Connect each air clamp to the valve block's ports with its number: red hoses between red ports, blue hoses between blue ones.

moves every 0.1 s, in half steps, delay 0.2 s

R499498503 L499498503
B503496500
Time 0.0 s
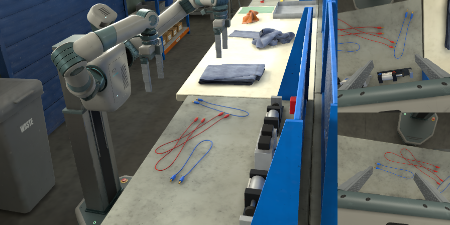C526 R470652625500600500533500594128e402601578 L550659723500600500533500594128e516607800

B509486500
B517473501
B525461501
L497500486 B529454500
B531452500
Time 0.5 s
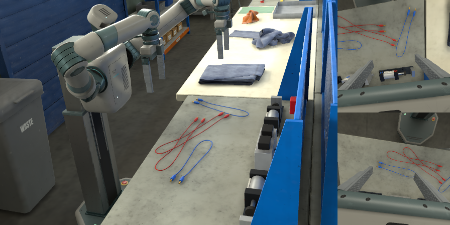C526 R473651618500600500533501594128e404601572 L552659716500600499533501594128e518607793

B529455501
B524463501
B516475500
B507488500
hold
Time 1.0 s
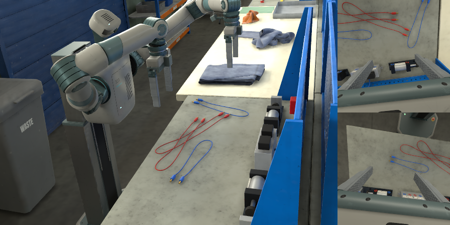C526 R480652587500600501533499594128e411601542 L559659686500600501533499594128e524607764

hold
R497498503
hold
hold
hold
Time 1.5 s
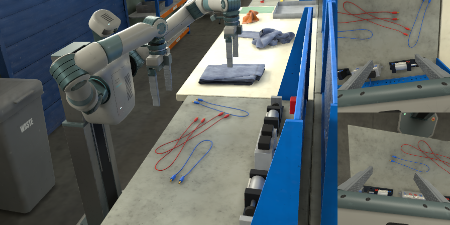C526 R479651589500600500533500595128e411601541 L559659688500600500533500594128e524607764

hold
hold
hold
hold
hold
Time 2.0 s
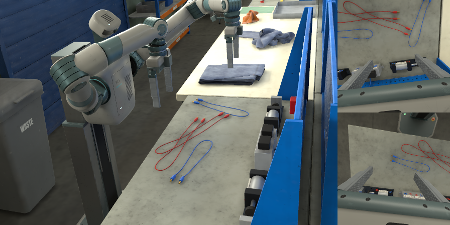C526 R479652588500600500533500594128e411601541 L559659687500600500533500594128e524607763

R500520500500514500460
R504544499499530498460
R509582497499554496460e505516490
R513612496497574497460e509520489
R516630492497586497460e516520490
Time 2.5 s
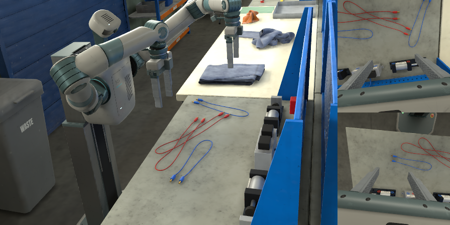C526 R480656588500600500542500591088e411602540 L559659687500600500533500594128e524607763

R517638494497592497477
R517638494496592495500e539542483
R517640494496594495500e549550482
R516640492497594497500e558566477
R515640493495594497500e563566481
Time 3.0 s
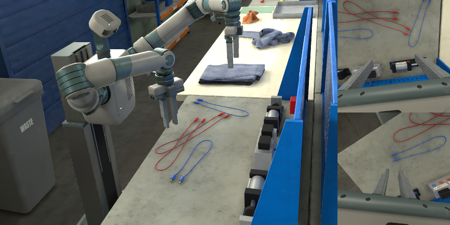C526 R484683586501600497586501551029e414606538 L559659687500600500533500594128e524607763

R513642496495594497500e568578482
R509640497495592497500e565576487
R508632499496586499500e560584484
R504618499496576499500e553578489
R503592501497556499500
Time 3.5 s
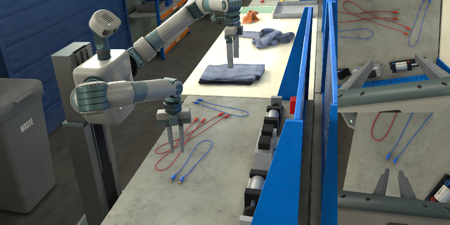C526 R487715585498600493598501481029e429623534 L559659686500600500533500594128e524607763

R502564499497536499500
R500536500
R498516501500508500500
R499504503
hold
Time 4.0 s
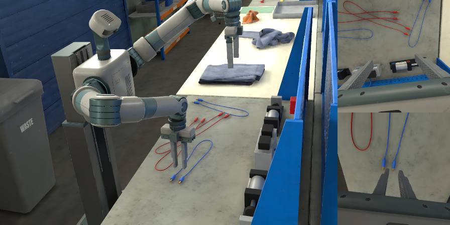C526 R488728584496600492590500457029e435631533 L559659686500600500533500594128e524607763

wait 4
R497496503
hold
hold
hold
R499518503
R499540504
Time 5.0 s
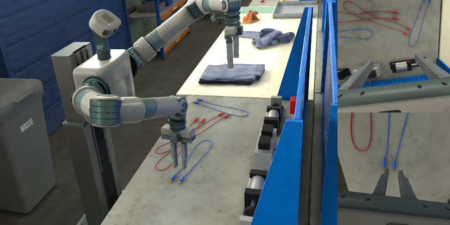C526 R488728585496600492590500456029e435632533 L559659687500600500533500594128e524607763

R502566506
R503578508e531564498
R503572508499500498500e527562497
R502554506e515550495
R501530504
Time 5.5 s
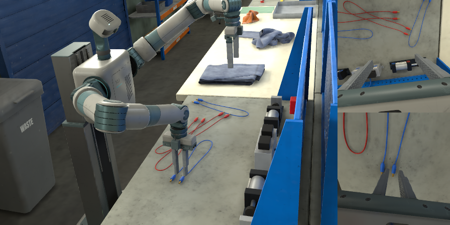C526 R488739585495600492590501456029e438637533 L559659687500600500533500594128e524607763

hold
R499504503
hold
hold
R498498501500500500471
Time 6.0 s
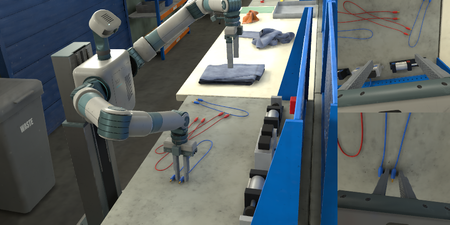C526 R489744586496600492590500456029e440643532 L559659687500600500533500594128e524607763

hold
hold
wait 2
R498492501
R498484501
R499472503
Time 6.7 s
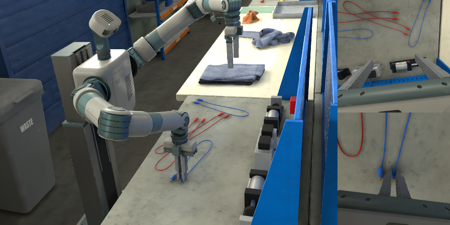C526 R489744586496600492590500456012e440644532 L559659687500600500533500594128e524607763

R499464503
R499470503
R498482501
hold
hold
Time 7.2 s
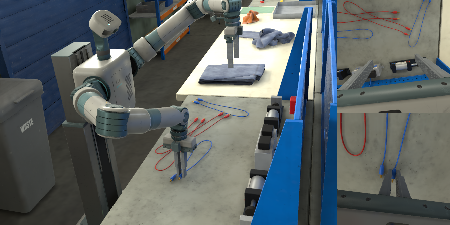C526 R489739586496600492590500456012e439641532 L559659687500600500533500594128e524607763

hold
R513480506500492500500
R531462511500482500500
R558444521500458500500e539466527
R577438527500436500500e553462537
R596442533500422500500e566466545
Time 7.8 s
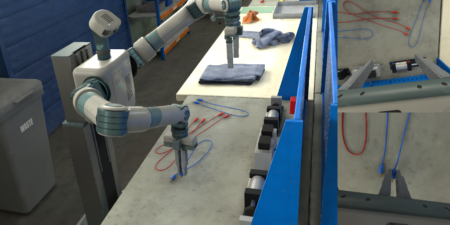C526 R490737586497600492591500459012e439640533 L559659686500600500533500594128e524607763

R605450537499416498500e571476548
R609466537499414498500
R614478538499412498500
R614486538499412498500
R616488539499412498500
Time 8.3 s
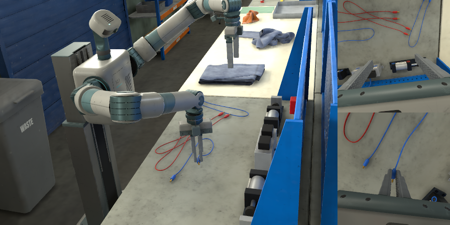C526 R511726593501600492599500515012e454634543 L559659687500600500533500594128e524607763

R616492539499412498500e573518556
R616494537499410498500e572520558
R616504533499410498500e570528559
R615516527499414498500e568538557
R604536516499426498500
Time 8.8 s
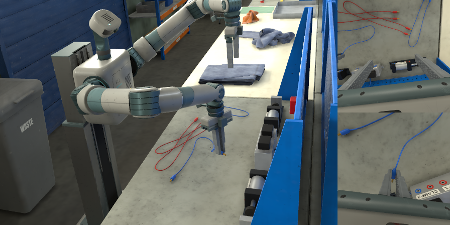C526 R533724600505600493576500565012e466636552 L559659687500600500533500594128e524607763

R590550506499440498500
R566552497499462498500
R542544494
R521526495
hold
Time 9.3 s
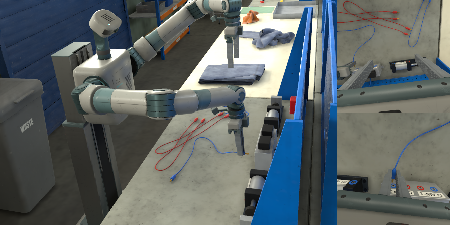C526 R554731603507600497536500593012e478645562 L559659687500600500533500594128e524607763

hold
hold
hold
hold
hold
R497498499
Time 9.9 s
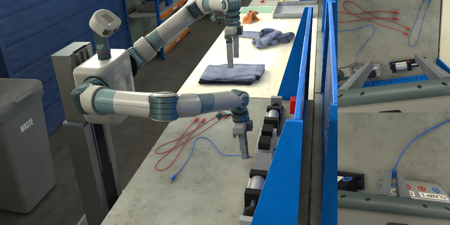C526 R557735603508600497533500594012e480647563 L559659687500600500533500594128e524607763

R497498497
hold
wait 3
R504498501500498500500
R510498499
R516498497
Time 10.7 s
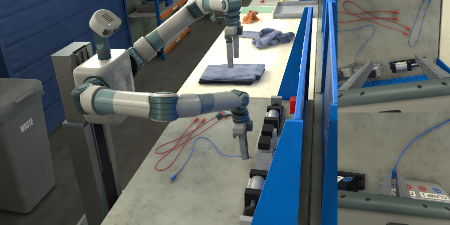C526 R557735602508600497533500594012e479648563 L559659687500600500533500594128e524607763

R517498494
R515496495501500497500
R513496496
hold
hold
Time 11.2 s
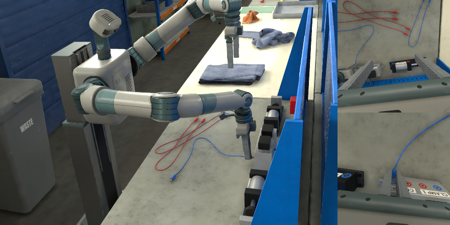C526 R560735602508600498532500595012e481649564 L559659687500600500533500594128e524607763

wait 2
R509496495497500497500
R515496493
R522496490498500494500
R527494487497502492500
R529494486497502491500
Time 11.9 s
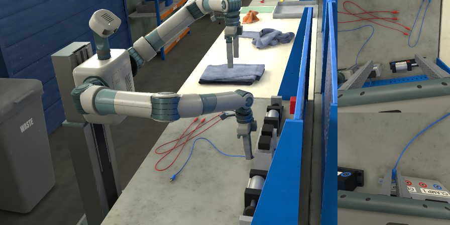C526 R561735601508600497532500595012e482649565 L559659687500600500533500594128e524607763

R536492482496502489500
R538492481496500487500
R536492482
hold
R534492482
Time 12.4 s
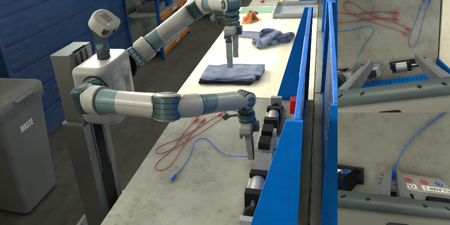C526 R563735601508600497532500595012e483650567 L558659687500600500533500594128e525607763

R521494489497500491500
R506496494498500494500
R497496499499500498500
R490498501500500500500
R489498504
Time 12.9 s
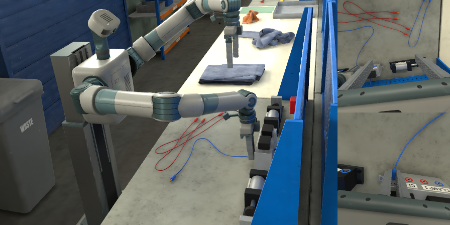C526 R563735601508600497532500595012e483650567 L559659687500600500533500594128e525607763

hold
hold
hold
hold
hold
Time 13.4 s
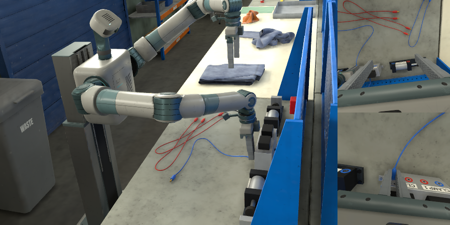C526 R563735601509600497532500595012e482649566 L559659687500600500533500595128e525607763

R494498502501500502516
R496494501
R496474499
R491448497501506502500e497470503
R460426494500524500500
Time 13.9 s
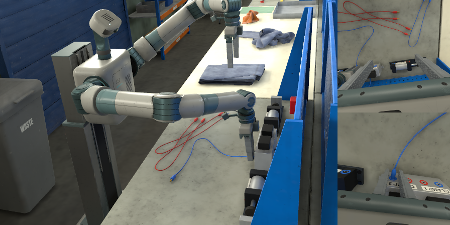C526 R563734601508600497532500595028e482649566 L559659687500600500533500594128e524607763

R423416490500546500500
R381432485500568500500
R356456481500580500500
R342480477500588500500
R338494476503590501500e411466429
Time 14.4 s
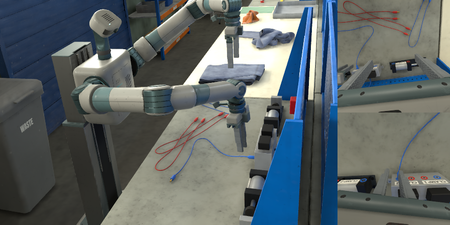C526 R550721599508600495556500583028e475639560 L559659687500600500533500594128e524607763

R336498475503592501500e411470435
R334498476501592502500e410474439
R332498478501592502500e409482442
R332498478501592502500e405488443
R334498477501592502500e401492444
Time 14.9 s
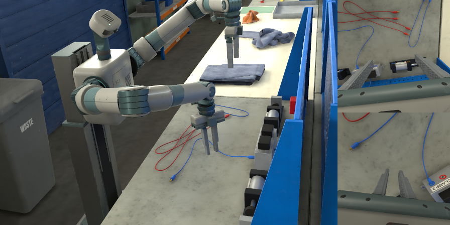C526 R518720594504600492594499534028e457631545 L559659687500600500533500594128e524607763

R336504477501590502500e401500449
R354520479501584504500e411512454
R379538484501574504500
R419546491501554502500
R456544496501534502500
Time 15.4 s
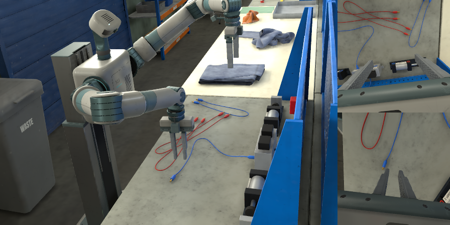C526 R487721589499600492596499473028e436630534 L559659687500600500533500594128e524607763

R481530500501518502500
hold
hold
hold
hold
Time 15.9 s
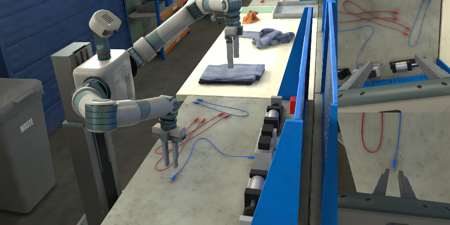C526 R479728588496600493589500454028e431635530 L559659686500600500533500594128e524607763

hold
hold
R501498502
hold
hold
R499498503
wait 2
R499518504
R500540506500498500500
R501566508e534532506
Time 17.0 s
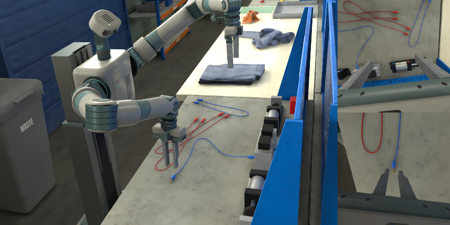C526 R479728588496600493589500454028e431635531 L559659687500600500533500594128e524607763

R501578510
R501570508499498498500
R500552506499498498500
R499530504
hold
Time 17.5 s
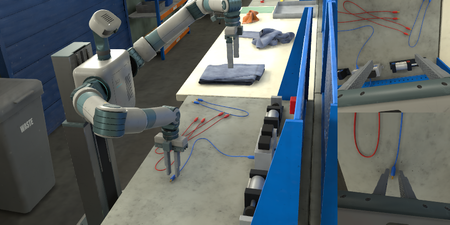C526 R480741590496600492589500455028e437640531 L559659686500600500533500594128e524607763

hold
hold
R498500501
R498500501500500500472
hold
hold
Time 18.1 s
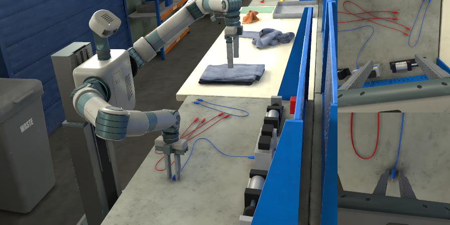C526 R480744590496600492589500455028e438643531 L559659687500600500533500594128e524607763

hold
R498494501
R498488501
R499478503
R499466503
R499466503
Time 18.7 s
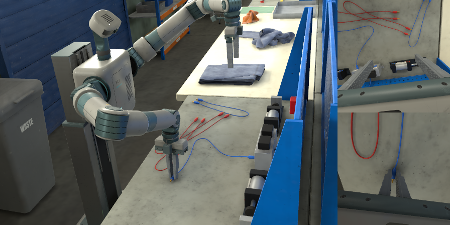C526 R480743590496600492589500455012e438642531 L559659686500600500533500594128e524607763

hold
R498488501
hold
hold
hold
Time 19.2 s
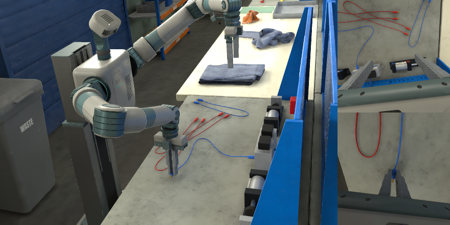C526 R480739590496600492589500455012e436640531 L559659687500600500533500594128e524607763

R514480497500492500500
R531462492500480500500e505472509
R556446483500458500500
R574438475498436501500
R589442470498422501500
R599450467497414499500
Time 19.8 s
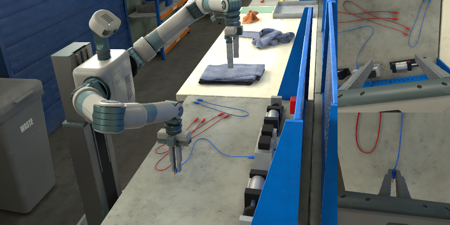C526 R485734588497600492595500468012e437637532 L559659687500600500533500594128e524607763

R607464466499412498500e531492517
R609476466499412498500e535498518
R613484464499412498500e543502521
R612490463499412498500
R612492463499412498500
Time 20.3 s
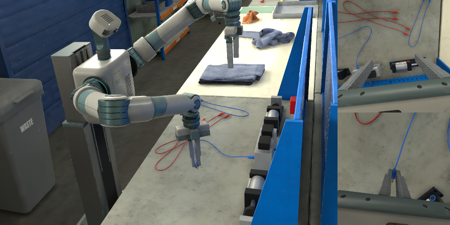C526 R509725581503600492594500533012e443634536 L559659686500600500533500594128e524607763

R612496463499412498500
R610504463499412498500
R608516464497412499500
R599536467497424499500
R588550473497438499500e559546531
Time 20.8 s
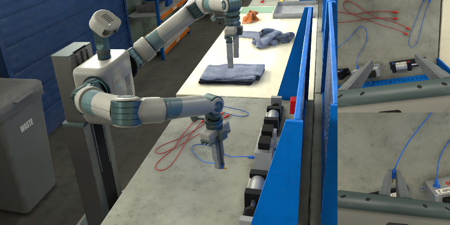C526 R529725574506600495563500578012e450637539 L559659687500600500533500594128e524607763

R564550478499462498500e547538527
R542542486499480498500
R521526493
hold
hold
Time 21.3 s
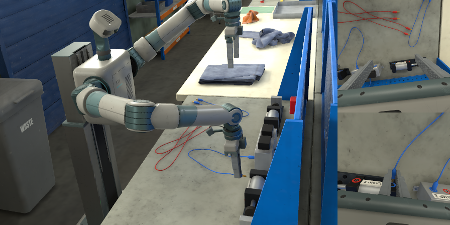C526 R544734569508600497533500594012e460645544 L559659687500600500533500594128e524607763

hold
hold
R504498499
R510498499
R516498497
R520496496499500498500
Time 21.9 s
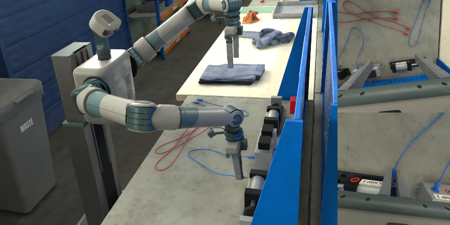C526 R545735568508600497533500594012e461646545 L559659687500600500533500594128e524607763

R523496492499500496500
R522496490
R524494490498500494500
R530494488497500492500
R533494485497500491500
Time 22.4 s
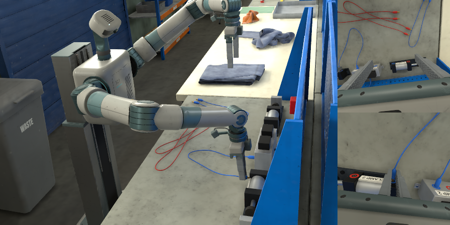C526 R549735567508600497533500595012e464647547 L559659687500600500533500594128e524607763

R537492483496500489500
R540492482496500487500
R542492480
R534490482494502487500
R532492483
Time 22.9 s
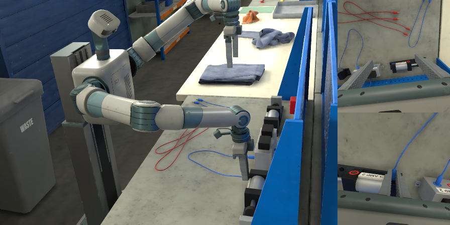C526 R551735566508600498532500595012e466648548 L558659687500600500533500594128e524607763

R520494489495502491500
R507496496498502494500
R498496501499500496500
R489498504500500500500
hold
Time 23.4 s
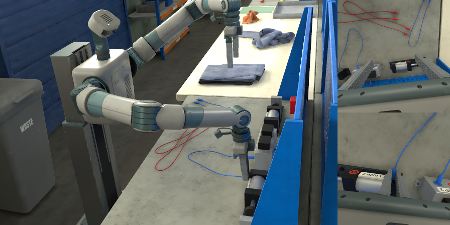C526 R552735566508600497532500595012e466648548 L559659687500600500533500594128e525607763

hold
R491498505
hold
hold
hold
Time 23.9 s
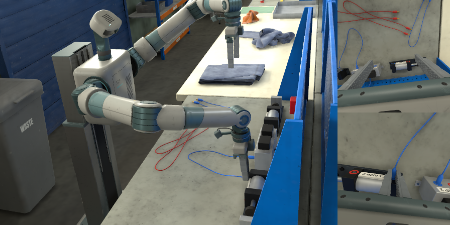C526 R552735566508600497532500595012e465648547 L559659687500600500533500595128e524607763

hold
L496496501
L496496499499498496500
L496494495496494495500
L496494493493492492500e496492501
L494492489492490490500e491486505
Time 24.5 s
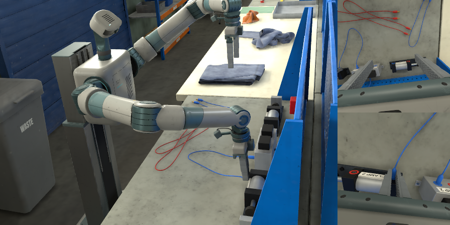C526 R552735566509600497532500595012e465648547 L559659686501600500532500595128e524607763

L494490487490488489500e488482508
L494488483487486487500e486480509
L494488481485486486500e483480512
L493486479484484484500e480478515
L492484477482482483500e477478518
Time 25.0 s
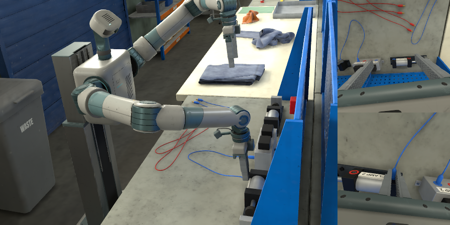C526 R552735566509600497532500595012e465647547 L559658683508599494525504597128e522604766

L491482473477482482500e475476521
L492480471475482481500e473476526
L494478468472484480500e473476526
L497476465470488479500e472478528
L504474461466494475500e474484530
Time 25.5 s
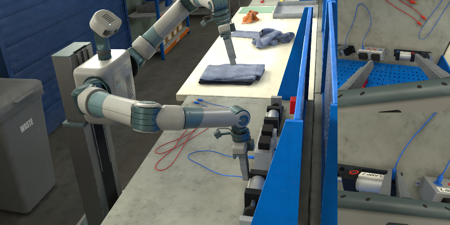C526 R552735566509600497532500595012e465647547 L558655677523595480513517598128e515597772

L513470456465504470500e479490530
L526462451466514463500e484498528
L538452443470528453500e494506525
L547444440475538443500e503516522
L551438439482546434500e512524517
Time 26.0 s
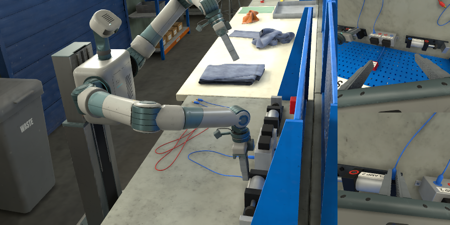C526 R552735566509600497532500595012e465647547 L561649669540583461519535592128e510594777

L549434439489550428500e519530513
L545430440494554424500e525536511
L538428443498554418500
L528428446503554415500
L514432449506554411500
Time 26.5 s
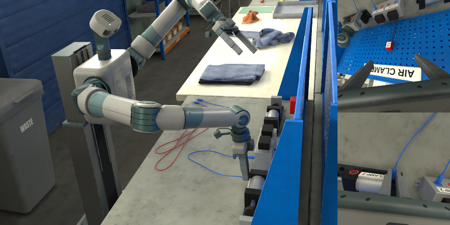C526 R552735566509600497532500595012e465647547 L573636655555552435567520572128e512599782

L501436453509554408500
L487442456511554406500
L472450461512554403500
L459458465513552401500
L448472471515552400500
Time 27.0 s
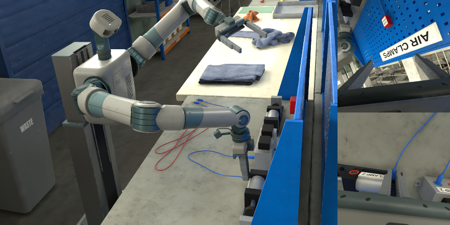C526 R552735566509600497532500595012e465647547 L575625646551525418585471544128e516605783

L437486475516550398500
L427500478518552397500
L417518486518552397500
L409534493520552396500
L403552499523554398500e517542507
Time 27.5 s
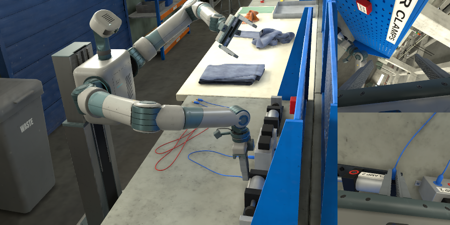C526 R552735566509600497532500595012e464647547 L564621639528506404552415510128e520614786

L399570508523556398500e516540505
L398590517525560399500e515538506
L398606530527562398500e514536504
L404618541528564402500
L413628554529566404500
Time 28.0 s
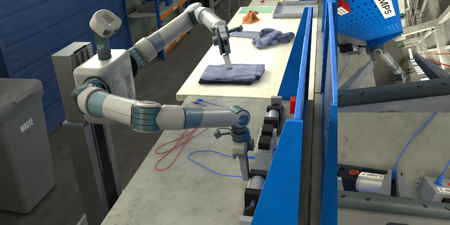C526 R552735566509600497532500595012e465647547 L545634640495514401481403487128e522622788

L425638567531566410500e509528503
L440642579532566413500e509528501
L456644589535566416500e509526501
L474640597537566422500e510524499
L491634604537564428500e508520499
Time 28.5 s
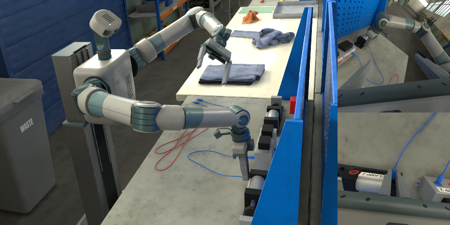C526 R552735566509600497532500595012e464648547 L528664654470549418417444497128e523628791

L507624609538560432500e508518497
L518614612539558439500e506514498
L529600613540554442500e506514498
L537588612540552449500e507514496
L543576610539548453500e507514496
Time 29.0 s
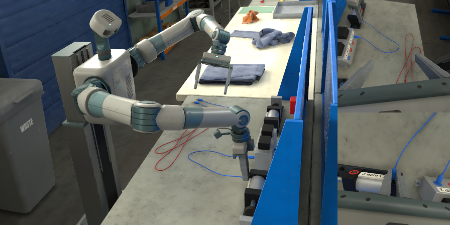C526 R552735566509600497532500595012e464647547 L529688673471578445405482524128e524631792

L548564604539544458500e507512496
L548552600538538462500e506510494
L548540594535534467500e506510494
L546530586534530470500e506510494
L543522578532528475500e506510494
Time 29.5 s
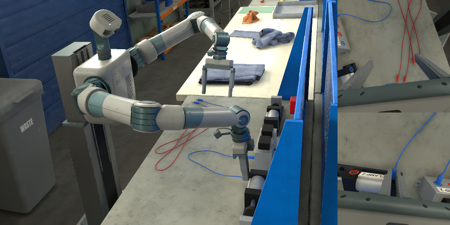C526 R552735566509600497532500595012e465647547 L539703695486596475415501552128e524634793

L540516569528524478500e505510496
L535510562525520481500e504508494
L530506553522516484500e504506494
L525502544519514487500e504504494
L518500536515512489500e504504494
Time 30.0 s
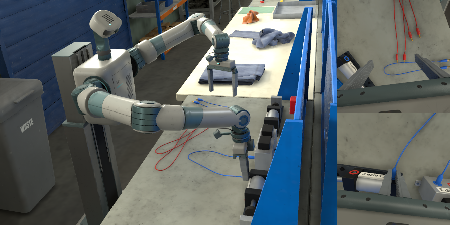C526 R552735566509600497533500595012e464648547 L549707711501600498426502568128e524636794

L513500525512508492500
L506498517
hold
hold
hold
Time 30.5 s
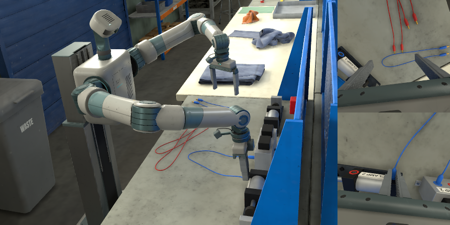C526 R552735566509600497533500595012e465647547 L552708716506600506430500572128e524636794

hold
hold
hold
L494496500
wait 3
R496496501500500500500 L496496501
hold
hold
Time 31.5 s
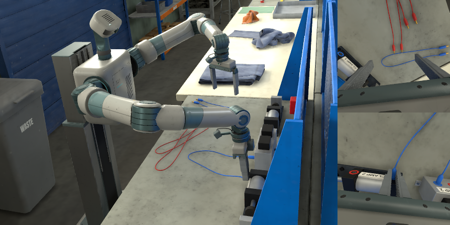C526 R552735566509600497533500595012e465647547 L552708716506600506430500572128e524636794

hold
hold
R498498501
hold
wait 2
R498498501500500500516 L498524501502502499460
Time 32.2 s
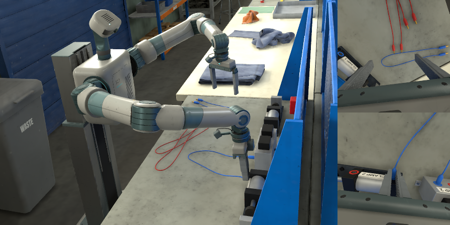C526 R552735566509600497532500595012e465648547 L551707716506600506430500572128e524636794

R496494501 L501552502501502497460
R490472501501500502500 L501586504501502497460
R478444503501500504500 L504602505499500498460
R452412495 L502592506500500500460
R422394482501500504500 L499568504500500500475e509530495
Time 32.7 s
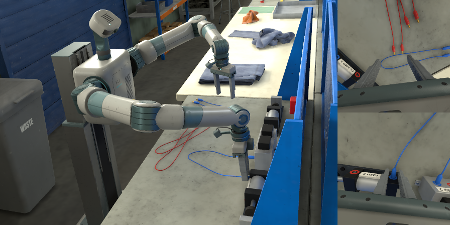C526 R551732566508600497532500595028e464646547 L552719716507600506431500572053e526642794

R389398463501500504500 L498538501
R362416453502500506500
R348434448503500508500e373470435
R342442445503500508500e366478439
R342444445503500508500 L498498501
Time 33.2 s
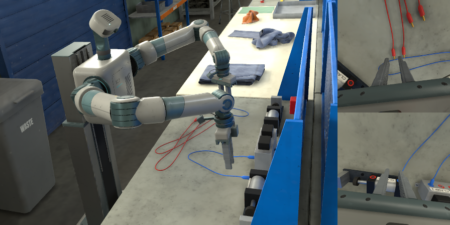C526 R533715561507600497532500595028e450638539 L552728717507600506431500572028e527646794

R341446446503500508500
R341446446503500509500
R342446445
R352450448503500508500e372514475
R366454454503500508500e387516483
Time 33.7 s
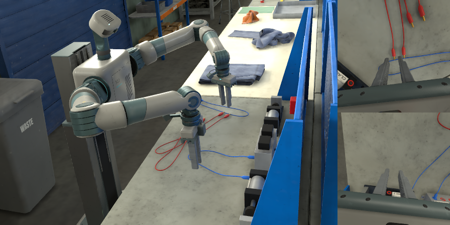C526 R501703550503600499532500595028e421636527 L552728717507600506431500572028e527646794

R398464467e417516490
R429474477
R460486488
hold
hold
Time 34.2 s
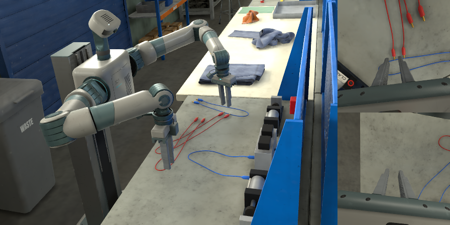C526 R479696542500600500532500595028e397640523 L552728717507600506431500572028e527646794

R496498501
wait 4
L501500504
hold
hold
hold
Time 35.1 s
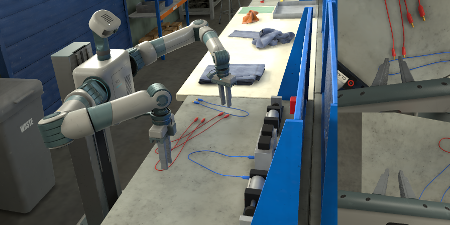C526 R478696541499600500532500595028e396640523 L552728717507600506431500572028e527646794

hold
L496518501
L496540499
L493566498
L494580496
L493574498
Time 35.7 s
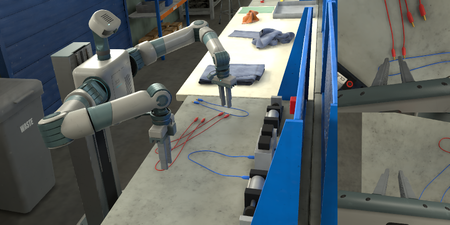C526 R478696541499600500532500595028e396640523 L552731717506600507431500572028e527647794

L496554499
L496530501
L496514501
L498504501
hold
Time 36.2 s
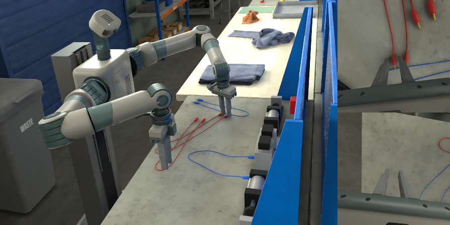C526 R478696541499600500532500595028e396640523 L551744716506600507431500572028e529654792

hold
L498498501500500500472
Le503494495
hold
hold
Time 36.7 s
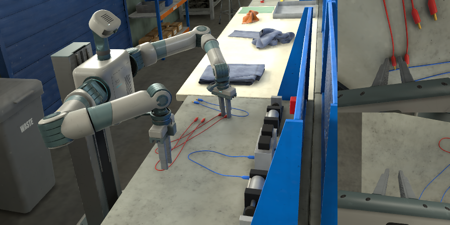C526 R478696541499600500532500595028e396640523 L551744716507600506431500572013e529655792

L501496502
L501490502
L499478503
L498466501
L498466501
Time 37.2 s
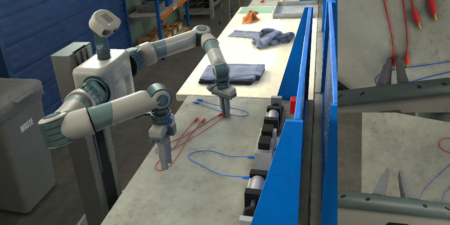C526 R478696541499600500532500595028e396640523 L551744716506600507431500572012e529653792

L498476501
hold
hold
hold
L513480496500510500500
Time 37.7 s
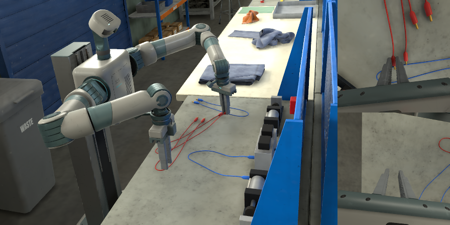C526 R478696541499600500532500595028e396640523 L551739716507600507431500572012e528651792

L532462489499522498500
L556440479500548500500
L576432470500572500500e510470473
L594436464500588500500e515476463
L604448459499596498500e520484453
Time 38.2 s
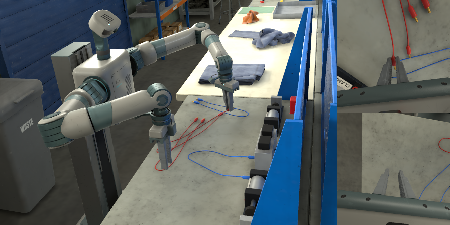C526 R478696541499600500532500595028e396640523 L557733714507600505443500582012e529649791

L611470459499598498500e525498443
L614494457499598498500e529512435
L605524461499588498500e530526433
L592546467499572498500
L568552477499546498500
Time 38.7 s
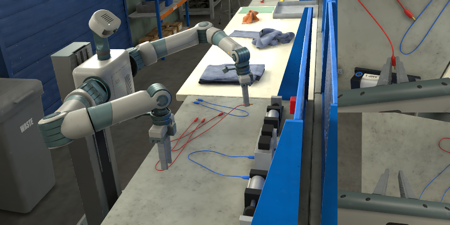C526 R478696541499600500532500595028e396640523 L579726705508600499506500600012e533647782

L546546485
L523528492
hold
hold
hold
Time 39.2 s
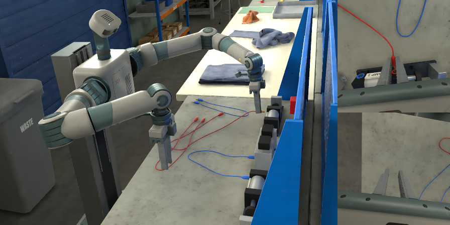C526 R478696541499600500532500595028e396640523 L591734701508600497532500595012e537653772

L499500503
hold
L503500501
L508500499
L511500496
L515498495
L515498495
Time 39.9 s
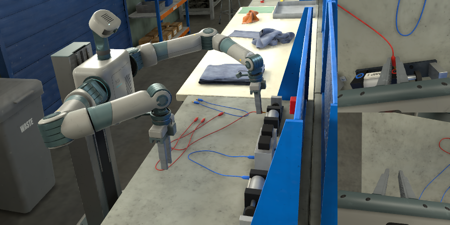C526 R478696541499600500532500595028e396640523 L592735701508600497532500595012e537653772

L516496497499502498500
L512498498
hold
L506498500
hold
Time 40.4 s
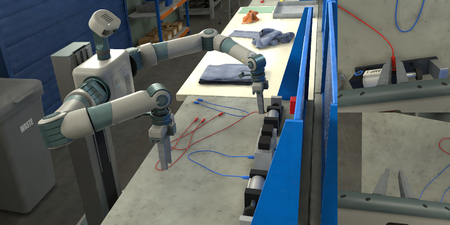C526 R478695541499600500532500595028e396640523 L594735700508600497533500594012e538654769

hold
L510498499499498496500
L516496497498500494500
L524496496
L530494494497500492500
L534494493497498491500
L539492491496498487500
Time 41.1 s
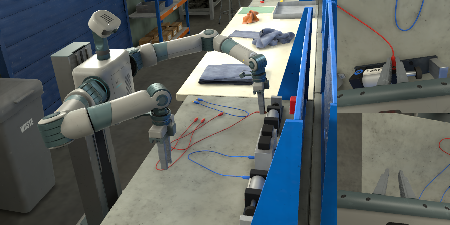C526 R478696541499600500532500595028e396640523 L595735699508600497533500594012e538654768

L544492492
L542492492
L540492493496500487500
L538492494
L522494497499500490500
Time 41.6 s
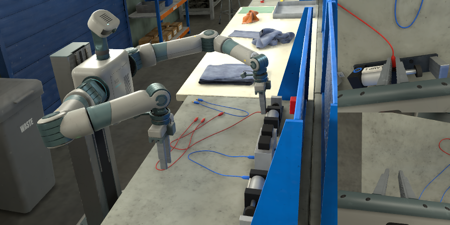C526 R477695542499600500532500595028e397640523 L597735699508600497533500594013e539655766

L507496502498500494500
L497498503499500496500
L489498506500500500500
L487498504
hold
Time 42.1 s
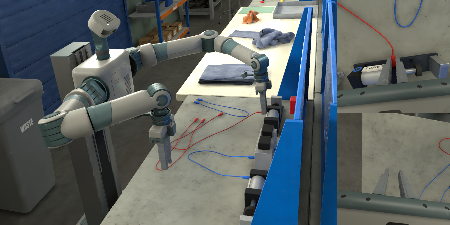C526 R478696541499600500532500595028e397640523 L598735699508600497533500594012e539655766

hold
hold
L489498504
hold
hold
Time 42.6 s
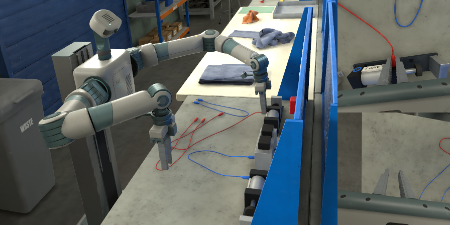C526 R478696541499600500532500595028e396640523 L597735699509600497533500594012e539654768

L492498503501500504516
L496494501
L495474504
L494450506500496500500
L464428518500478500500e488454527
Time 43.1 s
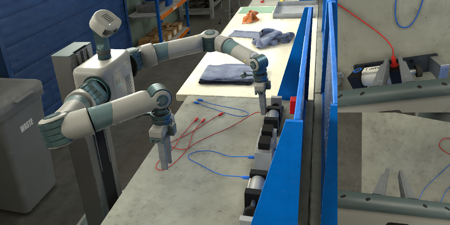C526 R478695541499600500532500595028e396640523 L597735699508600497533500594028e538654767

L431416534500458500500
L395432552500438500500
L372458566500428500500
L360482572498422501500
L354494574499418503500e454486596
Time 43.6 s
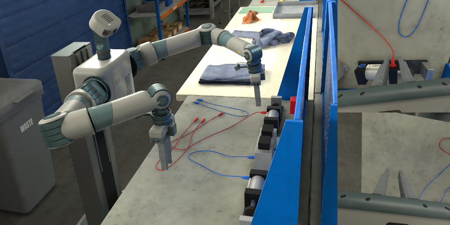C526 R478696541499600501532500595028e396640523 L586721704509600499510500600028e534645779

L351498573499416503500e453488587
L353504572501418502500e453492581
L368520565501424502500
L390538556501434502500
L426546537499450504500
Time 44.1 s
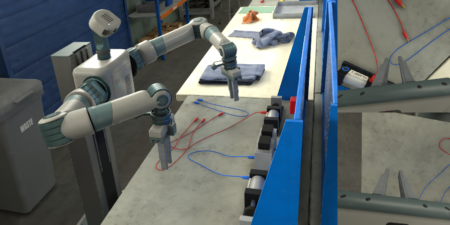C526 R478696541499600500532500595028e396640523 L557720718509600504455501589028e524643798

L460544520499468503500
L484530508
hold
hold
hold
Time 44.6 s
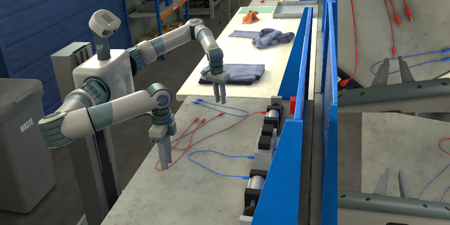C526 R478696541499600500532500595028e396640523 L546728724507600505431501573028e522647802

hold
hold
L498518501
L496540499
L493566498
L492580496501498502500e516532484
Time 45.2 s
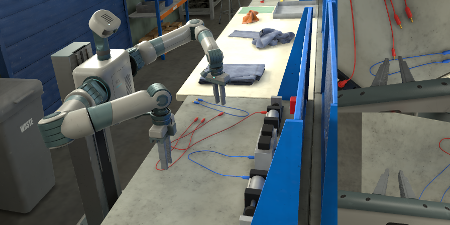C526 R478696541499600500532500595028e396640523 L545729724507600506431501573028e522647802

L492572496
L495554497
L496530499
L498514501499500498500
hold
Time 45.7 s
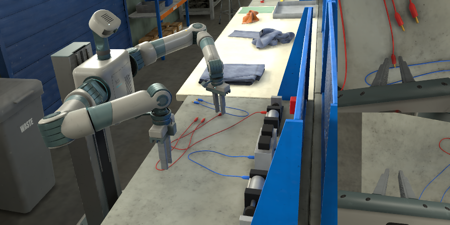C526 R478696541499600500532500595028e396640523 L544743723506600506431499572028e524653800

hold
hold
L498498501500500500472
hold
hold
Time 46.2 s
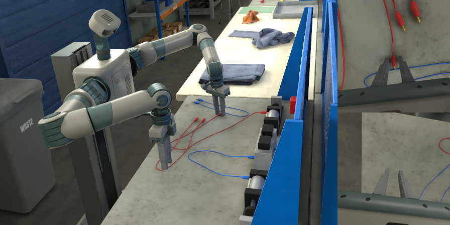C526 R478696541499600500532500595028e396640523 L544745723506600506431500572019e524654800

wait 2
L499492503
L499484503
L498472501
L498466501
L498470501
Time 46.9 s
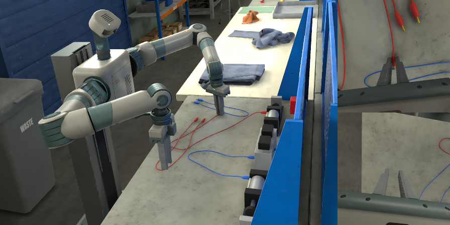C526 R478696541499600500532500595028e396640523 L544743723506600506431500572012e524653800

hold
hold
hold
hold
L501482485500504500500
L503462465500510500500
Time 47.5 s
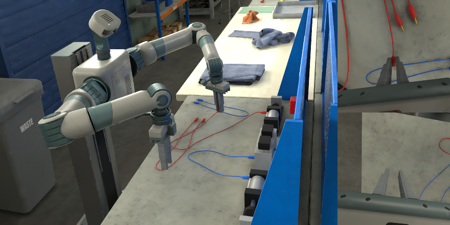C526 R478696541499600500532500595028e396640523 L544739723506600506431500572012e524651800

L510440429500524500500e532462439
L514430398500536500500e544456410
L516438372500544500500e552458384
L518454357500548500500e552468373
L519472348500550500500e550480361
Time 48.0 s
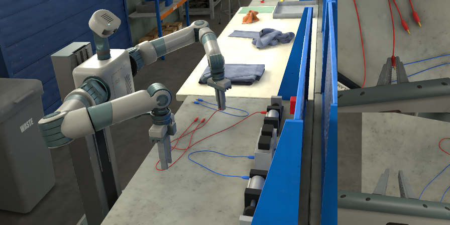C526 R478696541499600500532500595028e396640523 L546729709507600505444499583012e530645788

L520482346497550499500e543490359
L518490344497550499500e537498357
L519492344497550499500e528500358
L520492346497550499500e521506356
L520492346497550499500
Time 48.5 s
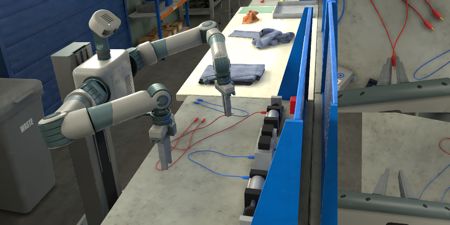C526 R478696541499600500532500595028e396640523 L550725681508600503473499596012e537642765

L520492346497550499500
L520494346497550499500
L527502348499550498500
L531516354499548498500
L542536379499540498500
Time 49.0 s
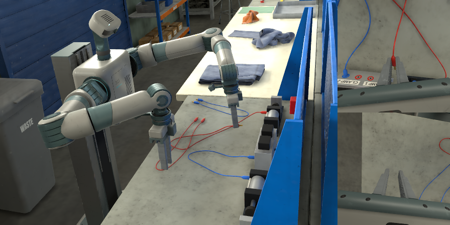C526 R478696541499600500532500595028e396640523 L555724645508600500512499599012e540645730

L547554408497532499500
L545554445
L535546473497510499500
L523526492
hold
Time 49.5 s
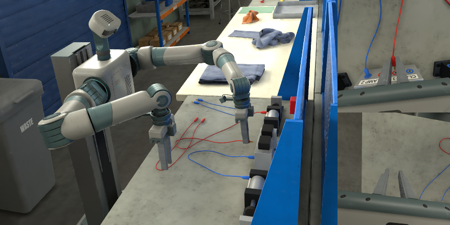C526 R478696541499600500532500595028e396640523 L563732627507600498532500595012e537652712

L503502503499500498500
L499500503
hold
hold
L504498501
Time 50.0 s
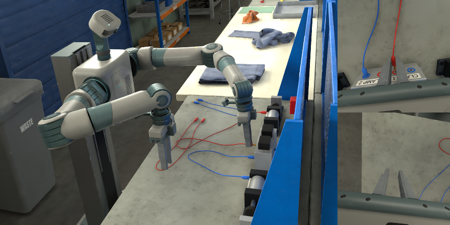C526 R478696541499600500532500595028e396640523 L565735626508600497533500595012e537655710

L511498501
L518498498
L520498497499500498500
L521496495
L523496494499500496500
L527496493498500494500
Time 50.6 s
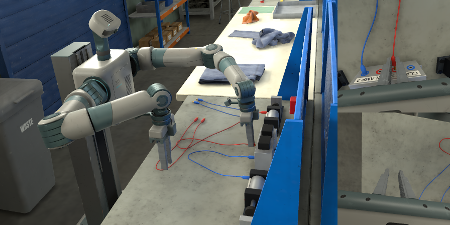C526 R478696541499600500532500595028e396640523 L568735626508600497532500595012e537656708

L534496493
L537494492495500491500
L539494491494500489500
L543494490494500487500
L547492490
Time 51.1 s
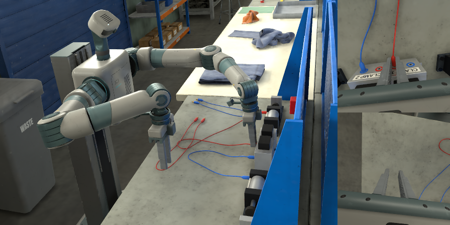C526 R477695542499600500532500595028e396640523 L570735625508600498533500594012e536657706

hold
L535492492
L524494496494500489500
L510496499496500493500
L499498503497500497500
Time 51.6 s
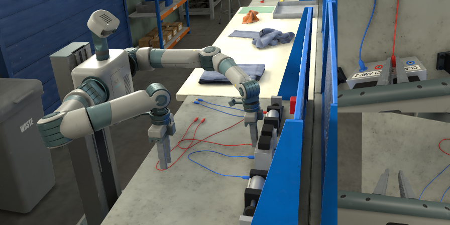C526 R477695542499600500532500595028e397640523 L571735624508600498533500594012e535658704

L491498503497500499500
L491500503
L491500503500500500500
hold
hold
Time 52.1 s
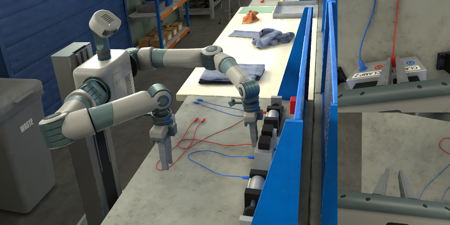C526 R478696541499600500532500595028e397640523 L571735624508600497533500595012e536657706

hold
hold
L494498502501500502516
L497494503
L499474504
L495448510500496500500
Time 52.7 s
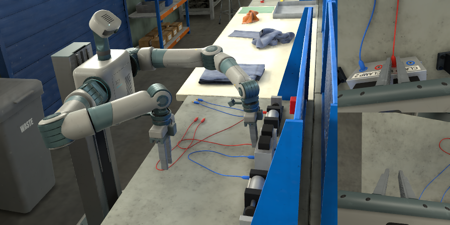C526 R478696541499600500532500595028e396640523 L571735624508600497533500595028e536657706

L479426537500482500500e507448540
L456414570500466500500e515432575
L436432606500450500500e520436611
L423458629500442500500e520450628
L417482642500436500500e515462634
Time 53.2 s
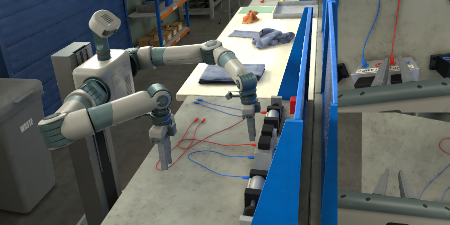C526 R478696541499600501532500595028e396640523 L567724630508600498522500598028e538646716

L414494647501434502500e508468632
L412498647501434502500
L413498649501432502500
L413498649501432502500
L413498649501432502500
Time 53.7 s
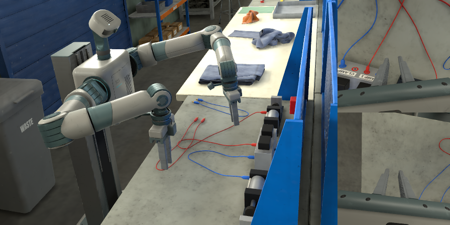C526 R478696541499600501532500595028e396640523 L551720658509600502478501598028e539639744

L412498647501434504500e478486623
L412498647501434504500e472488623
L412498647501434502500e465490628
L414504645501434502500e460500627
L422520632501438502500
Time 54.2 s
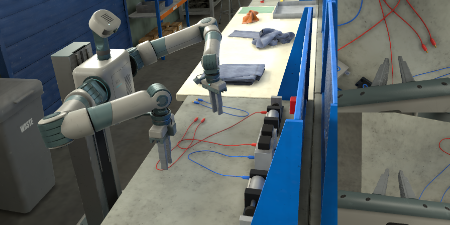C526 R478696541499600501532500595028e396640523 L536720685508600505440501580028e536636765

L435538608501446502500
L457546573501460502500
L475544540501474502500
L491530516
hold
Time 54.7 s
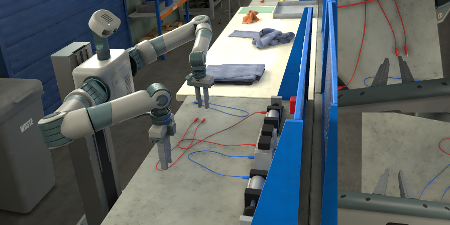C526 R478695542499600500532500595028e396640523 L521725709505600507413501550028e529639787

hold
hold
hold
L498518501
L496540499500498500500
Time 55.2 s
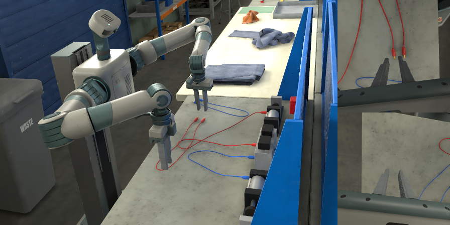C526 R478696541499600500532500595028e396640523 L520728711504600507410500545028e529642788

L495566497e515536480
L494580496
L494572496500498500500
L495554497
L496530499
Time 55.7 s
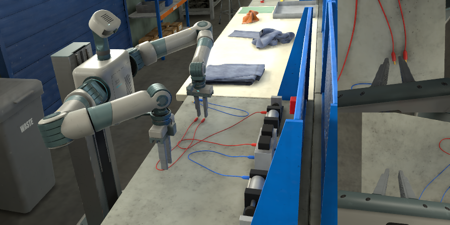C526 R478696541499600500532500595028e396640523 L520740710504600508410500544028e532649785

L498514501
hold
hold
hold
L499500503500500500472
hold
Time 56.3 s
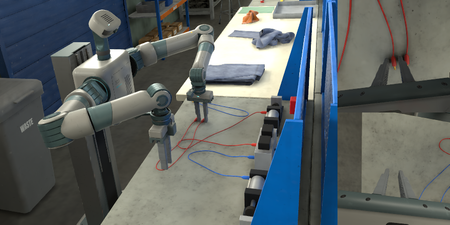C526 R478696541499600500532500595028e396640523 L519744710504600508410500543028e533651784

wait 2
L499496503
L499490503
L498478501
L498466501
L498466501
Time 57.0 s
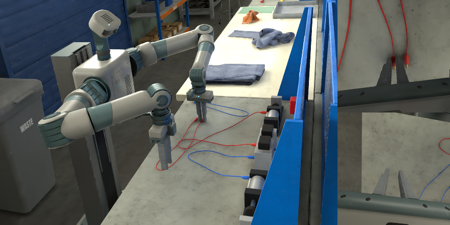C526 R478696541499600500532500595028e396640523 L519744710504600508410500543012e532651784

hold
hold
hold
hold
L506480485500506500500
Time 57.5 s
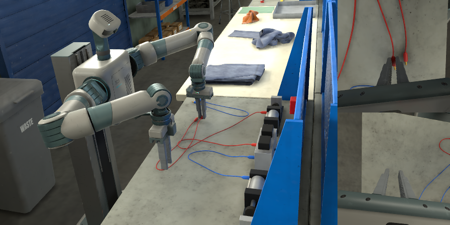C526 R478696541499600500532500595028e396640523 L519739710504600508410500543012e532648785

L512460466500514500500e509468465
L525438430500530500500
L535430402500546500500
L544438373500558500500
L550454359500564500500
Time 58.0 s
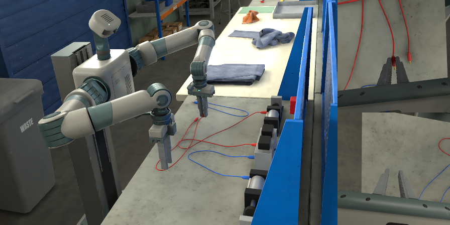C526 R478695542499600500532500595028e396640523 L523731701504600508417500555012e534642776

L552472352499566498500e526486365
L553484349497566499500e521496367
L553490349497566499500e514504367
L555492349497566499500e509512370
L555494349497566499500e504518366
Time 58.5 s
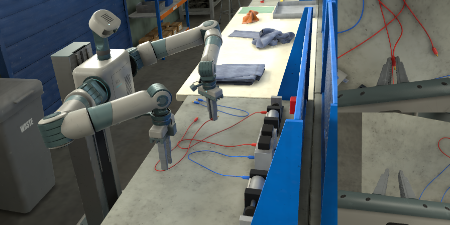C526 R478696541499600500532500595028e396640523 L533725674507600506446499584012e539639755

L556494346497566499500e498522368
L556494346497566499500e491524366
L557496348497566499500
L560502351497566497500
L564514358497566497500
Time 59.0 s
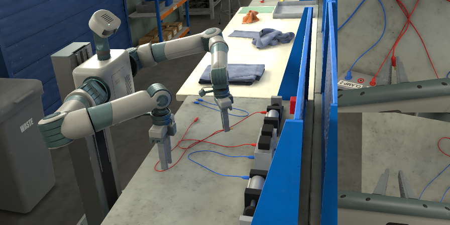C526 R478696541499600500532500595028e396640523 L544724642507600502489499599012e539642728

L566536383497556497500
L568554412497544497500
L556558447499526496500
L542548473499514496500
L523528492
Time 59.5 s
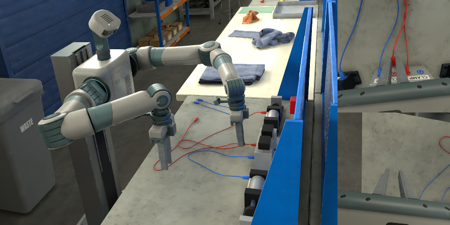C526 R478696541499600500532500595028e396640523 L558731616507600498530500595012e533653700

L510512499
L503504503
hold
hold
hold
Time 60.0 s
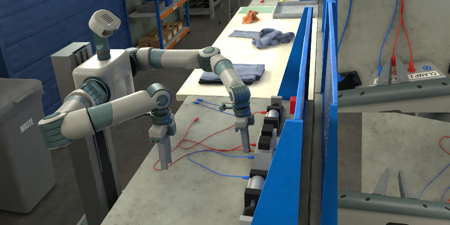C526 R478696541499600500532500595028e396640523 L561735614509600497533500594012e533656698

hold
hold
L499496504
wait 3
L504498501
L512498498
L518498496
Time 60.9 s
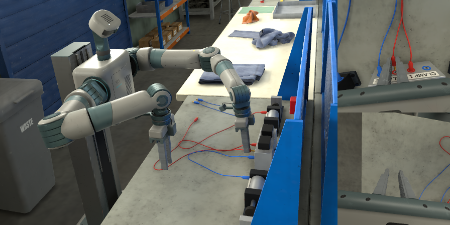C526 R478696541499600500532500595028e396640523 L561735615509600497533500595012e533656698

L520498496
L522496497499500498500
L524496496499500496500
L526496496496500495500
L534494493496500493500
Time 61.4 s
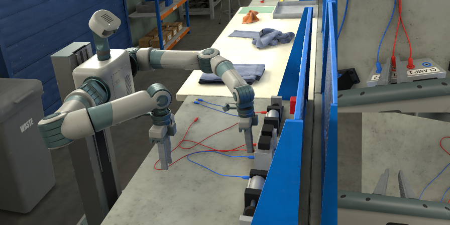C526 R478696541499600500532500595028e396640523 L564735614508600498533500594012e532657696

L535494492497500491500
L539492491496500489500
L544492492
L546492491494498487500
L540492493494498487500
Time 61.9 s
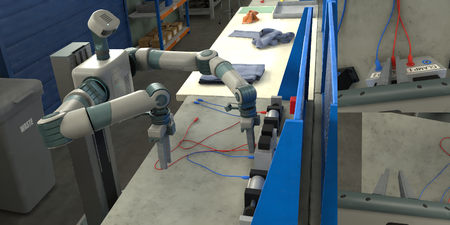C526 R477695542499600500532500595028e396640523 L567735613508600498533499594012e530658693

L538492494
L524494496495500491500
L511496501496500495500
L499496503497500499500
L491498505498500501500
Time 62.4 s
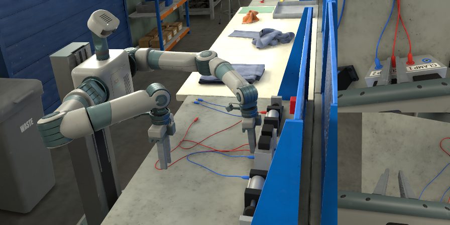C526 R477695541499600500532500595028e397640523 L567735612508600498533500595012e530658692

L491498505
L491498505
hold
hold
hold
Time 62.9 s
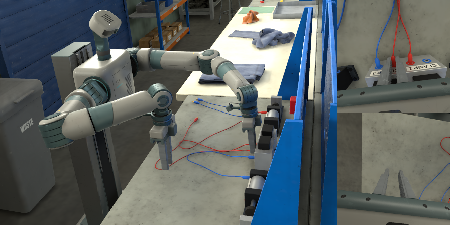C526 R478696541499600500532500595028e397640523 L567735612508600497533500595012e531657694

hold
R503500527500496500500 L495498504503500501516
R508504554500488500500 L497494503
R515510596499478498500 L499472504
R524516627499470498500e562474509 L500446513
R529520650499466498500e581464515 L493418542
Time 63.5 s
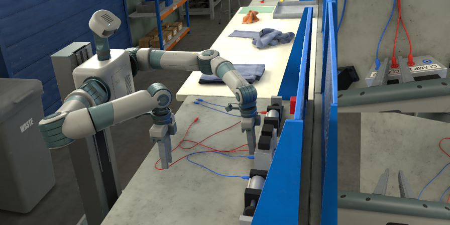C526 R478696544499600501530500595028e397639523 L567735613508600497533500594028e531657694

R528522659501462497500e594462521 L486404578499500503500
R527522664501462497500e606464528 L482416618
R528520666501462497500e616468533 L483436645501500504500
R530520665501462497500e626466542 L482456662501500504500
R529522663503462497500e632468553 L482466668
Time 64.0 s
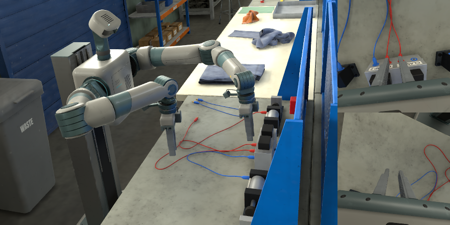C526 R484700572500600499508501600028e413633526 L566721622508600497533500595028e535648706

R529524663503462497500e635470562 L481472671502500506500
R529522663503462497500e639474574 L481472671e505476659
R529522663503462497500e642478585 L481472671
R529522663503462497500e642484596 L481470671501500504500
R527522664503462497500e639490605 L481472671502500506500
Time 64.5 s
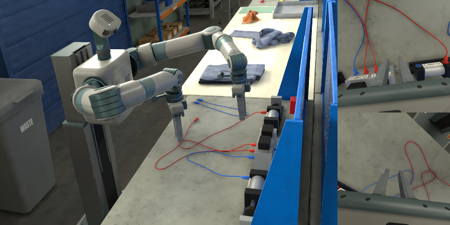C526 R491705608502600500478500598028e445624541 L562713658506600498533500594028e540640747

R529524663503460497500e633498614 L481472671
R529522663503460497500e627504622 L481472669
R529522661503462497500e618512627 L481472669503500503500
R529522661503462497500e608514633 L482470668503500503500
R529522661503462497500e598518636 L482472668
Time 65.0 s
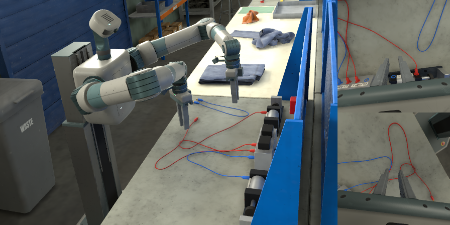C526 R497710638503600502455500589028e468622559 L560708689504600498533501594028e534638773

R528522659503462497500e589522639 L482470666501500504500
R528522659503462497500e578526638 L480472667501500504500
R527524657503462497500e568530640 L479470665
R527524657503462497500 L481472663503500503500
R527528657505462496500 L483472651503500503500
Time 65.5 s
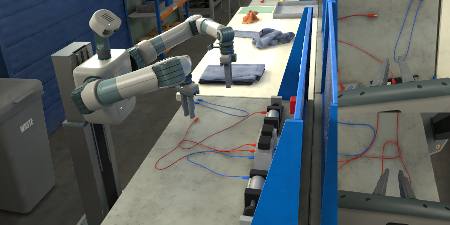C526 R504715674504600504431500572028e491626593 L556702727502600498533501594028e517641807

R526534654505464496500 L484476636
R525542639505466496500 L488480603
R522548621503472497500 L490486571
R517544589503478497500e517544587 L494490538503500501500
R511534558501486497500
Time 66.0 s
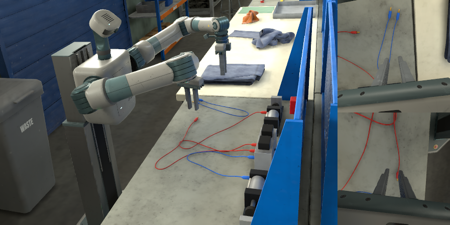C526 R510722705503600507415499552028e499636621 L554697755501600499533501594028e502646823

R506520530
hold
hold
hold
hold
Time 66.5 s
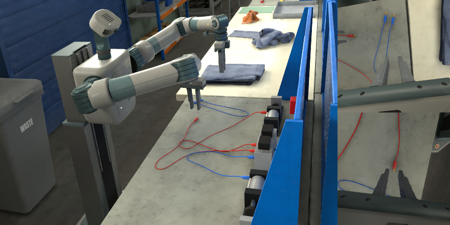C526 R512728715504600507411500545028e501640628 L553696759500600500533500594028e502647824

hold
hold
R497498497 L497498497
R496498495 L496498495
hold
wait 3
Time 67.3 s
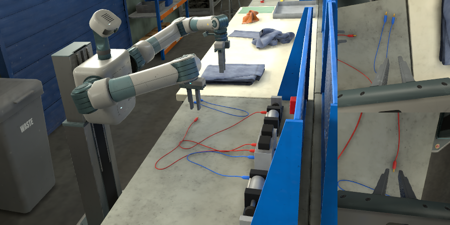C526 R512728715504600508411500545028e501640628 L553697758500600500533500594028e502646824

R497518497500498500500
R496540495
R495566491
R493580492502498499500
R494570494502498499500
R494554494
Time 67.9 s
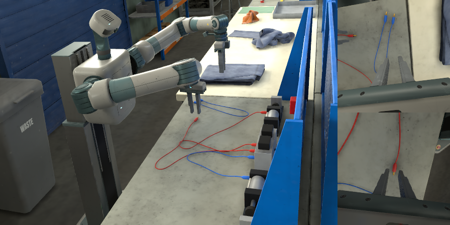C526 R511735714504600507410500544028e501643628 L553697758500600500533500594028e502646824

R497530497
hold
hold
R497500499
R497498499500500500472
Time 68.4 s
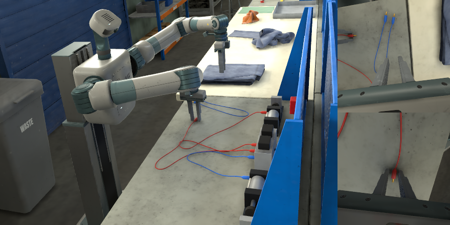C526 R511744714504600508410500544028e502650628 L553697758500600500533500594028e502646824

hold
R497498499
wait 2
R497492499
R497484499
R497472499
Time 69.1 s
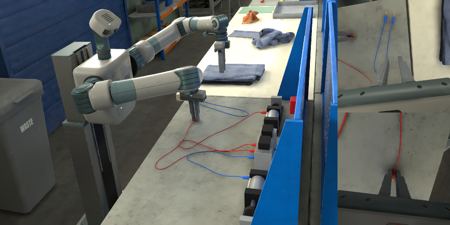C526 R511744714504600508410500544012e502650628 L553697758500600500533500594028e502646824

R497464499
R497470499
R497482499
R497492499
hold
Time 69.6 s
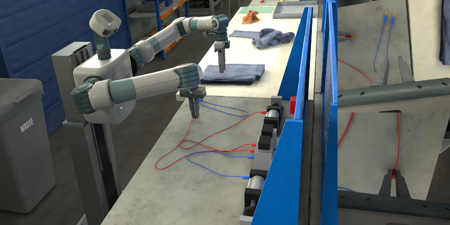C526 R511739714504600508410500544012e502647627 L553697758500600500533500594028e502646824

hold
hold
R500480481500504500500
R501460460500510500500e494468462
R505438420500520500500e487452424
R509430387500528500500e479444393 L497496497
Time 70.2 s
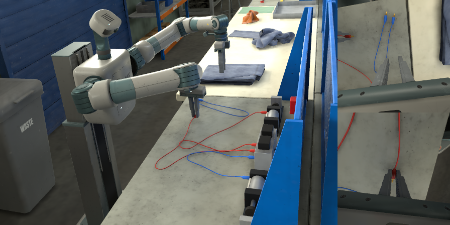C526 R511737711504600508411500545012e501645625 L553697758500600500533500594028e502646824

R511440357500534500500e471452370
R512458342498538501500e464462360
R514476335498538501500e457474360
R514488333499540503500e451486360
R514492333498540501500e443490361
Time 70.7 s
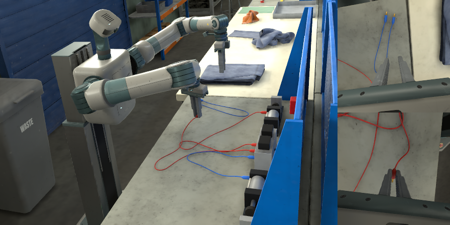C526 R514726684506600507424500564012e495635599 L553696758500600500533500594028e502646824

R513494331498540501500e436494365
R513496331498540501500e428496368
R513496331500540500500
R515496330498540501500
R515496330498540501500
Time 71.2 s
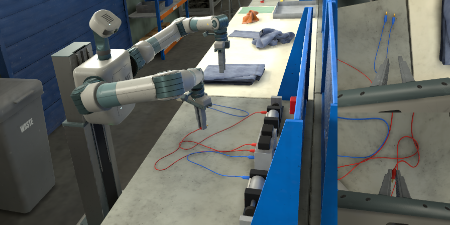C526 R517725650507600506445499583012e482633571 L553696758500600500533500594028e502647824

R515496330498540501500e413506398
R513496331500540500500e412506407
R513494331499540498500
R513496331497540499500
R515496330498540501500
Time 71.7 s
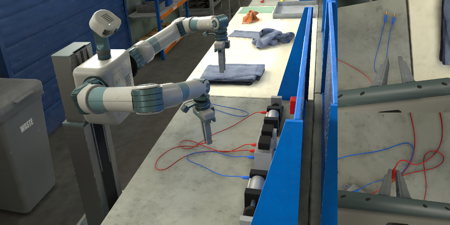C526 R521725616508600504470499595012e464635549 L553696758500600500533500594028e502646824

R515496330498540501500e427514444
R515496330498540501500e431514451
R513494331497540499500e438512460
R513494331497540499500e444512466
R515496330499540498500e457518472
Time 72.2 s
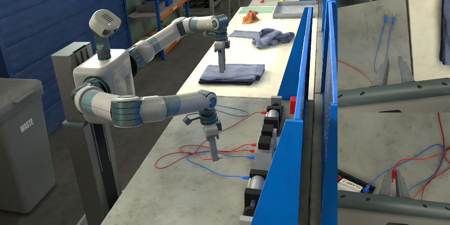C526 R524724585508600501495499600012e451638539 L553697758500600500533500594028e502647824

R520504333500540500500e470520480
R526514339498538501500e488524489
R535536364498532501500e513532500
R543554395497526499500e535540509
R541558434497516499500e539536515
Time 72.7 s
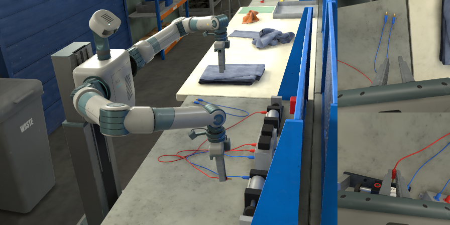C526 R528725551508600499523499597012e441641533 L553696758500600500533500594028e502647824

R532550464497510499500
R521530487
hold
hold
hold
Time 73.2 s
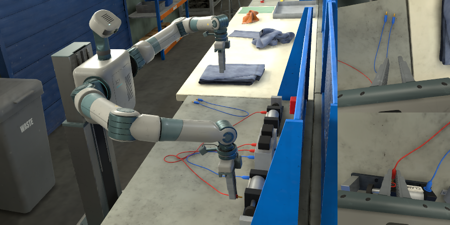C526 R535735540508600498533500595012e447647535 L553696758500600500533500594028e502647824

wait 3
R499498503
hold
R499498503
hold
hold
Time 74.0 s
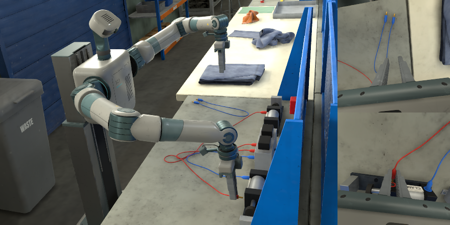C526 R536735540508600497533500595012e447648535 L553696758500600500533500594028e502647824

R502498499
R508498497
R513498496
R515498495499500498500
R515496493
R511496494
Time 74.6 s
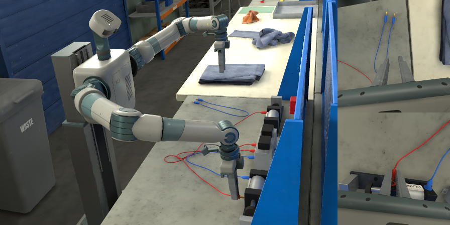C526 R537735540508600498533500595012e449648536 L553696758500600500533500594028e502647824

R511498494
hold
hold
hold
R509498495499500496500
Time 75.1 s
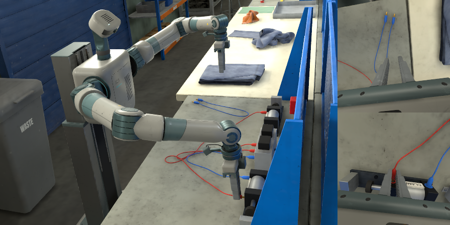C526 R539735539508600497533500595012e450648537 L553696758500600500533500594028e502647824

R515498493498500494500
R524496490
R530496488497500492500
R532494487497500491500
R537494483496500487500
R540494482
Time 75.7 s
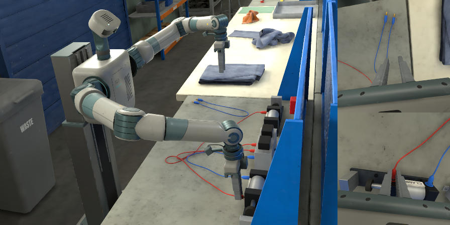C526 R540735538508600498532500595012e452649538 L553696758500600500533500594028e502647824

R544492481
R539492483494502487500
R531492485
R518494490495500491500
R505496496498500494500
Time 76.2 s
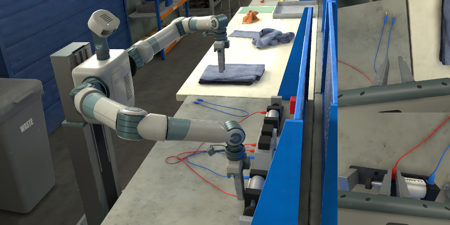C526 R542735538508600497532500595012e454650539 L553696758500600500533500594028e502647823

R496498501499500496500
R489498506500500500500
R487498506
hold
hold
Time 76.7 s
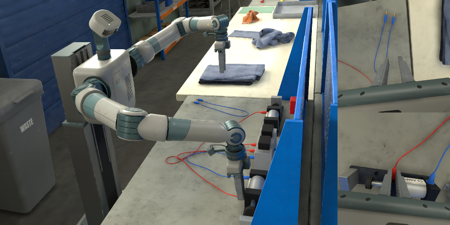C526 R542735538508600497533500595012e453649538 L553697758500600500533500594028e502647824

hold
hold
hold
R493498504501500502516 L488502502500484500500
R497494503 L480508504500468500500
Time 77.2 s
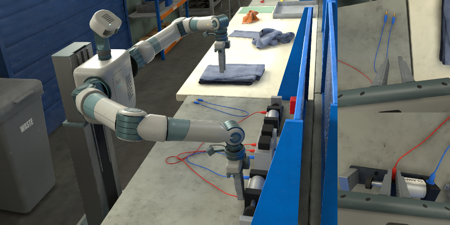C526 R542735538509600497533500595012e452649538 L553697758500600500533500594028e501647824

R498472501 L468516506499444498500
R492444501 L461524509499426498500e475508521
R463412502503500501500 L454528509501414497500
R425392504503500503500e437440475 L451528510501408497500
R386394505502500506500 L448528509501406497500
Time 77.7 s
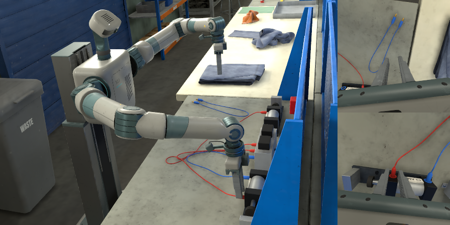C526 R541730538508600497533500594028e452648538 L548700759501600500502500600028e499648826

R356410506502500506500 L446528510501406497500
R340426507503500508500 L449530511501406497500
R334434507 L449530511501406497500
R332436508503500508500e361490464 L449530511501406497500
R334438509503500508500e361498470 L449530511501406497500
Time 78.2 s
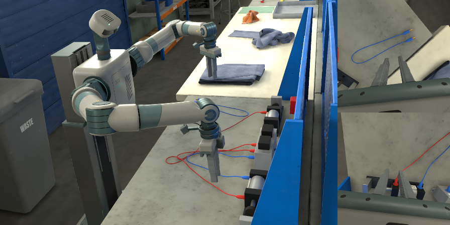C526 R517711539505600498533500594028e432637530 L539706761502600502440500580028e493651831

R343442508503500508500e375506479 L449530511502406499500
R359448507503500508500e389514484 L451530510502404499500
R390460505 L451530510502404499500
R423472505 L453530510502404499500
R457484504501500504500 L453532510503406501500
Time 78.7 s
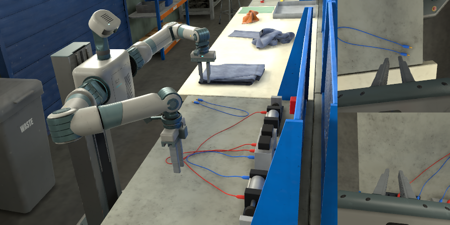C526 R486699541502600499533500595028e404638524 L528712763501600505403500526028e488655834

R480492503 L455534511503406501500
L455538511503406501500
L457538510503406501500
L461540509503412501500
L466538507503422501500
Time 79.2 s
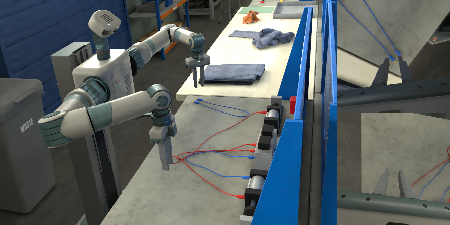C526 R479697541500600500533500595028e396639523 L519720765497600506408500460028e484658837

L474536504503440501500
L482532504501458502500
L488522502
L492512503500490500500
hold
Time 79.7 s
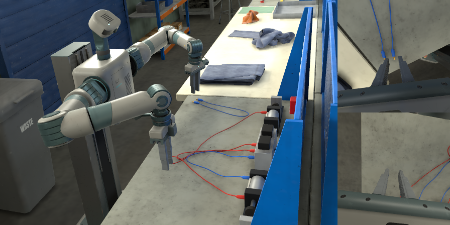C526 R479696541500600500533500595028e396639523 L514727766493600506436500423028e480660838

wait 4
L501498502
hold
hold
hold
L500520500
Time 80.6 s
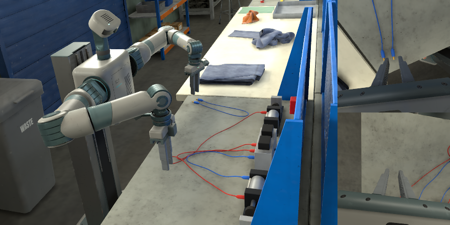C526 R479696541500600500533500595028e396639523 L514728767493600506438500422028e480661839

L502540499
L504566499
L504580499500502500500
L502572499
L502554499
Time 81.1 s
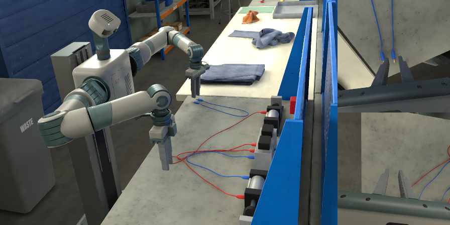C526 R479696541500600500533500595028e396639523 L514735766493600506438500422028e480661838

L500530500
L500514500
hold
hold
hold
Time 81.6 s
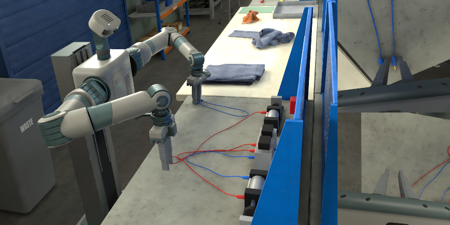C526 R479696541500600500533500595028e396639523 L515744766493600506437500422028e482663837

L498500501500500500472
hold
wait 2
L498496501
L498490501
L498478501
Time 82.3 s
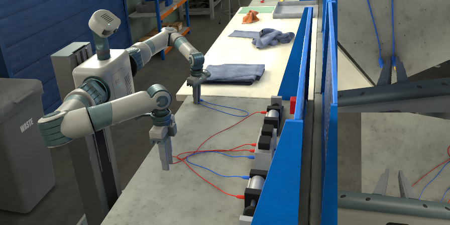C526 R479696541500600500533500595028e396639523 L515745766493600506437500422012e482663837

L498466501
L498466501
L498476501
hold
hold
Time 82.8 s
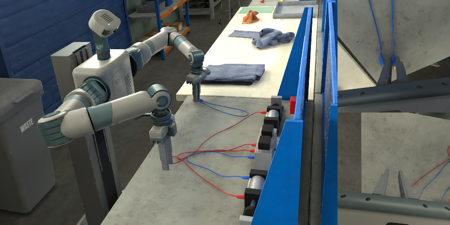C526 R479696541500600500533500595028e396639523 L515740766493600506437500422012e481662838

hold
L508478485500510500500
L521460468500524500500
L537440441500550500500
L551434420500574500500
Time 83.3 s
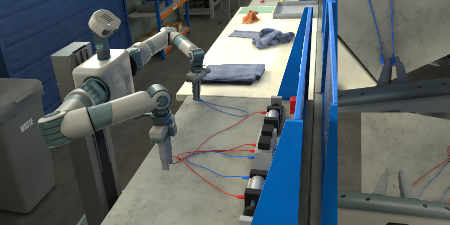C526 R479696541500600500533500595028e396639523 L516738765493600506435500424012e482662838

L562440401500590500500
L567454391500596500500e621466409
L569472386500598500500e617466397
L573484383497598499500e606468395
L573490383497598499500e596478396
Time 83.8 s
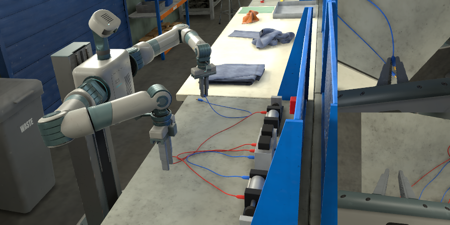C526 R479696541500600500533500595028e396639523 L527727748497600509405500468012e501657825

L573492383497598499500e587484395
L573494383499598498500e581488391
L573496383499600498500e572490394
L574494382499600498500
L575492384497600499500
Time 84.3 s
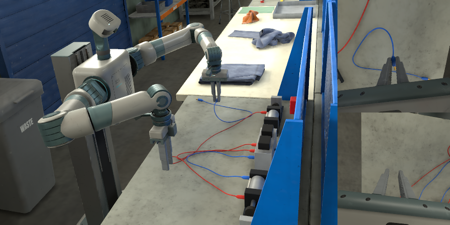C526 R479696541500600500533500595028e396639523 L542725724503600508407499536012e521652804

L575492384497598499500
L573494385497598499500
L573494383499598498500
L573494385499600498500e536498393
L576502386499600498500
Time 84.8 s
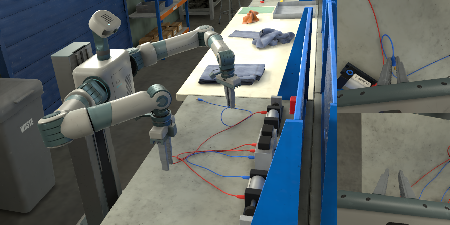C526 R479697541500600500533500595028e396640523 L558724700507600504452500588012e533651782

L578514394499598498500
L579536408499586498500
L577552428497570497500
L562556452497546497500
L542548475497526499500
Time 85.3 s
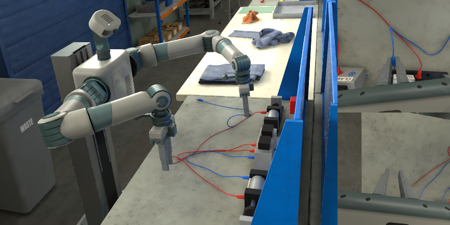C526 R479697541500600500533500595028e396640523 L574727677508600499517500599012e540653760

L523530492
L511514501499504498500
hold
hold
hold
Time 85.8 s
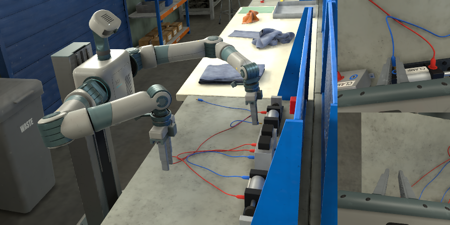C526 R478697541500600500533500595028e396640523 L581735672508600497533500595012e541659753

hold
R499498503
hold
L497498505
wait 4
L504498499
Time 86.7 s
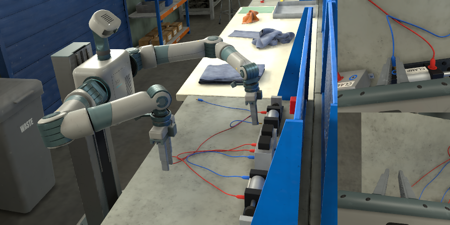C526 R478697541500600500533500595028e396640523 L581735673508600497532500595012e541659753

L511498496
L517498494
L521498495
L523498494499500496500
L523496494
L528494495499500492500
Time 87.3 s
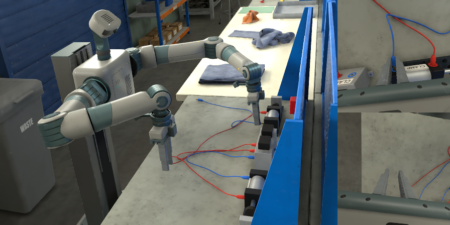C526 R478697541500600500533500595028e396640523 L584735672507600497533501595012e542659750

L532494494497500492500
L534492493497500491500
L538492494496498489500
L542490492496498487500
L540490493
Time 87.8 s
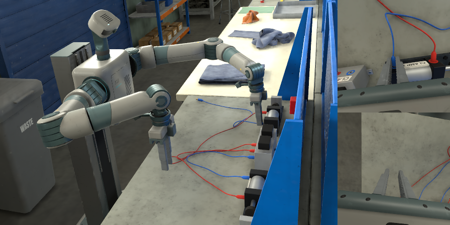C526 R478696541500600500533500595028e396640523 L586735671508600497533500594012e542660748

hold
L536490494
L523492499497498491500
L509494501498498494500
L499496504499500496500
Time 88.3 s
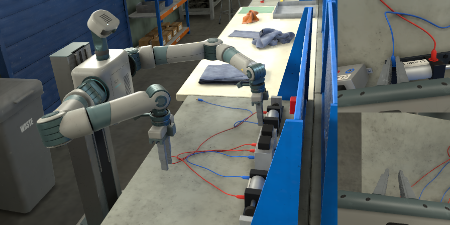C526 R478696541500600500533500595028e396639523 L587735670508600497533500595012e542660746

L491496505499500498500
L489496506500500500500
hold
hold
hold
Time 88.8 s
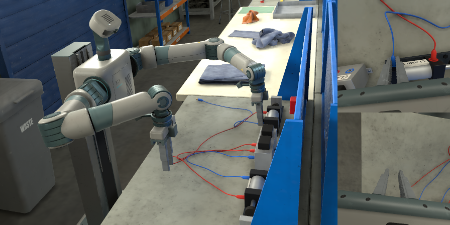C526 R479697541500600500533500595028e396640523 L587735670508600497533500595012e542659748

hold
hold
L495496504501500502516
L497492503
L497472503501498502500
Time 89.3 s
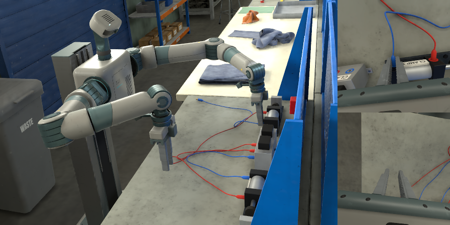C526 R479697541500600500533500595028e395640523 L587735670509600497533500595012e542659748

L496450508500492500500
L479428530500474500500
L459418560500452500500e491448560
L439432590498430501500e484452592
L425458611498418501500
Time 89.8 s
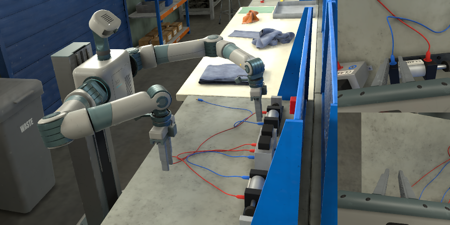C526 R479697541500600500533500595028e396640523 L585727673508600498525500597028e541656749

L420482622498412501500
L420494626501410502500
L420498626501408502500
L418500627501406502500
L418500627501406502500
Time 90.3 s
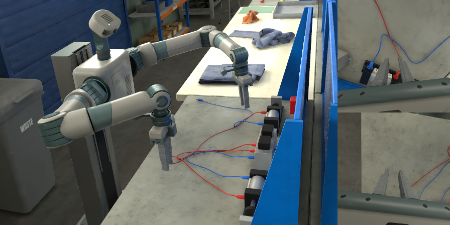C526 R478697541500600500533500595028e396640523 L571720695509600502468501595028e537649771

L418500627501408502500
L418498627501408502500e441500608
L418498627501408502500e435504608
L418498627501408502500e428504606
L417500625501408502500
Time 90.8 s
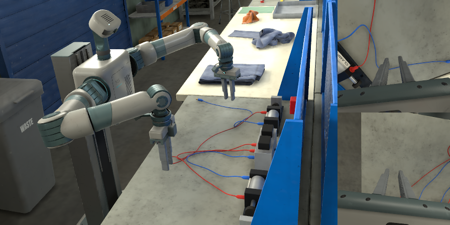C526 R479697541500600500533500595028e396640523 L555720720506600507417501556028e527650794

L419500624501408502500
L419500624501408502500
L419498624501408502500
L419498624501408502500
L419498622501408502500
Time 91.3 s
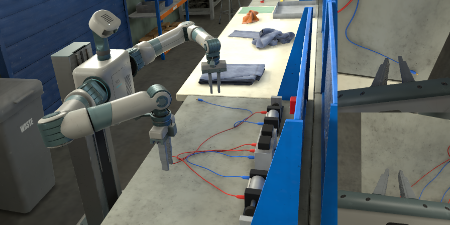C526 R479697541500600500533500595028e396640523 L539720745500600508400501495028e510652817

L420504620501410502500
L429520608501416502500
L439538590501426502500
L459546560500446500500
L477544533502464499500
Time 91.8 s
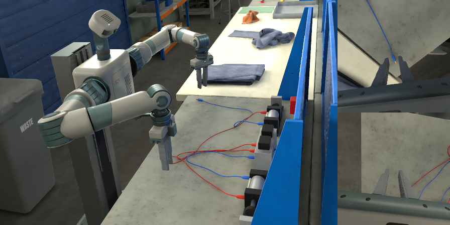C526 R478696541500600500533500595028e396640523 L523721769495600506423500437028e485659836

L490530514
L497514503
L498504501500496500500
hold
hold
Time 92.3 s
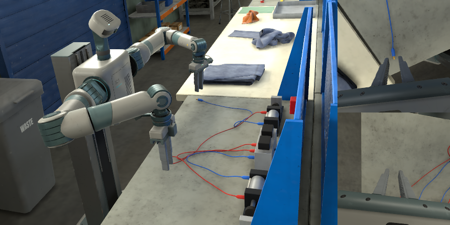C526 R479697541500600500533500595028e396640523 L520728775494600506437500422028e475662841

hold
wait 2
L499498498
hold
L499498498
hold
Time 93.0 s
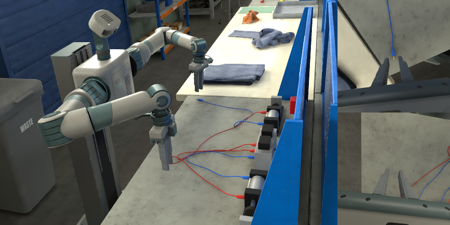C526 R479697541500600500533500595028e396640523 L520728775493600505438500421028e475662841

hold
L499518498500502500500
L501540497
L504566499
L506578498500502500500
L504572499
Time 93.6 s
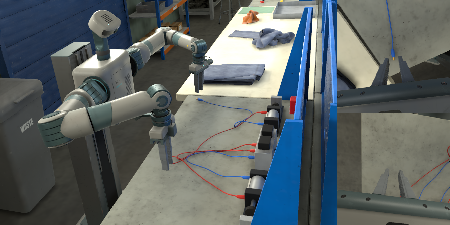C526 R479696541500600500533500595028e396640523 L520731774493600505438500422028e476662840

L501554497
L499530498
L500514500
hold
hold
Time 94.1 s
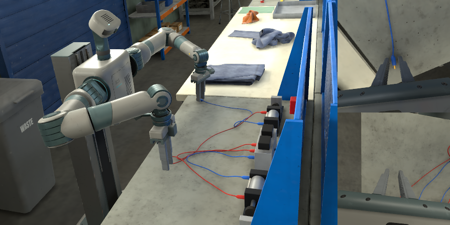C526 R479697541500600500533500595028e396640523 L521744774493600506437500422028e478663839

hold
L498498501500500500472
hold
hold
hold
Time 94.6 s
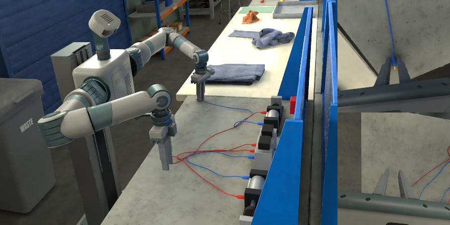C526 R479697541500600500533500595028e396640523 L521745774493600505437500422013e478663839

L498494501
L498488501
L498478501
L498468501
L500468500
L500476500
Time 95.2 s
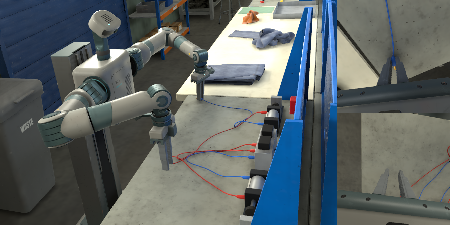C526 R479697541500600500533500595028e396640523 L521742774493600505437500422012e478663840

hold
hold
hold
hold
L503480484500508500500
L509462463500520500500
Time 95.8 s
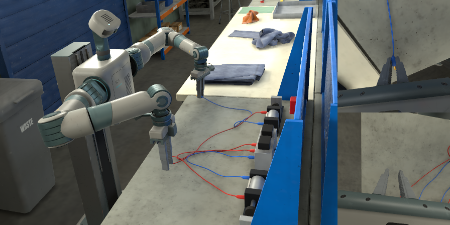C526 R479697541500600500533500595028e396640523 L521739774493600506437500422012e477663840

Re502500499 L520440428500542500500e578474461
L529432398500564500500e610462438
L537440372500578500500e633452418
L539456358500586500500
L543472351500590500500
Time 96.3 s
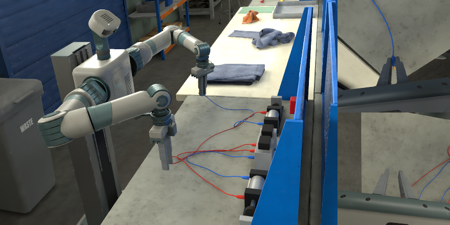C526 R479696541500600500533500595028e396640523 L525730762495600507420500440012e487660835

L543484346500590500500
L545492344497590499500
L545494344497590499500e609476360
L545494344497592499500e596476358
L545494344497592499500
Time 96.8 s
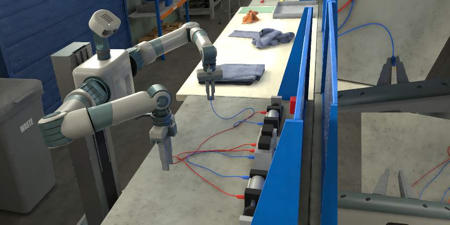C526 R479697541500600500533500595028e396640523 L534726731500600510400500499012e516652811

L545494344499592498500
L544494342497592499500
L545494344500592500500
L545494344498592501500e544498354
L547494343497592499500e535498358
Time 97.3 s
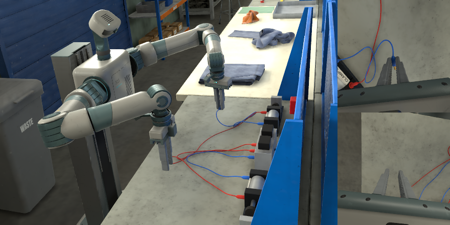C526 R479697541500600500533500595028e396640523 L544725699505600508420499560012e533648781

L547496343497592499500
L547496345497592499500
L547496345499592498500
L550502348497592499500
L555514355497588499500
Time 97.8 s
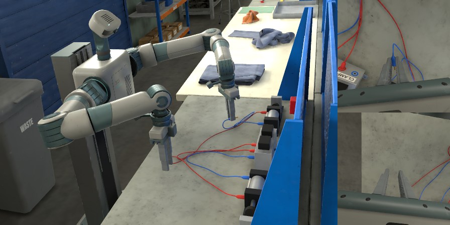C526 R478697541500600500533500595028e396640523 L554724663508600503479499598012e541649746

L561536380497576499500
L563554409497558497500
L553556444499536496500
L539546472499520496500
L523528492
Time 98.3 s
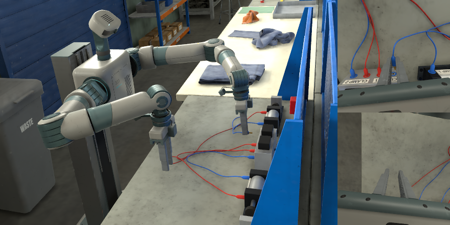C526 R479697541500600500533500595028e396640523 L566731639508600498529500596012e540656724

hold
hold
hold
hold
hold
L499498503
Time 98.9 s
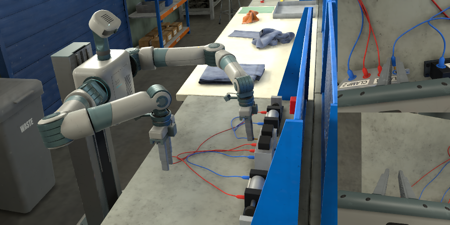C526 R478697541500600500533500595028e396640523 L569735638509600497533500595012e540659722

hold
L499498504
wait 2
L505498503
L513498500498500501500
L518498498
L521498495
L521496495499500498500
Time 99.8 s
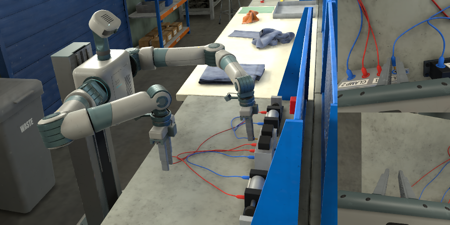C526 R478697541500600500533500595028e396640523 L570735638508600497532500595012e540659722

L523496494499500496500
L526494496498500494500
L532494494497500492500
L534492493497500491500
L540492493496498489500
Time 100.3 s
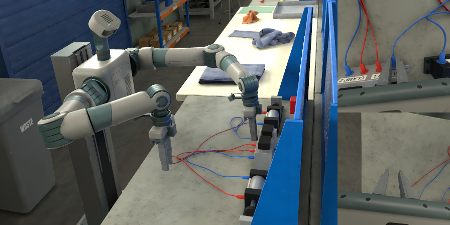C526 R478697541500600500533500595028e396640523 L574735637508600497533500594012e539660719

L542492492496498487500
L540490493
L540490493494500487500
L538490494
L525492498495500491500
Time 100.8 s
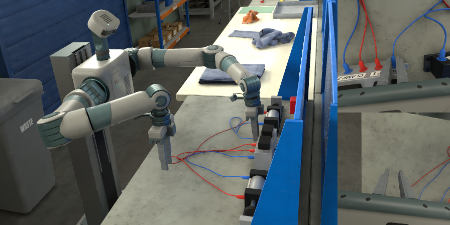C526 R478696541501600500533500595028e396640523 L575735636508600498533500594012e539660717

L509494501496498495500
L499496504499498498500
L491498505500500500500
L489498506
hold
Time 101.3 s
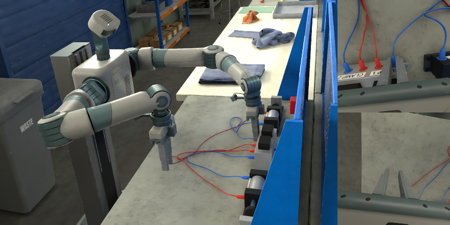C526 R479697541500600500533500595028e396640523 L576735636508600497533500595012e539660717

hold
hold
hold
hold
L493498504501500502516
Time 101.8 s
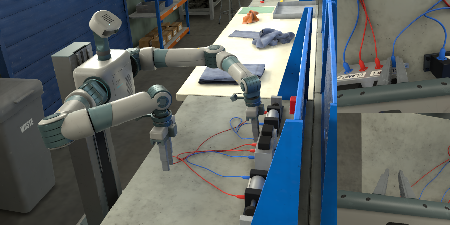C526 R479697541500600500533500595028e396640523 L576735636509600497533500594012e540659718

L497492503
L497470505
L496442508
L478412528
L457390554500500500532
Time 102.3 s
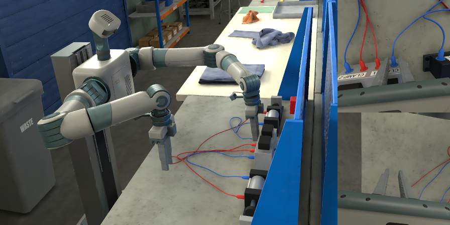C526 R478696541500600500533500595028e396640523 L575733637508600497533500594028e539659718

L437388589e507428603
L422400613e503430623
L413414626e498442633
L410424629e492454633
L412430622e486460623
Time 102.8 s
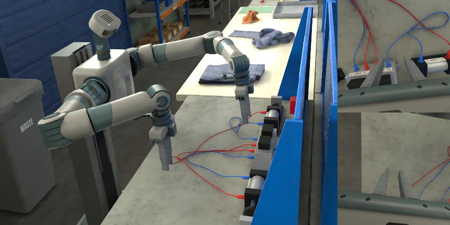C526 R478697541500600500533500595028e396640523 L565713650509600497533500594060e540646733

L421438611
L439452588
L458468563
L474482536
hold
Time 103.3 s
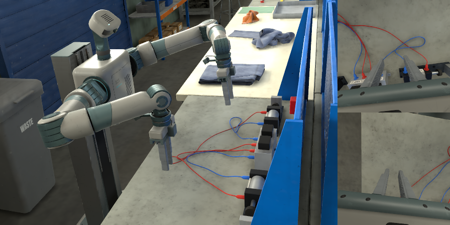C526 R478697541500600500533500595028e396640523 L550700672509599497533500594060e538638758

hold
hold
hold
hold
hold
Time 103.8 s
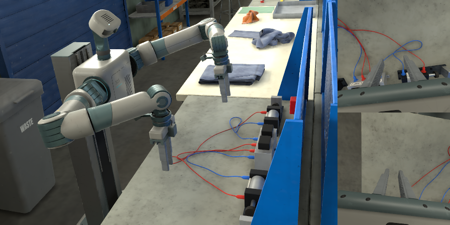C526 R479697541500600500533500595028e396640523 L548699675508600497533500594060e537637762

hold
hold
hold
hold
hold
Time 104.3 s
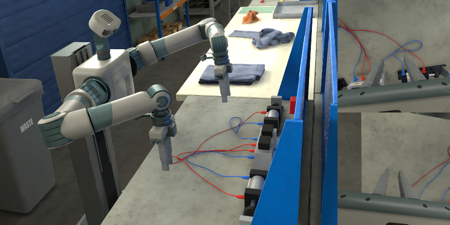C526 R479697541500600500533500595028e396640523 L548699675508600497533500594060e537637762

done
